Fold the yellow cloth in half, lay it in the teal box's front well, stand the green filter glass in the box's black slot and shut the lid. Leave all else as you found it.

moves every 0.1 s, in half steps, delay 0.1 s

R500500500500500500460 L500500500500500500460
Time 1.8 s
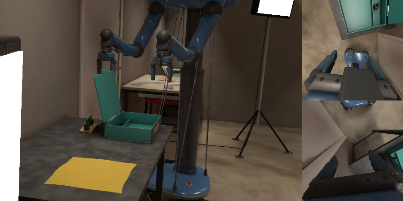C511 R435560756500600500582500443094e477524820 L516558701500600500418500557094e562525761

R514506497500492500460 L508508502500506500460
R534516491498482501460 L523520505498514501460
R559528483498468501500 L542534511496524502500
R583538477500454500466 L559548516495536503460
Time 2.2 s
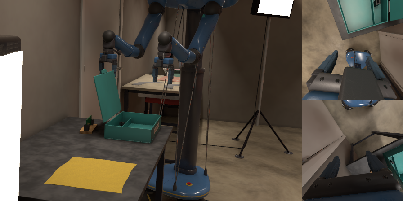C511 R440562754500600499587500451073e479525820 L519561702499600499422500563082e564526763

R600544475500444500500 L570558519494544501471
R610546476500440500500 L578562521496548500500
R613544477500440500500 L582562526495550498500
R611544478502440499500 L582562528495550498500
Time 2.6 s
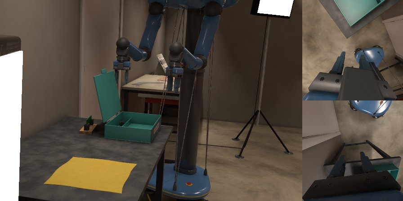C511 R463572749500600500600500493046e489529822 L535574706498600496448502586045e575535773

R611544478504438498500 L581562527496550497500
R611542478502438499500 L581562527495550496500
R606540481501442497500 L575558525495546496500
R599538485501446497500 L567552523496542497500
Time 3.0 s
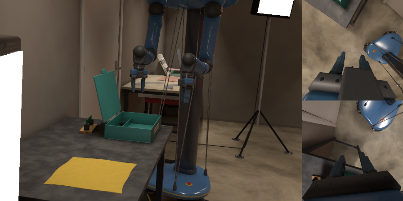C511 R487582744500600502592500540046e499531822 L553588712497600493484506599045e587541787

R581530485499456498500 L553540517496534497500
R556520490497470499500 L538528511497522499500
R531512494499484498500 L522516506497512499500
R511504499500494500500
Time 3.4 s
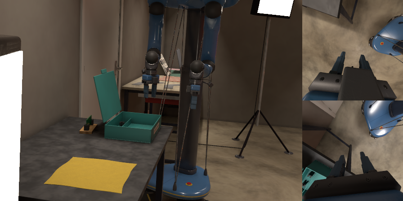C511 R503588741500600501576499565046e506531820 L564596716496600492507508599045e592543795

hold
hold
hold
L500500500
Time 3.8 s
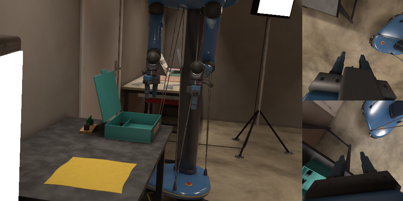C511 R504588741500600501575499566046e506531820 L564597716497600491507509599045e593544796

hold
B500502499
B501505497
B502509494
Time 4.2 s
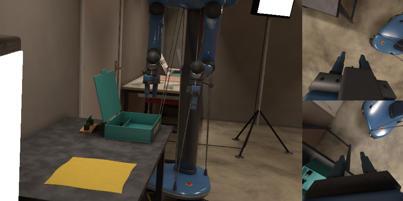C511 R504588741500600501576499566046e507531820 L564597716497600491508509599045e593544796

B504512492
B504516490
B505519489
B506522487
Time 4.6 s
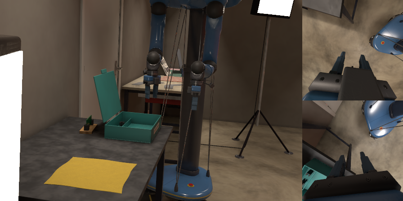C511 R505588738500600501577499563046e509531817 L565597711497600491510509599045e595544791

B507525484
B507528482
B508531480
B509534478
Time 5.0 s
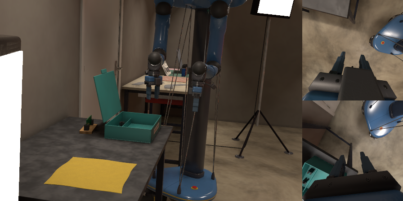C511 R507588732500600501580499559046e515531811 L565597702496600491515509598045e599544781

B510538476
B511540475
B512543473
B513545472
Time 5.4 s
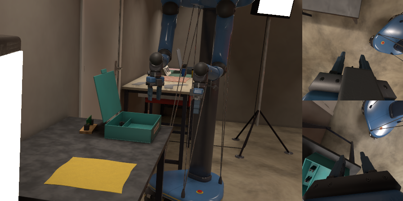C511 R509588723500600501585499553046e523531802 L565597688496600492523509597045e605544765

B513548470
B514550468
B515552467
B516555466
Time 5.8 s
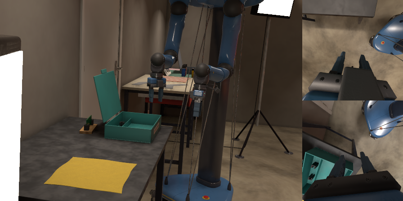C511 R511588711500600501589499545046e532531788 L563597671495600492532509594045e610544745

B516557464
B516559462
B517560461
B518561461
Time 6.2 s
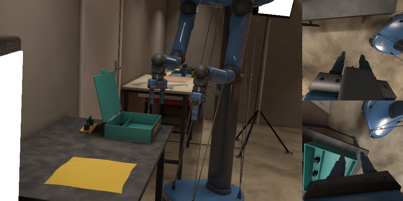C511 R511588696500600501594499534046e541531772 L559597651494600493542509590045e614544719

B518563460
B519565459
B519566459
B519567458
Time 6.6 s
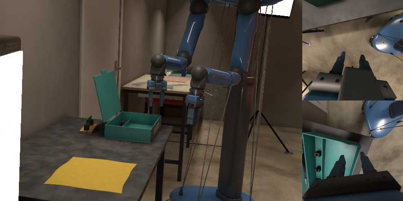C511 R510588681500600501598499522046e549531752 L551597630493600494553509584045e615544691

B519568457
R500500500 B520569456
B521569456
B521569456
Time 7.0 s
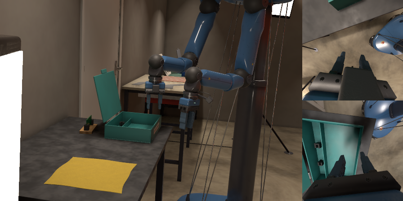C511 R507588664501600501600499509046e555531730 L541597608492600495564509576045e612544660

B520569456
B520569456
B520570456
B520569456
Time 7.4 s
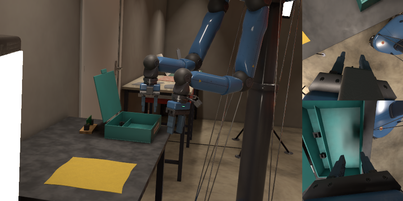C511 R501588648501600501600499495046e557531706 L527597588492600496574509566045e604544630

B520568456
B520568457
B520568457
B519567458
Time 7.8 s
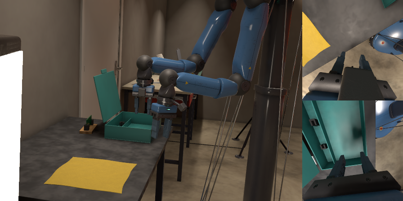C511 R493588633501600501598499481046e557531683 L511597570491600497583509556045e593544601

B519565459
B519564459
B518563460
B517562461
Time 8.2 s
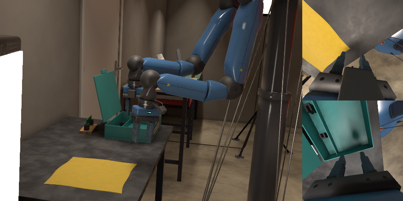C511 R484588620501600501595499469046e553531661 L493597555491600498589509545045e578544575

B517560462
B517558463
B516556464
B515554466
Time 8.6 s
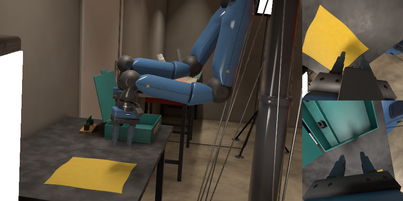C511 R474588609501600501591499458046e548531641 L475597543491600499594509534045e562544553

B514552467
B514550469
B513547470
B512545472
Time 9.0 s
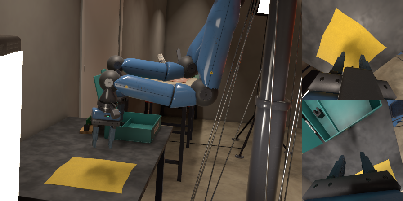C511 R464588600501600501586499449046e541531625 L459597535491600500597509524045e546544535

B511542473
B511539475
B510537477
B509534479
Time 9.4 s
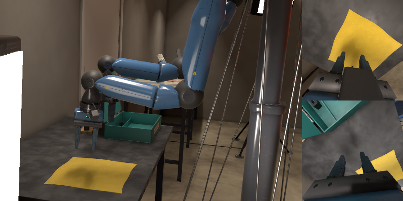C511 R456588594501600501582499442046e534531612 L445597530491600501598509516045e532544523

B508531480
B508527482
B507524485
B505521487
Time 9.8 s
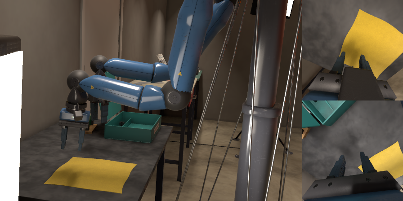C511 R449588591501600501578499437046e528531603 L435597527491600502599509510045e521544514

B504518489
B504515491
B503512493
B502508495
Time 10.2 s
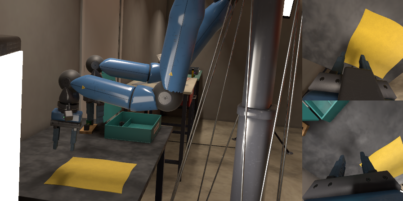C511 R446588588501600501576499435046e525531598 L430597525491600502599509507045e514544509

B501504497
hold
hold
hold
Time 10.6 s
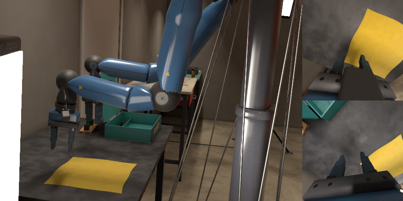C511 R445588588501600500575499434046e524531597 L428597525491600502599509506045e512544508

hold
hold
R510508481500492500500 L512506489501504497500
R522516461499482498500 L526512477500510496500
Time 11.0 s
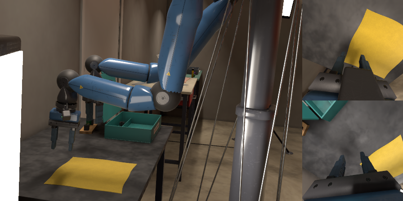C511 R445589588501600500576499435046e524531597 L429597525491600502599509506045e512544508

R533522436501476497500 L541514462499512494500
R539524417501472497500 L553512451498512492500
R542526406501470497500 L561512441496512493500
R543530404501470497500 L566512437493512492500
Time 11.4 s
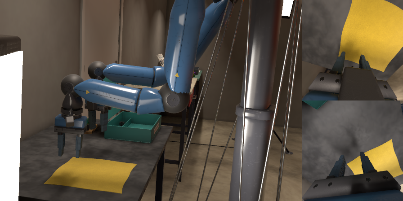C511 R453594572503600501587498451046e528533592 L438600515496600502600504497045e519544506

R540536410500468500500 L560514442495512491500
R533538423499468503500 L550514454497512495500
R522538449497472504500 L534518470499514498500
R511534474494476506500 L519520485501514502500
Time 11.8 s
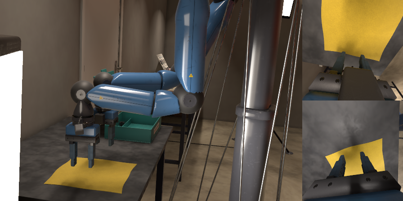C511 R461602554502600503596499473046e532533585 L451603504501600499599499487045e529544506

R504520491495486503500 L508514493501508502500
L502504499
R498500501
hold
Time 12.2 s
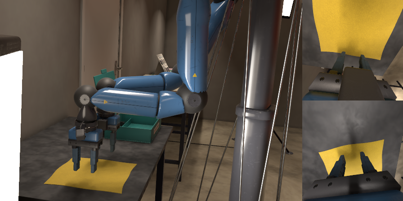C511 R462606552500600500598500482046e533534584 L453606503500600500598500482045e532544506

R500502500 L500502500
R496520500500498500500 L500520500500498500500
R492538502501496502500 L500538500500496500500
R492542502499496503500 L500542500502496499500
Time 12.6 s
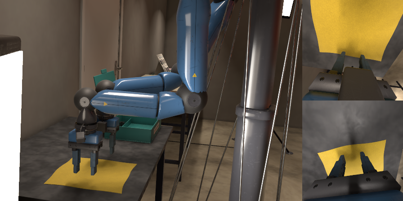C511 R461609552500600500598500483046e532533584 L453609503500600500599500483045e532544506

R496536500 L498536501
R497530499 L498530501
R500526500500500500500 L502526499
R500514500 L502514499
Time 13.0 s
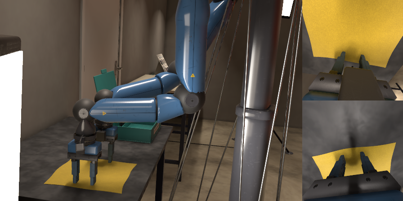C511 R460617552500600500599500484046e529532583 L452617503501600501599500484045e531544506

L500504500
hold
hold
R500504500
R500506500500500500490 L500506500500500500490
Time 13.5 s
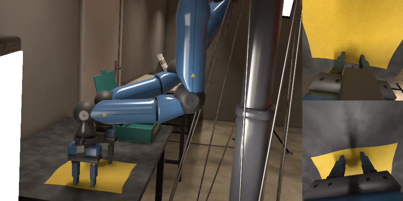C511 R460618552500600500599500484046e528531582 L452618503500600500599500484045e530544506

R501506502500500500490 L500506500500500500490
R501506502500500500490 L500506500500500500490
R500506500500500500490
R498506501500500500490
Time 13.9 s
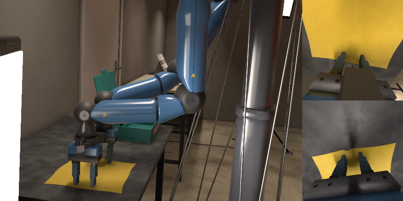C511 R460618552500600500599500484037e528531582 L452618503500600500599500484038e530544506

R498506501500500500490 L500506500500500500490
R498506501500500500490 L500506500502500499490
R500506500500500500490 L500506500502500499490
R500506500500500500494
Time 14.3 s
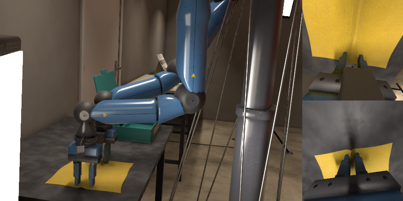C511 R460618552500600500599500484019e528531582 L452618502500600500599500484036e531544506

L500506500499500498490
L500506500499500498490
L500506500500500500490
R500506500500500500497
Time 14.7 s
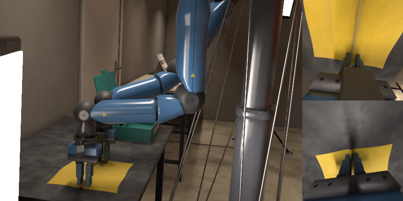C511 R460618552500600500599500484014e528531582 L452618503500600500599500484014e530544506

L503506501502500499497
R501506502
hold
hold
R498500501 L498500501500500500500
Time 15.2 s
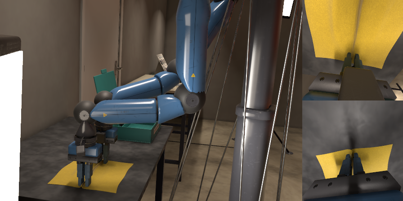C511 R460618552500600500599500484011e528531582 L452618503500600500599500484012e531544506

hold
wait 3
R500502500500500500489 L500502500500500500489
hold
hold
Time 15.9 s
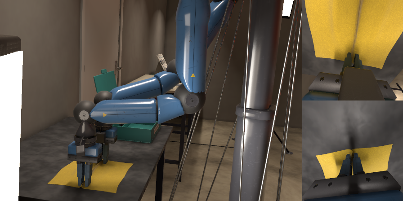C511 R460618552500600500599500484011e528531582 L452618503500600500599500484011e531544506

hold
R500500500 L500500500
R500498500 L502498499
R500496500 L502496499
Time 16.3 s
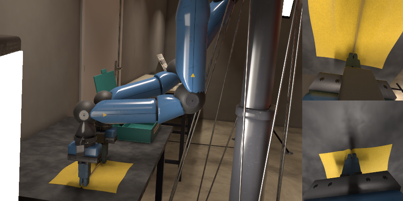C511 R460618552500600500599500484002e528531582 L452618503500600500599500484002e531544506

R500488500 L500488500
R500480500 L500480500
R503468501 L500468500
R503460501 L500460500
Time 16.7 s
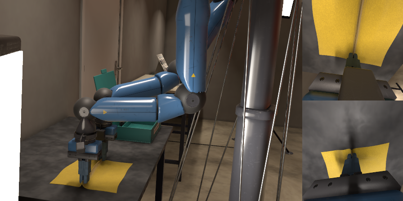C511 R460614552500600500599500484002e529531583 L452614503500600500599500484002e531544506

R500474500 L500472500
hold
hold
hold
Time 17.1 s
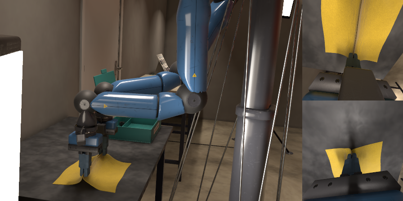C511 R460610552500600500599500484002e531533584 L452610503500600500599500484002e532544506

hold
hold
R502478508501500502500 L499480507
R502458517 L499458514501500502500
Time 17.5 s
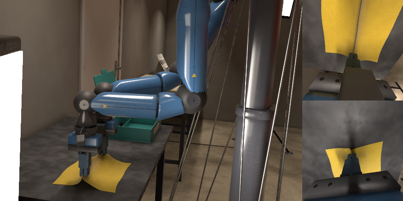C511 R460609552500600500599500484002e531532583 L452609503500600500599500484002e532544506

R502442524500500504500 L501440522500500504500
R502428529501500506500 L501428527500500504500
R503424535503500505500 L502426533501500506500
R502426542501500506500 L504426541502500508500
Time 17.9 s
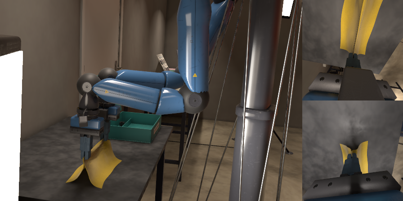C511 R460595557496600500599504484002e536536587 L452595508496600500599504484002e534544505

R502432554502500508500 L504432553502500508500
R504438566504500511500 L503438564501500511500
R507448580504500516500 L505448579503500514500
R510456593503502519500 L507456592505502518500
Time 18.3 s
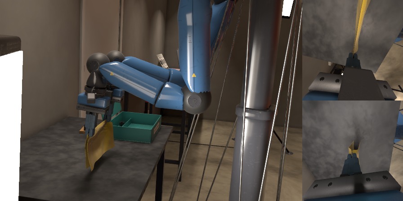C511 R461580570488599502598512484002e541539592 L453580521488599501598512484002e535543503

R511462599503502519500 L507460596504502520500
R509466600505502518500 L508464598504502520500
R509470600505502518500 L507470601503500519500
R512472601505502518500 L507474601504500516500
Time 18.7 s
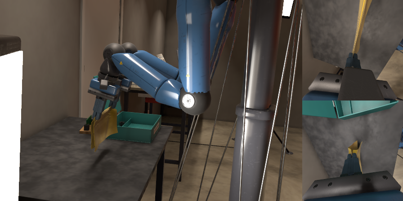C511 R463572592474596504595526483002e552542599 L455572542474596504595527484002e534543499

R512478601505500513500 L510480602502502512500
R513484602503500510500 L513484602501502511500
R515490603502502508500 L513490602
R517494602 L515494603502500504500
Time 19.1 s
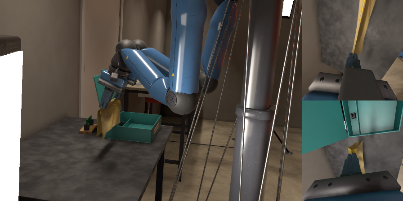C511 R466567614465593505592536484002e559543603 L457567565465593506592536483002e525544503

R520496603503502501500 L518498604
R520498603 L519500601
R521502600503502496500 L519502601498502496500
R525504600502502495500 L522504602499502494500
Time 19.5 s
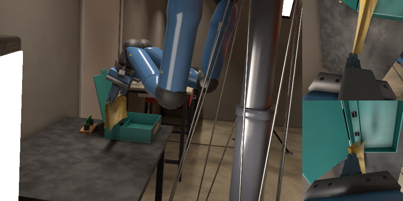C511 R471567637464593506592536483002e560543606 L462567588464593507592536483002e517543516

R526506602501502493500 L526506602500500491500
R527506599499500489500 L528508601499500489500
R530508600500500487500 L529510598498500488500
R530508597500502487500 L530510597498500488500
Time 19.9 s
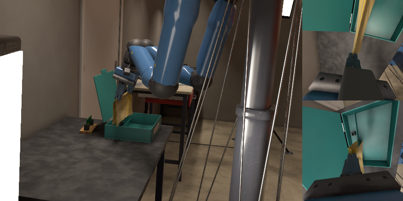C511 R477568660471595505594530483002e555542613 L467568610471596506594529483002e512539534

R529508587500502487500 L528510589498500488500
R525506575500500488500 L525508575498500488500
R520504557500500491500 L519506556500500491500
R514502538499500494500 L512504539499500494500
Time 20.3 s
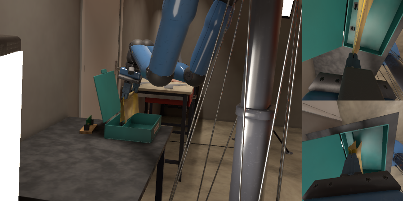C511 R483570678479598504596521482002e550539622 L473570629480598504596521482002e509531551

R508500519 L506502519
hold
hold
hold
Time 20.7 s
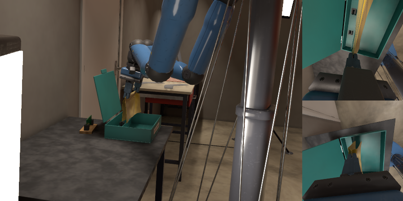C511 R484570682481598504597519482002e548538626 L475570633482598503597519482002e508528556

hold
hold
hold
hold
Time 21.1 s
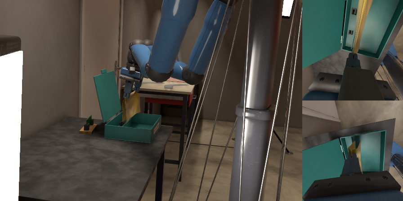C511 R484570682481598504597519482002e548538626 L475570633482598503597519482002e508528556

hold
hold
hold
R494520501501500493500 L496522500499500494500
R490542503500500487500 L491544500498500488500
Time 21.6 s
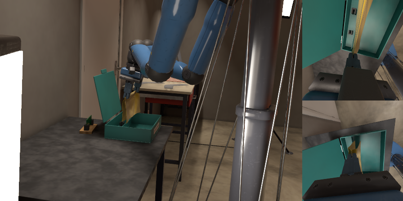C511 R484571682482598504597518482002e548538626 L474571633482598503597518482002e508528556

R486554503496500484500 L488554502498500483500
R486556503498500483500 L486556503498500483500
R492556502498500483500 L491556500496500484500
R500554500497500486500 L501554497497500486500
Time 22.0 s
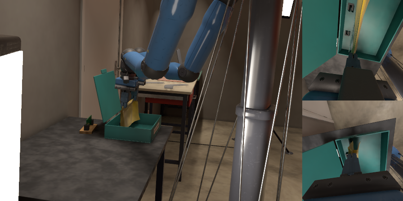C511 R481583682495600501598506482002e543536628 L472583633494600501598506482002e504526557

R517546498500500491500 L517546498500500491500
R531538494 L531540494500500496500
R539532492 L538536491
R541530491 L541532491
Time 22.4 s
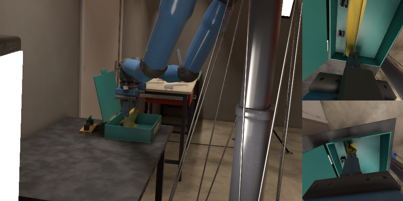C511 R485594682500600500598500482002e543536628 L476594633500600500598500482002e503525558

R539532492 L541532491
R539534492 L538532491
R537534493 L537534493
R537532493 L537534493
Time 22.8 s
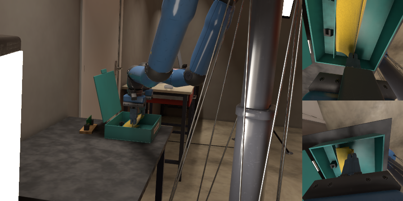C511 R494601680500600500598500482002e550539623 L485601631500600500598500482002e507528556

R537532493 L538532491
R537532493 L536530491
R536530494 L533530493
R531528494 L531530494
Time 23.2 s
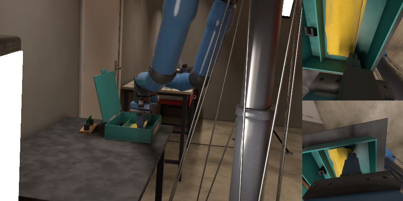C511 R502608678500600500598500482002e555541620 L493608629500600500598500482002e511529554

R527526495 L528526494
R523520496499500498500 L522522495
R514512497 L514512497
hold
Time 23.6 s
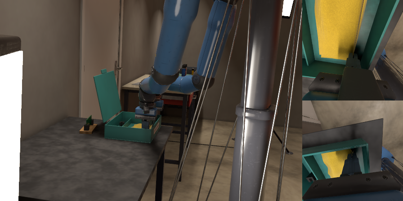C511 R508613677500600500598500482002e558542617 L499614628500600500598500482002e513530554

R500500500
hold
R500498500500500500516 L500500500500500500516
L500498500
R501498502
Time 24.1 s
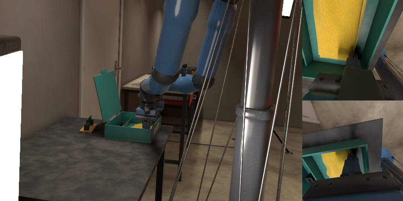C511 R508613677500600500598499482004e559542617 L499614628500600500598500482002e514530554

R500496500 L500496500
hold
R500498500 L500496500
R500494500 L500492500
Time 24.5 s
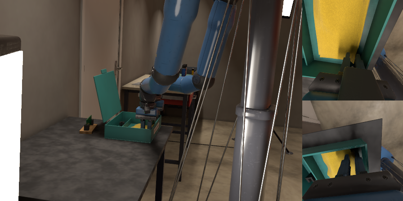C511 R508613677501600500598499482018e559542617 L499613628500600500598500482018e514530554

R498478501 L497478499
R496460500501500502500 L494460501
R494444501 L492442502
R491432500 L489430501
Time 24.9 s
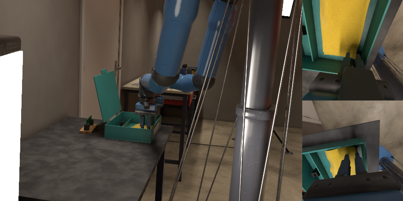C511 R508607678500600500598500482018e559542617 L498607628500600500598500482018e514531552

R488420502 L488422502
R486416503 L486416503
R486424503 L486424503
R489440501 L488440502
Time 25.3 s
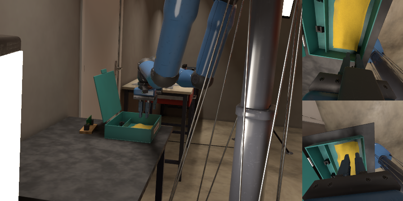C511 R505589678500600501598501482018e558542618 L495589629500600500598500482018e513532551

R494466501 L494468501
L500492500
L502500499
hold
R500504500500502500520 L500504500500500500520
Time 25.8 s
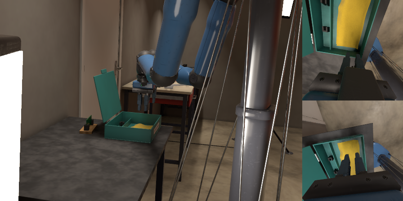C511 R504583678500600500598500482018e556541620 L494583629500600500598500482018e512531551

R500524500 L500524500
R497546499 L500546500
R497568499 L499566498
R497580499 L498578501
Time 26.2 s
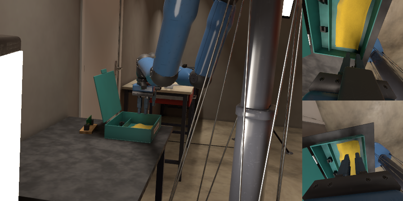C511 R503588678500600500598500481025e556541619 L494588629500600500598500482018e512531551

R499582498 L498582501
R499578498498500501500 L498578501
R499562498 L500562500
R498546501 L500546500
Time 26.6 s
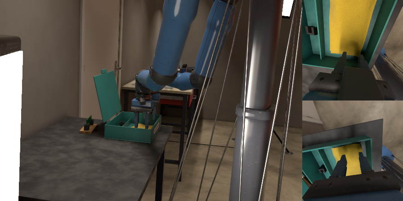C511 R503607678500600499598500481038e556541619 L494606629500600499598500482038e511530554

R498534501 L500536500
R500526500 L500526500
R500514500 L500514500
R500504500
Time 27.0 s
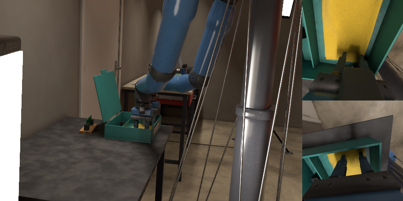C511 R503615678500600499598500481038e555541620 L494615629500600500598500482038e511528557

R502502499
hold
hold
R492502502502498499500 L494502501
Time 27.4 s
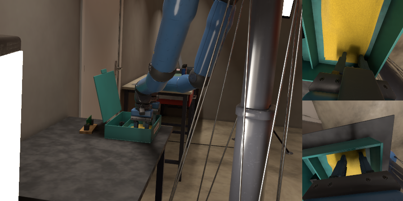C511 R503616678500600499598500481038e555541620 L494616629500600500598500482038e511527557

R481502503 L483502502
R475502505 L479502503
R471502505 L477502504
R469502506 L480502504
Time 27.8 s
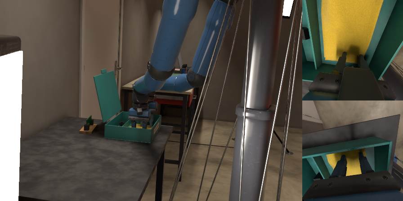C511 R499616679500600500598500482038e553540622 L490616630500600500598500482038e509526558

R469502506 L481500503
R481490503 L488488502
R497476499 L498474501
R516472496 L512474498
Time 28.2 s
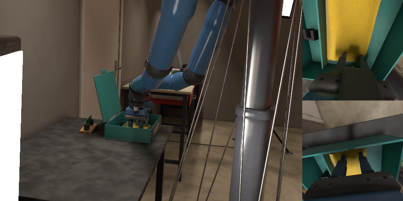C511 R494614680500600500598500482038e549538625 L487614630500600500598500482038e507525560

R535480492 L525480495
R544488492 L530490493
R542494493 L528494494
R523498496 L517498498
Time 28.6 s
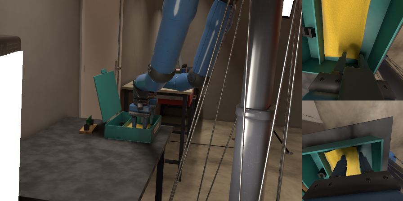C511 R501610679500600500598500482038e554540621 L492610629500600500598500482038e510528555

R506500499
R500502500
hold
L502500499
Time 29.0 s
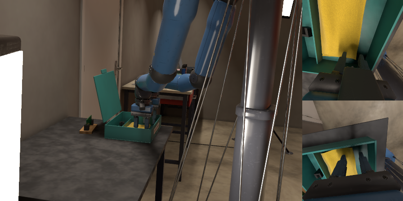C511 R503610678500600500598500482038e556541619 L493610629500600500598500482038e511529555

R497508499 L508510498
R496520500 L512520498
R496524500 L508524498
R498522501 L502522499
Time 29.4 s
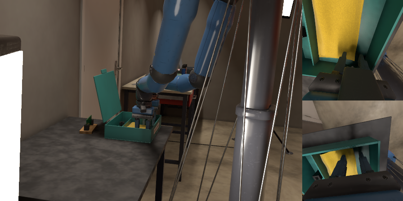C511 R502613678500600500598500482038e555541620 L495613629500600500598500482038e512529555

R498514501 L500514500
R500504500
hold
R502502499500500500474 L501502497500500500474
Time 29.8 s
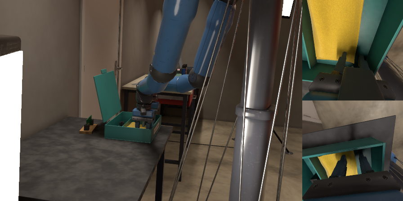C511 R502616679500600500598500482038e555541620 L495616629500600500598500482038e512528556

L500502500
hold
hold
R502500499499500498500
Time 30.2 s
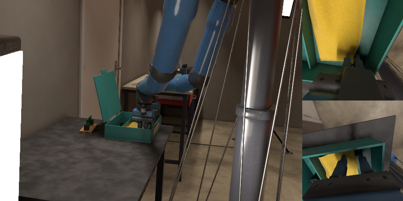C511 R502616679500600501598500482029e555541620 L495616629500600500598500482013e512528556

hold
R500502500
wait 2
R500502500500500500494 L500500500502500499494
R500500500500500500494 L500500500500500500494
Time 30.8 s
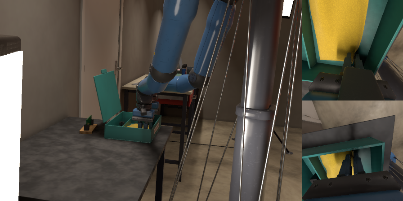C511 R502616678500600500598500482012e555541620 L495616629500600500598500482013e512528556

R500500500500500500494 L500500500500500500494
hold
L500502500500500500495
hold
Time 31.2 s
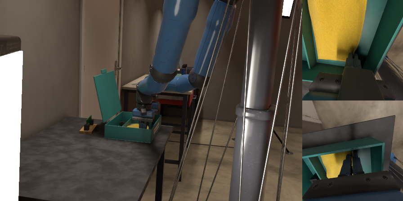C511 R502616678500600500598500482005e555541620 L495616629500600500598500482004e512528556

L498500501
hold
hold
hold
hold
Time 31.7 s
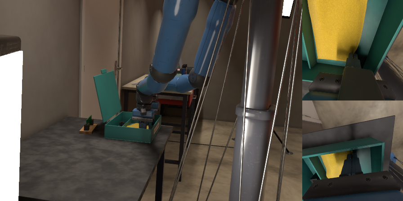C511 R502615678500600500598500482005e555541620 L495616629500600500598500482002e511528556

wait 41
L500500500
R500498500 L500498500
R500494500 L500494500
R500488500 L500486500
R500478500 L500476500
R500464500500500500495 L500464500
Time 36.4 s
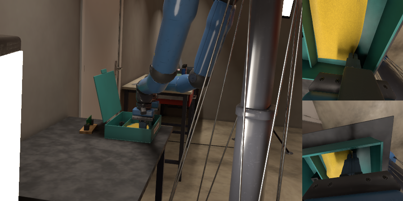C511 R502614678500600500598500482003e555541620 L495614629500600500598500482002e512529555

R500462500 L501462497
R500478500 L501478497
hold
R500500500
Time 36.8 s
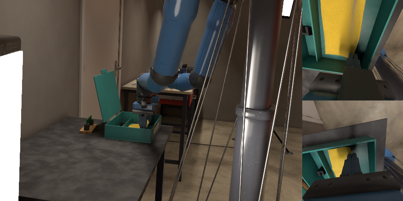C511 R502608678500600500598500482003e555541619 L495608629500600500598500482002e512530553

hold
hold
hold
R497480499 L496480500
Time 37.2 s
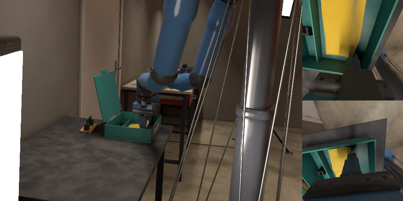C511 R502608679500600500598500482002e555541619 L495608629500600500598500482002e512530553

R496458500 L489458501
R492444502 L484444504
R489438501 L481438503499500498500
R481436503498502501500 L475436505
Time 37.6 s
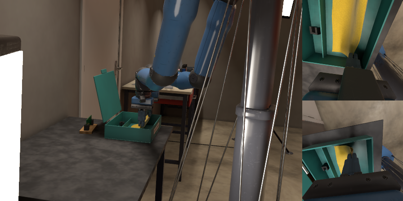C511 R501600679500600500598500482002e555541620 L493600629500600500598500482002e512531552

R475438505 L469438506
R464442506 L464442509
R458448507 L457448510
R457460510 L455462506
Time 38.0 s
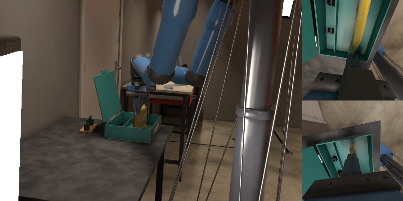C511 R495586680500600500598500481002e551539623 L486586631501600500598499482002e509529554

R456472508 L456474508
R460488506 L461490508
R464502506 L463500507
R467508507 L466508505
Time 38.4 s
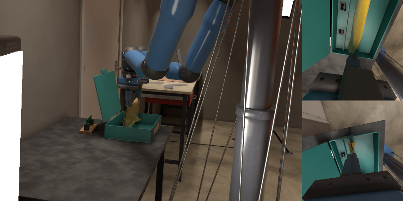C511 R486580681500600500598500481002e544536628 L477580633501600500598499482002e504526558

R472510506 L473510505
R484506504 L485506501
hold
hold
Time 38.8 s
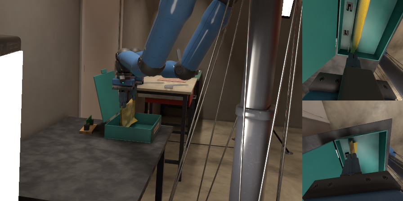C511 R480582683500600500598500481002e540534630 L471582633501600500598499482002e501523560

hold
hold
hold
hold
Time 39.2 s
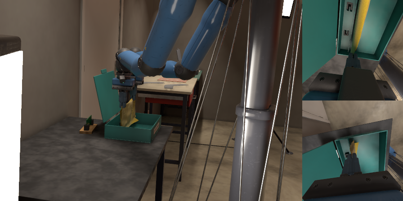C511 R480582683500600500598500481002e540534630 L471582633501600500598499482002e501523559

hold
L500500500
hold
hold
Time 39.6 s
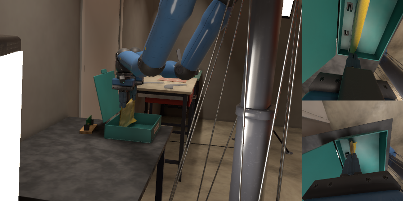C511 R480582683500600500598500481002e540534630 L471582633501600500598499482002e501523559

hold
hold
hold
hold
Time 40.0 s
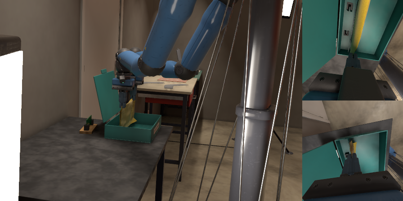C511 R480582683500600500598500481002e540534630 L471582633501600500598499482002e501523559

hold
hold
hold
hold
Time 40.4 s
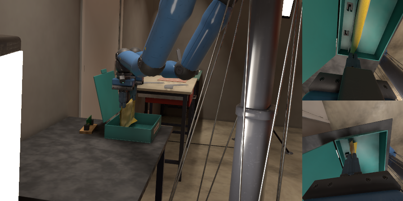C511 R480582683500600500598500481002e540534630 L471582633501600500598499482002e501523559

hold
hold
hold
hold
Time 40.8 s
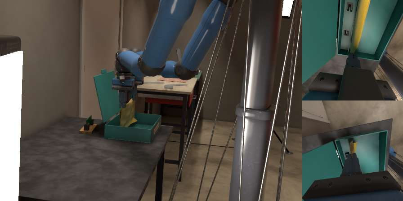C511 R480582683500600500598500481002e540534630 L471582633501600500598499482002e501523559

hold
hold
R520500496499500498500 L520500496
R541498491500500496500 L544500492499500498500
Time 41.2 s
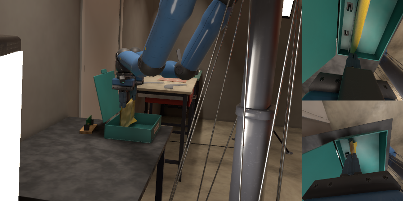C511 R480582683500600500598500481002e540534630 L471582633501600500598499482002e501523559

R557498487500500496500 L558498489500500496500
R564498488500498496500 L564498488500500496500
R567500489500498496500 L566500487
R564500488500500496500 L564500488498500496500
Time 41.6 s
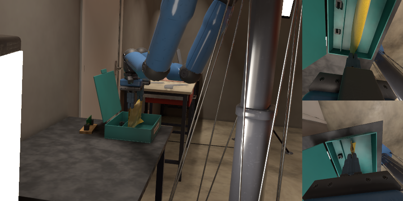C511 R491582680503600499598497482002e546537626 L482582631503600500598497482002e506527556

R558502489499500494500 L558502489499500494500
R550504491 L552504490
R547506490498500496500 L547506490498500496500
R545506491500500496500 L544506492498500496500
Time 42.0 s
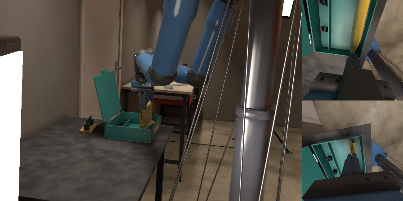C511 R505582678506600499598494482002e554540621 L496582629505600499598495482002e511531552

R540506494500500496500 L539506492500500496500
R531504494 L531506494500500496500
R516502496499500498500 L517502498
hold
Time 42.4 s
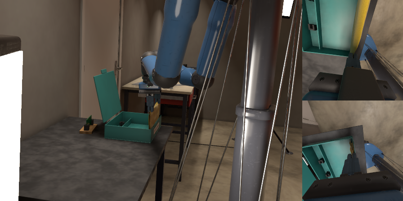C511 R513583677508600499598492482002e559542617 L504584627508600499598492482002e514532550

R500500500
hold
hold
L502500499
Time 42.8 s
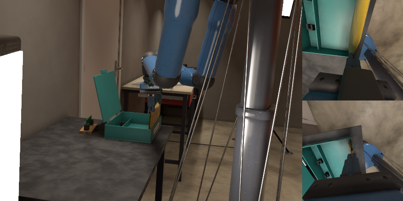C511 R514584676509600498598491482002e559542617 L505584627509600498598491482002e514532550

hold
hold
hold
hold
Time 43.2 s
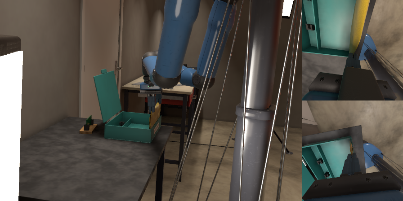C511 R514583676509600498598491482002e559542617 L505584627508600499598491482002e514532550

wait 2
R485512501 L485512501501500502500
R469526506501502502500 L469524506
R461534508503502505500 L463532507500500504500
R459536509501500506500 L458536507501500506500
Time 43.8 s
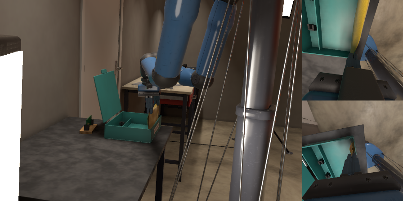C511 R511586677508600498598492482002e557542618 L502587628508600499598492482002e513532550

R457536510501500506500 L458536507501500506500
R457536510502500508500 L458536507501500506500
R456536508503500510500 L458536507502500508500
R455536506502500508500 L459536509502500508500
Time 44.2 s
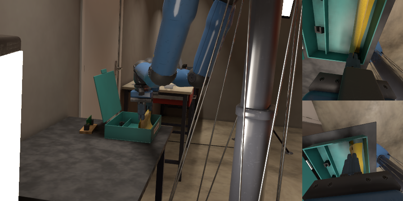C511 R501595679503600499598496482002e554540621 L492595629503600499598497482002e510530553

R455536509502500508500 L458536507502500508500
R456534508502500508500 L458534507502500508500
R461532508502500508500 L463532507502500508500
R465530508502500508500 L469530506502500508500
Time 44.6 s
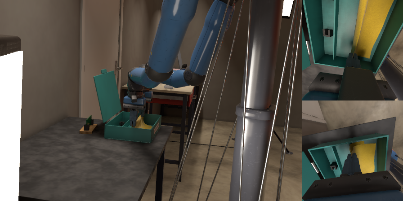C511 R491603681498600501598502481002e549539624 L483603631497600500598503482002e507527556

R469530506500500509500 L471530505502500508500
R469530506501500511500 L471530505502500508500
R471526505502500508500 L473526505502500508500
R475520505503500505500 L478522505502500508500
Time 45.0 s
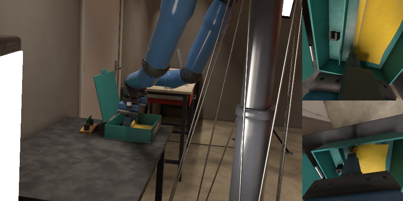C511 R484610682491600501598509482002e545537627 L476610632492600502598509482002e504523560

R486512503502500504500 L488512502
hold
hold
hold
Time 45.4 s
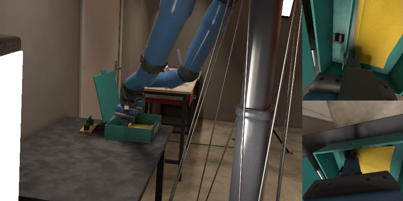C511 R480613683489599503598511482002e543536628 L472613633488599502598512482002e503521563

L502500499
hold
R500492500499500503500 L500492500
R502476499 L502476499499500503500
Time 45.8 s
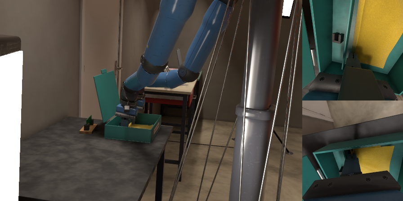C511 R480613683489599503598512482002e543536628 L473613633488599503598512482002e503521563

R503466496 L504466500
R504462495501500502500 L506462499
R501470497500500504500 L500470500499500503500
R491486500500500504500 L489486501500500504500
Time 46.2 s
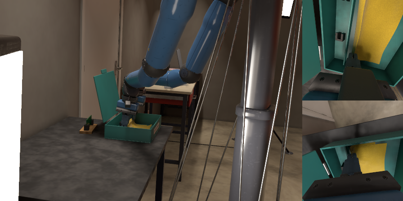C511 R481607682487599503597513482002e546537626 L473607633487599502597513482002e505525559

R484502504500500504500 L484502504500500504500
R480514504501500506500 L481512503500500504500
R484512504 L486514503
R494506501 L494506501501500502500
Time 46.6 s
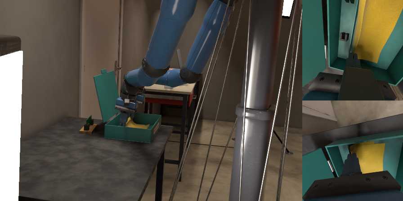C511 R478606683483599503597517482002e545537627 L470606634484599502597517482002e504524560

hold
R499498498
hold
hold
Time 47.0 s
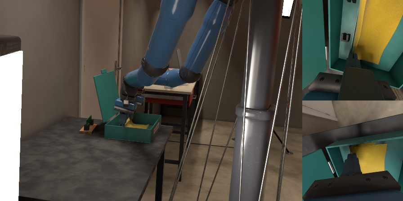C511 R477607683483598503597517482002e545536627 L470607634483598503597517482002e504523561

R497498499500500500518 L498500501500500500517
L496498502
R494496501 L496496500
R492496502 L493496499
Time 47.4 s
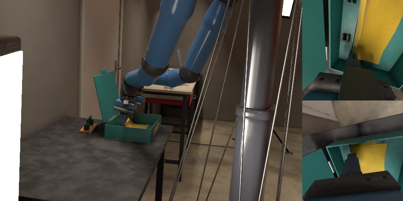C511 R477607683483599503597517482002e545536627 L469607634483598503597517482005e504523561

R493498499 L493498499
R494494501 L494494501502500499500
R498478501 L500480500
R508466498499498498500 L508468498500500496500
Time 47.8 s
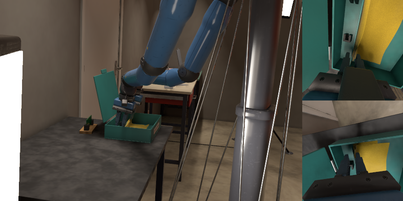C511 R475606683483598503597517482020e543536628 L468606634483599503597517482019e503523561

R528476494498498492500 L527474495498500492500
R545490491498500488500 L543490490497500490500
R552506490498500488500 L553506489498500488500
R550518491498500488500 L553516492498500488500
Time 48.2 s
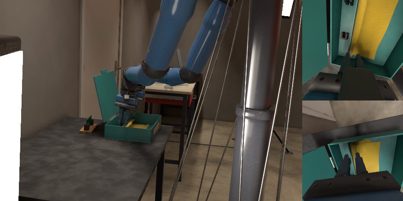C511 R481601682488599502598512482020e546537626 L473602633488599502598512482019e505526558

R537534493497500486500 L537534493498500488500
R521544497498500488500 L519546497498500488500
R506542499500500491500 L506544499498500492500
R500538500 L500536500500500496500
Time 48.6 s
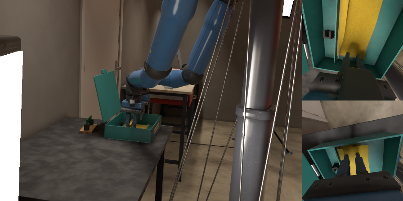C511 R489608681497600500598503482020e547538626 L482608631498600500598502482019e506525559

R500530500499500498500 L500528500
R500522500 L500522500
L502512499500500500500
R502502499 L500502500
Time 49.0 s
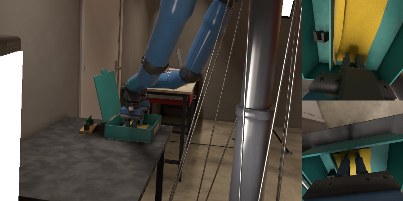C511 R489615681500600500598500482020e545536627 L482616631500600500598500482019e504521563

hold
hold
R502502499501500506500 L502502499501500506500
R504502500504502511514 L505502497501500511514
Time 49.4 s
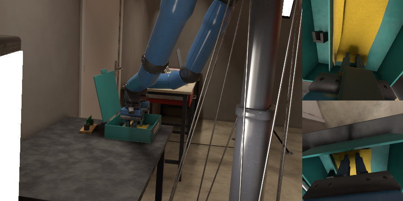C511 R489616681500600500598500482020e545536627 L482616632500600500598500482019e504521564

R506500499 L505500497500500509500
R506502499499500503527 L504502498500500504527
R504502500 L502502499500500500500
R504502500500500500530 L503502501500500500534
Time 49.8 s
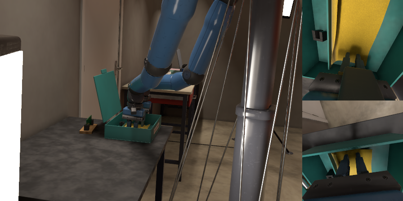C511 R490615681494600501598506481030e548538625 L482615631494600501598506482024e506523561

R505502497 L503502501500500500500
R507502496500500500514 L504502498500500500517
R506502499 L504502498
R506502499500500500510 L504502498500500500511
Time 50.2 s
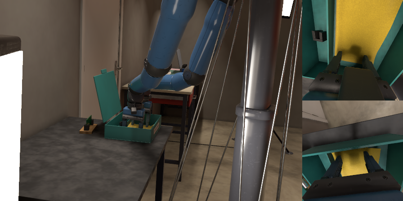C511 R491615680494600502598506482072e549539624 L483615631495600501598506482070e507524561

R506502499 L504502498
R506504499 L504502498
R504502500
R504500498 L502500499
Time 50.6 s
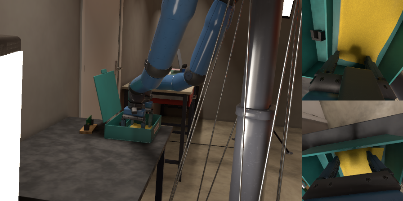C511 R492615680495600502598506482082e550539624 L484615631495600501598505482080e507525560

R502488499 L502488499
R503472501500500500500 L503472501500500500500
R504456500499500498500 L503456501499500498500
R505446497498500496500 L505446497498500496500
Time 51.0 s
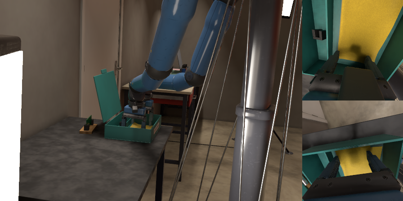C511 R493612680495600502598505482082e551539623 L484612631495600501598505482081e508526558

R511438496 L511438496
R519434497500500496500 L517434498500500496500
R527430495 L525430495
R531426494498500496500 L531424494498500496500
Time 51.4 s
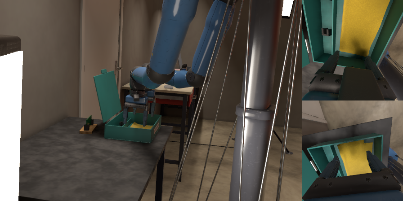C511 R496599680497600501598503482082e553540621 L486599630498600501598503482081e509529554

R529434495498500496500 L531434494498500496500
R523448496500500496500 L526448497
R512472498 L512472498499500498500
R504492498 L504492498
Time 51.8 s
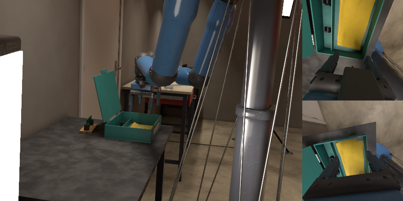C511 R502584678500600501598501482082e555541620 L493584629499600500598501482081e512531552

R500500500
hold
hold
B499500493
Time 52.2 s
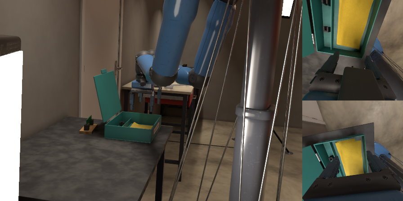C511 R502583678500600501598500482082e555541620 L493583629500600500598500482081e512531552

B498499482
B497499469
B496499458
B495499448
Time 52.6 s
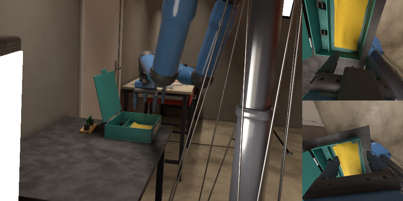C511 R510583681500600501597500476082e559541620 L498583632500600500597500477081e513531554

B494498439
B493498433
B492498429
B492499427
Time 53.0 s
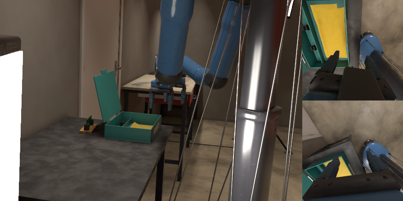C511 R539583689500600500591500459082e576541620 L518583643500600500591500459081e518531563

B493499426
B493499429
B494498434
B494498441
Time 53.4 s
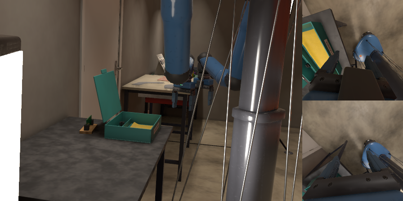C511 R575583690500600500580500440082e596541614 L545583650500600500580500440081e527531572

B495499450
B496499460
B497499471
B498499483
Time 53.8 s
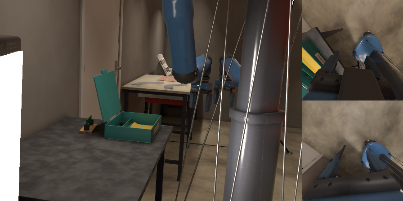C511 R601583686500600500569500428082e609541608 L564583651500600500569500428081e534531577

hold
L498500501
hold
hold
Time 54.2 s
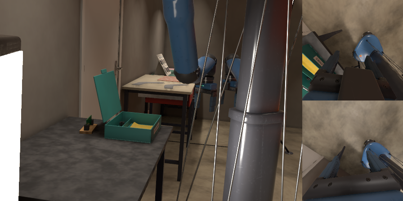C511 R605583684500600500567500426082e611541606 L568583651500600500567500426081e535531578

hold
hold
L486508492498498501460
L465516482496494500460
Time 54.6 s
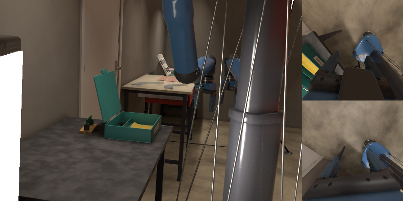C511 R605583684500600500567500426082e611541606 L568583651500600500567500426081e535531578

L440524474496488500460
L419526469496486500460
L401524465493484499471
L392516466494482497500
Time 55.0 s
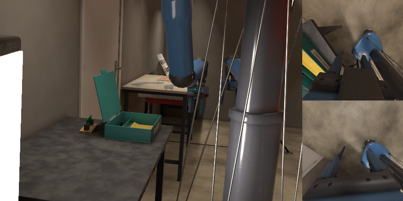C511 R605583684500600500567500426082e611541606 L555588646500600496572498431047e529535572

L388510466496480497500
L388504466498480496500
L389496467500482496500
L388492466500482496500
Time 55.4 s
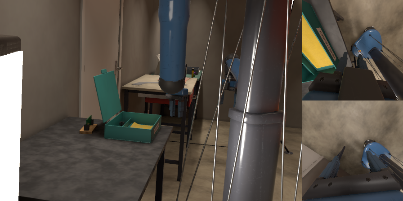C511 R605583684500600500567500426082e611541606 L531591638504600494582493443032e519540563

L389488465503482496500
L393484463504482495500
L392480461504482495500
L391478459507482496500
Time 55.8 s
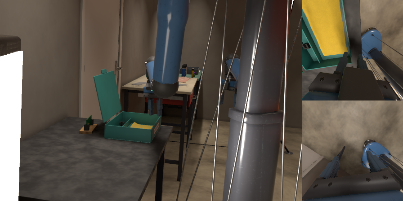C511 R605583684500600500567500426082e611541606 L506588630509600496588490454032e513542554

L393476458510482497500
L393476458511482499500
L394478460512482500500
L392480461513484500500
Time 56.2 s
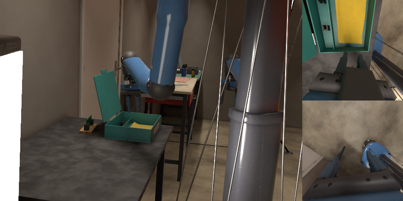C511 R605583684500600500567500426082e611541606 L482583621513599505594490467032e509543548

L389480465516484500500
L386484471517484502500
L383490482518484504500
L382498496521486505500
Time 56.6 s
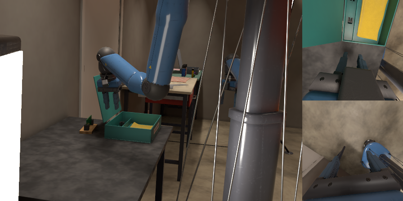C511 R605583684500600500567500426082e611541606 L458579613512598519597492478032e505543547

L385508519520488503500
L390516544519488501500
L409524571520488498500
L429530591519490497500
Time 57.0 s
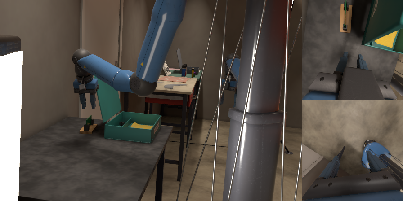C511 R605583684500600500567500426082e611541606 L433581616508594534599496487032e492539551

L457534605515492494500
L482534613512492493500
L503530606510492492500
L517524589505494493500
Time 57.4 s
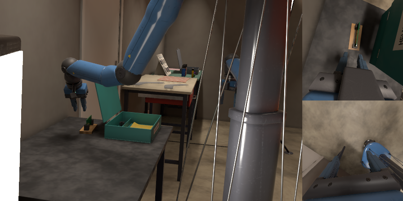C511 R605583684501600500567500426082e611541606 L422588638510588545599492493032e479531563

L521516564503496494500
L519512542
L512510521
L506510506
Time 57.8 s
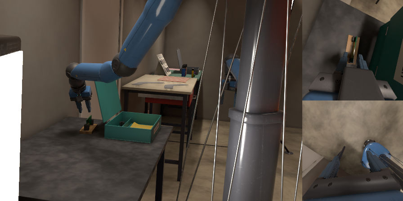C511 R605583684500600500567500426082e611541606 L425593652513587548599487496032e476526571

L503506501
L501502502
hold
hold
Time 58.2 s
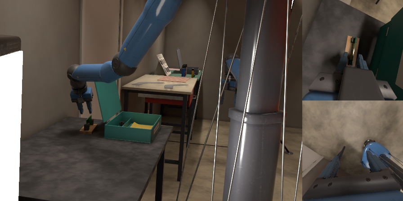C511 R605583684500600500567500426082e611541606 L426594653513587548599488496032e476526572

L502514499
L504528500
L505534502
L505536502
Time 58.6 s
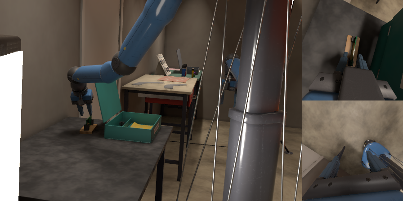C511 R605583684500600500567500426082e611541606 L426598653513587548599487496032e475525573

L504532500
L504522498499498503500
L502510499
L502504499500500500500
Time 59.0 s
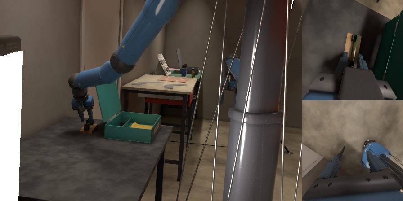C511 R605583684500600500567500426082e611541606 L427604654512587548599488496032e474524574

hold
hold
L500498500500500500468
hold
hold
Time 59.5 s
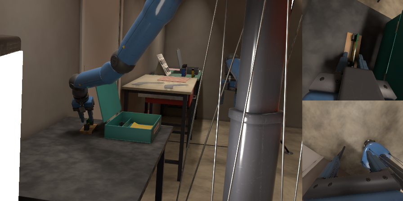C511 R605583684500600500567500426082e611541606 L427605654512587548599488496032e474523574

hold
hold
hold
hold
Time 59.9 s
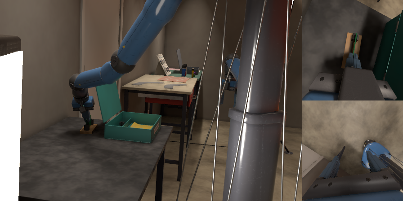C511 R605583684500600500567500426082e611541606 L427605654512587548599488496003e474523574

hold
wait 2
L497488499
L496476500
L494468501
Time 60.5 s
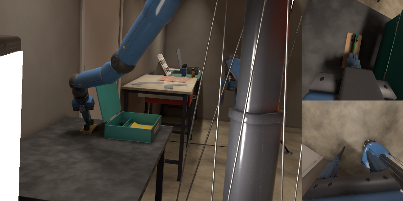C511 R605583684500600500567500426082e611541606 L427604653512587548599488496002e474524574

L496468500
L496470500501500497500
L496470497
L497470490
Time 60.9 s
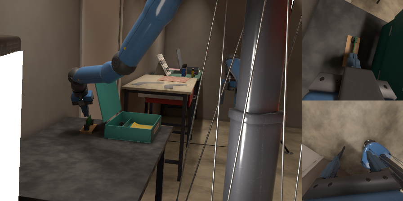C511 R605583684500600500567500426082e611541606 L426597654513587548599487496000e475525573

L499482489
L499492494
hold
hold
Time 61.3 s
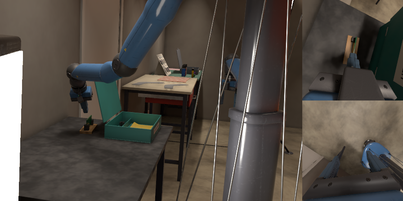C511 R605583684500600500567500426082e611541606 L425593652513587548599487496000e476526571

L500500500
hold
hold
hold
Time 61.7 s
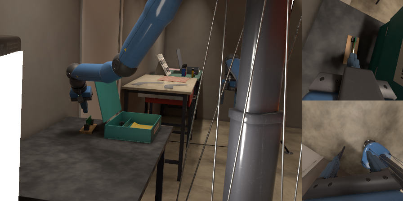C511 R605583684500600500567500426082e611541606 L425593652513587548599487496000e476526571

hold
L501502502500500500532
L501506506
L501508506
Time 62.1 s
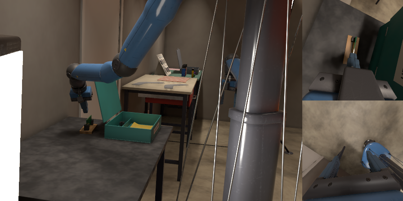C511 R605583684500600500567500426082e611541606 L426593652513587548599487496000e476526571

L501510506
L502518504
L504526500
L506532499501500502500
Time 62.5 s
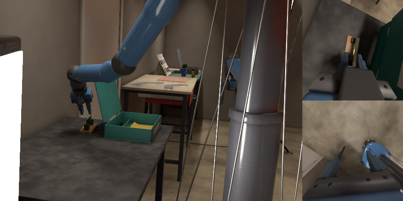C511 R605583684500600500567500426082e611541606 L426596653513587548599487496032e475525573

L504534500499500503500
L504530500
L504522500501500502500
L502512499
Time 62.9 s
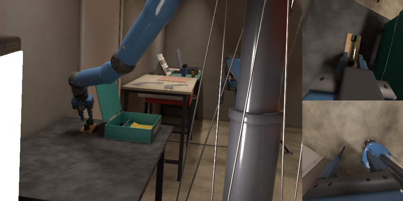C511 R605583684500600500567500426082e611541606 L427603653512587548599488496032e474524574

hold
hold
hold
L500500500500500500468
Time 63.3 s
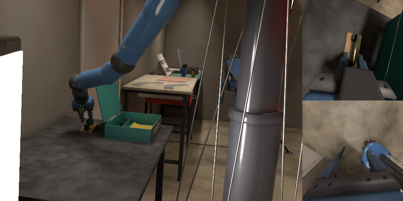C511 R605583684500600500567500426082e611541606 L427605653512587549599489496032e474524574

hold
hold
hold
hold
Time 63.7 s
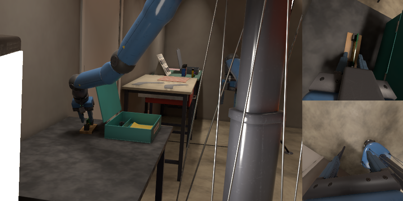C511 R605583684500600500567500426082e611541606 L427605653512587549599489496025e474524574

hold
hold
hold
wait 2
L499488498
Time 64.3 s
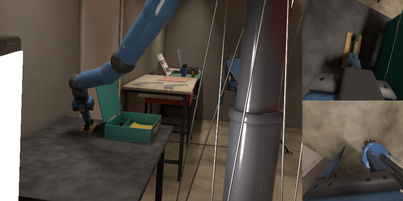C511 R605583684500600500567500426082e611541606 L427605653512587549599489496002e474524574

L497474499
L496468500499498498500
L497468499
L496470500
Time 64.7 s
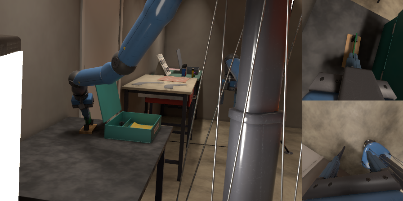C511 R605583684500600500567500426082e611541606 L427601653512587548599488497002e475525573

L495470498
L497470490
L500470479
L505474454502502499500
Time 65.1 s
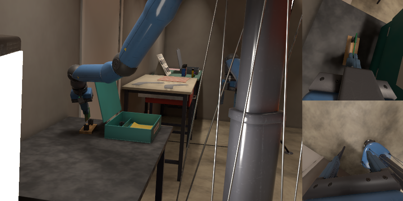C511 R605583684500600500567500426082e611541606 L426594652512587548599488497002e476526571

L507478430500504500500
L510484410
L511486398501502502500
L513490395502504504500
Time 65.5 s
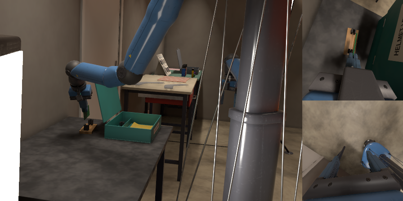C511 R605583684500600500567500426082e611541606 L427589638512587548599488496002e483534561

L516492396499504503500
L524492398499504503500
L532494400500506504500
L550496409500506509500
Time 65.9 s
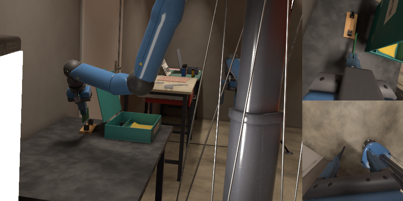C511 R605583684500600500567500426082e611541606 L431587615511587548599491493002e494540548

L567496422500506509500
L583496452501508511500
L593498486502508512500
L589502529502506512500
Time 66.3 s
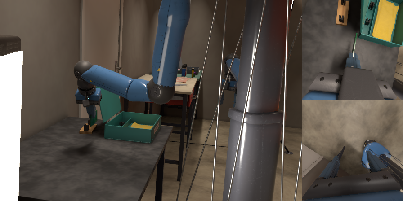C511 R605583684500600500567500426082e611541606 L445585599507587548599498488002e512544537

L574502564503506510500
L552502588504506507500
L536502599505504504500
L525502605505502502500
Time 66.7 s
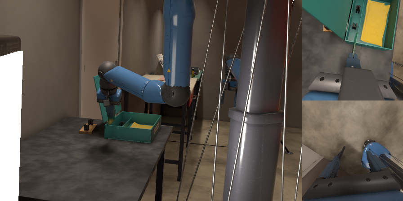C511 R605583684500600500567500426082e611541606 L461586610502587549598507484002e521544531

L519502606505502502500
L515502603504502503500
L513504598504500503500
L509506584505500502500
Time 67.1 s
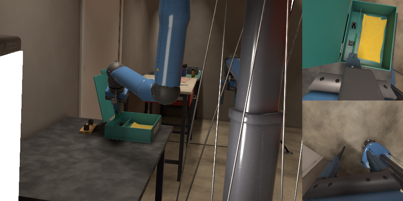C511 R605583684501600500567500426082e611541606 L466587633501586552598509482002e513544539

L505510572
L500518562504502500500
L497524552505502502500
L490528533504500500500
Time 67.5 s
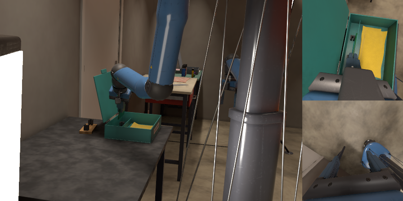C511 R605583684500600500567500426082e611541606 L468589650501584554598511482002e508543549

L488528516504500500500
L494524506
L498518501
L499510498
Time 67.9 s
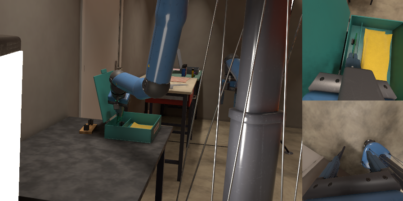C511 R605583684500600500567500426082e611541606 L466596655501582557598511482002e506542552

hold
hold
hold
L502502499
L502506499
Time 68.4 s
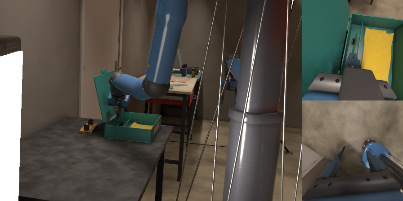C511 R605583684500600500567500426082e611541606 L466597655501582557598511482002e506542552

L499508498
L499510498
L499510498
L498508496
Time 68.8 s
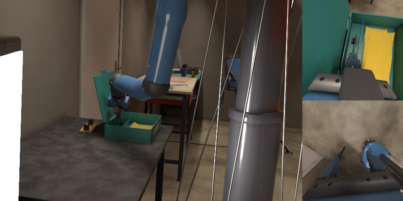C511 R605583684500600500567500426082e611541606 L466599654501582557598511482002e506542552

L499506494
L500504496497500499500
L499504498491498500500
L500506500488498502500
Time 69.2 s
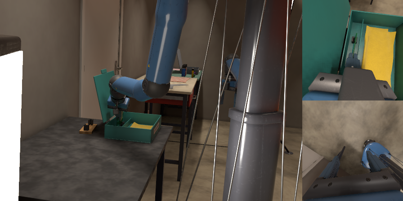C511 R605583684500600500567500426082e611541606 L466600654501582557598511482002e506542552

L500508500488498502500
L500510500491500500500
L500512500496500500500
L500510500
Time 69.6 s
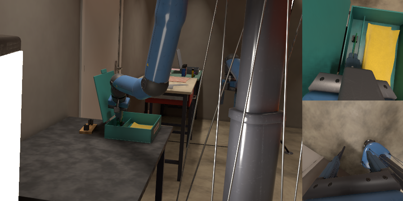C511 R605583685500600500567500426082e611541606 L466602655500586550598511482002e505541556

L499508498
L499510498
L499512498
L499510498
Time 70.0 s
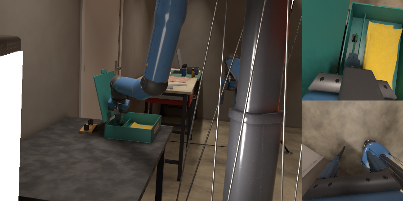C511 R605583684500600500567500426082e611541606 L466605655499587550598511482002e504541556

L499510498
L499508498
hold
hold
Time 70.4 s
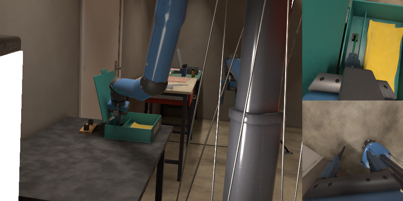C511 R605583684500600500567500426082e611541606 L465606655500587550598511482002e504541557

L500500500500500500500
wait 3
L500500500500500500512
hold
hold
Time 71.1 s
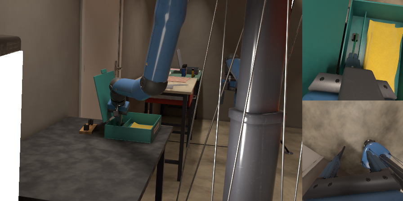C511 R605583684500600500567500426082e611541606 L465606655500587550598510482002e504541557

hold
hold
hold
L506476499501498502500
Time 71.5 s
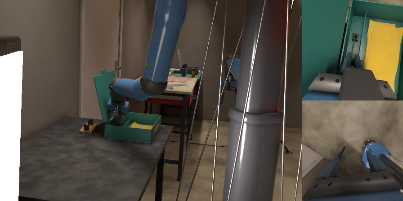C511 R605583684500600500567500426082e611541606 L465607655500587550598510482014e504541557

L511454496499498503520
L515438494491500505500
L522428490485502506500
L538416482482504505500
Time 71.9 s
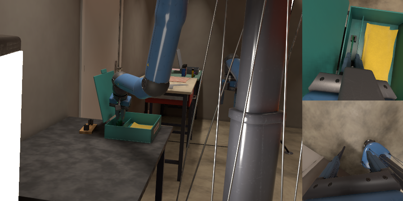C511 R605583684500600500567500426082e611541606 L468598654498588547598512482014e506541555

L554406473485504506500
L556398469489504506500
L547394470493506504500
L516392487497504506500
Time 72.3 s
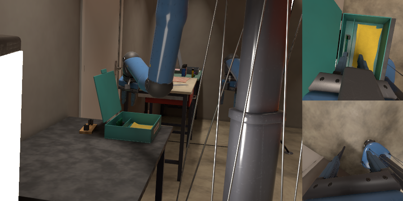C511 R605583684500600500567500426082e611541606 L478577649495592538596515478034e509542554

L480392509498500508500
L444406531498498508500
L417424543499496510500
L404434546497494511500
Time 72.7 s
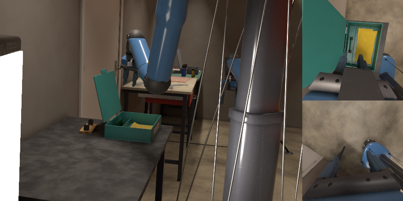C511 R605583684500600500567500426082e611541606 L475554650489592537595520477034e505539563

L401440540497492511500
L414448531498492508500
L430456522497494506500
L452470513498496505500
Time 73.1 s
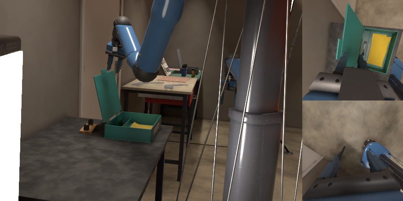C511 R605583685500600500567500426082e611541606 L454541659481592534595526481034e495530578

L472482506
L486492503499498503500
hold
hold
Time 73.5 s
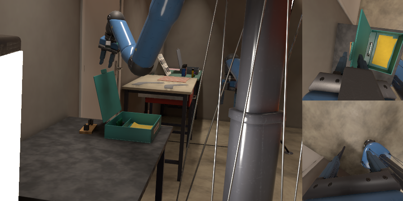C511 R605583684500600500567500426082e611541606 L446537661478592532594528483034e491526583

hold
hold
L495520507
L488540516501502497500
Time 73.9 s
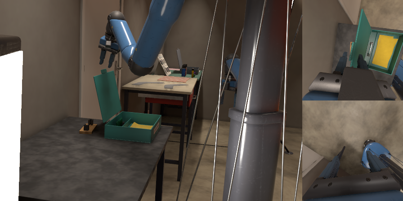C511 R605583684500600500567500426082e611541606 L446537661477592532594529483034e491526583

L488542516
L492532511500500500491
L511514503499500503500
L531496494499498507500
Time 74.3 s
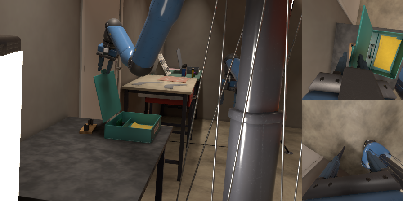C511 R605583684501600500567500426082e611541606 L444546664479592532594528483034e491526582

L551488488500498512500
L566490487498498513500
L581496485497498515500
L590502485496498518500
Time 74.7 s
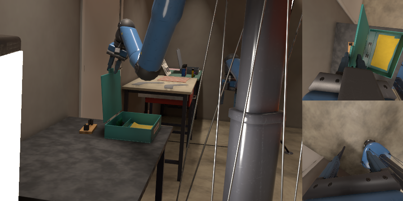C511 R605583684500600500567500426082e611541606 L456544662470590531592536484025e498530580

L593512483496498518500
L595520482496496518500
L592528481496496518500
L589538483496496518500
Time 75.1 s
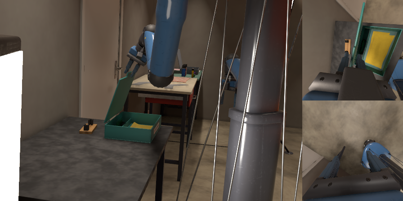C511 R605583684501600500567500426082e611541606 L478547658456586527586549485025e510535574

L583548484496496518500
L578556485498496517500
L570564487498496517500
L564568488498496517500
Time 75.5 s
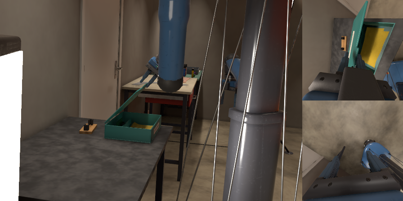C511 R605583684500600500567500426082e611541606 L496558654444579524579560486025e519538566

L556576490498496517500
L550580491498496517500
L541578491497496515500
L531574494498496513500
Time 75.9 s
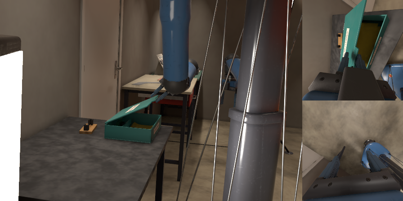C511 R605583684500600500567500426082e611541606 L508576652432571520570570487025e524539563

L521568497500496512500
L514560497500496512500
L510550497499498510500
L508540498499498507500
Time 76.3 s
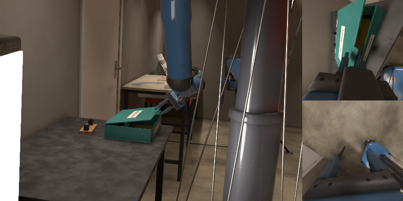C511 R605583684500600500567500426082e611541606 L512590651425564517563577489025e528537567

L504530498500498504500
L502522499499498503500
L500516500
L500512500
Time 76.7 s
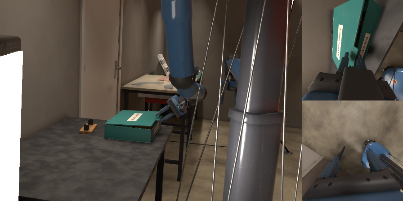C511 R605583684500600500567500426082e611541606 L513597651422561516560579489025e531535571

L500508500501500502500
L500506500
L500506500
L500506500498500501500
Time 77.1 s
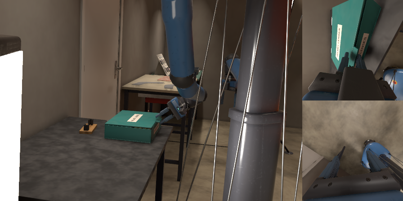C511 R605583684500600500567500426082e611541606 L513599651422560516559580490025e531535572

L500506500
L500506500501500502500
hold
hold
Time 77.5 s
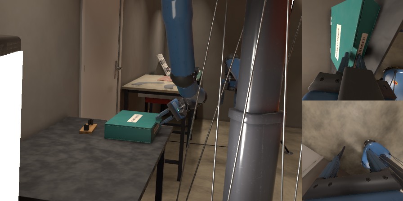C511 R605583684500600500567500426082e611541606 L513600651421559516558580490025e532534574

hold
L511500496498498501505
L521496493498498501509
L533488493
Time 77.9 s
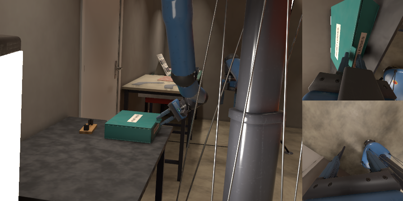C511 R605583684500600500567500426082e611541606 L515600651421559515558581489025e533533574

L539476492500500500530
L536450494
L527430495
L516426496
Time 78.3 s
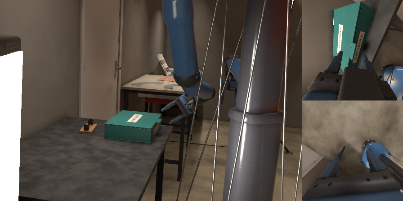C511 R605583684500600500567500426082e611541606 L523592649421559515558581489060e535534573

L505432497
L500458500
hold
hold
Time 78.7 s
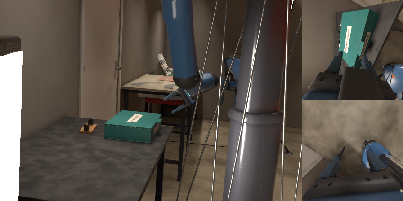C511 R605583684500600500567500426082e611541606 L524581649421559515558580489060e534535570

L500500500
hold
hold
hold
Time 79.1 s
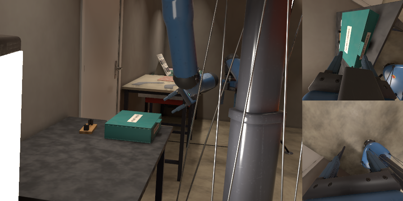C511 R605583684500600500567500426082e611541606 L524581649421559515558581489060e534535570

hold
hold
hold
hold
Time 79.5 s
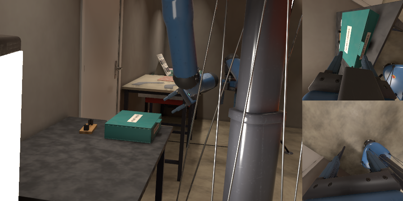C511 R605583684500600500567500426082e611541606 L524581649421559515558581489060e534535570

done
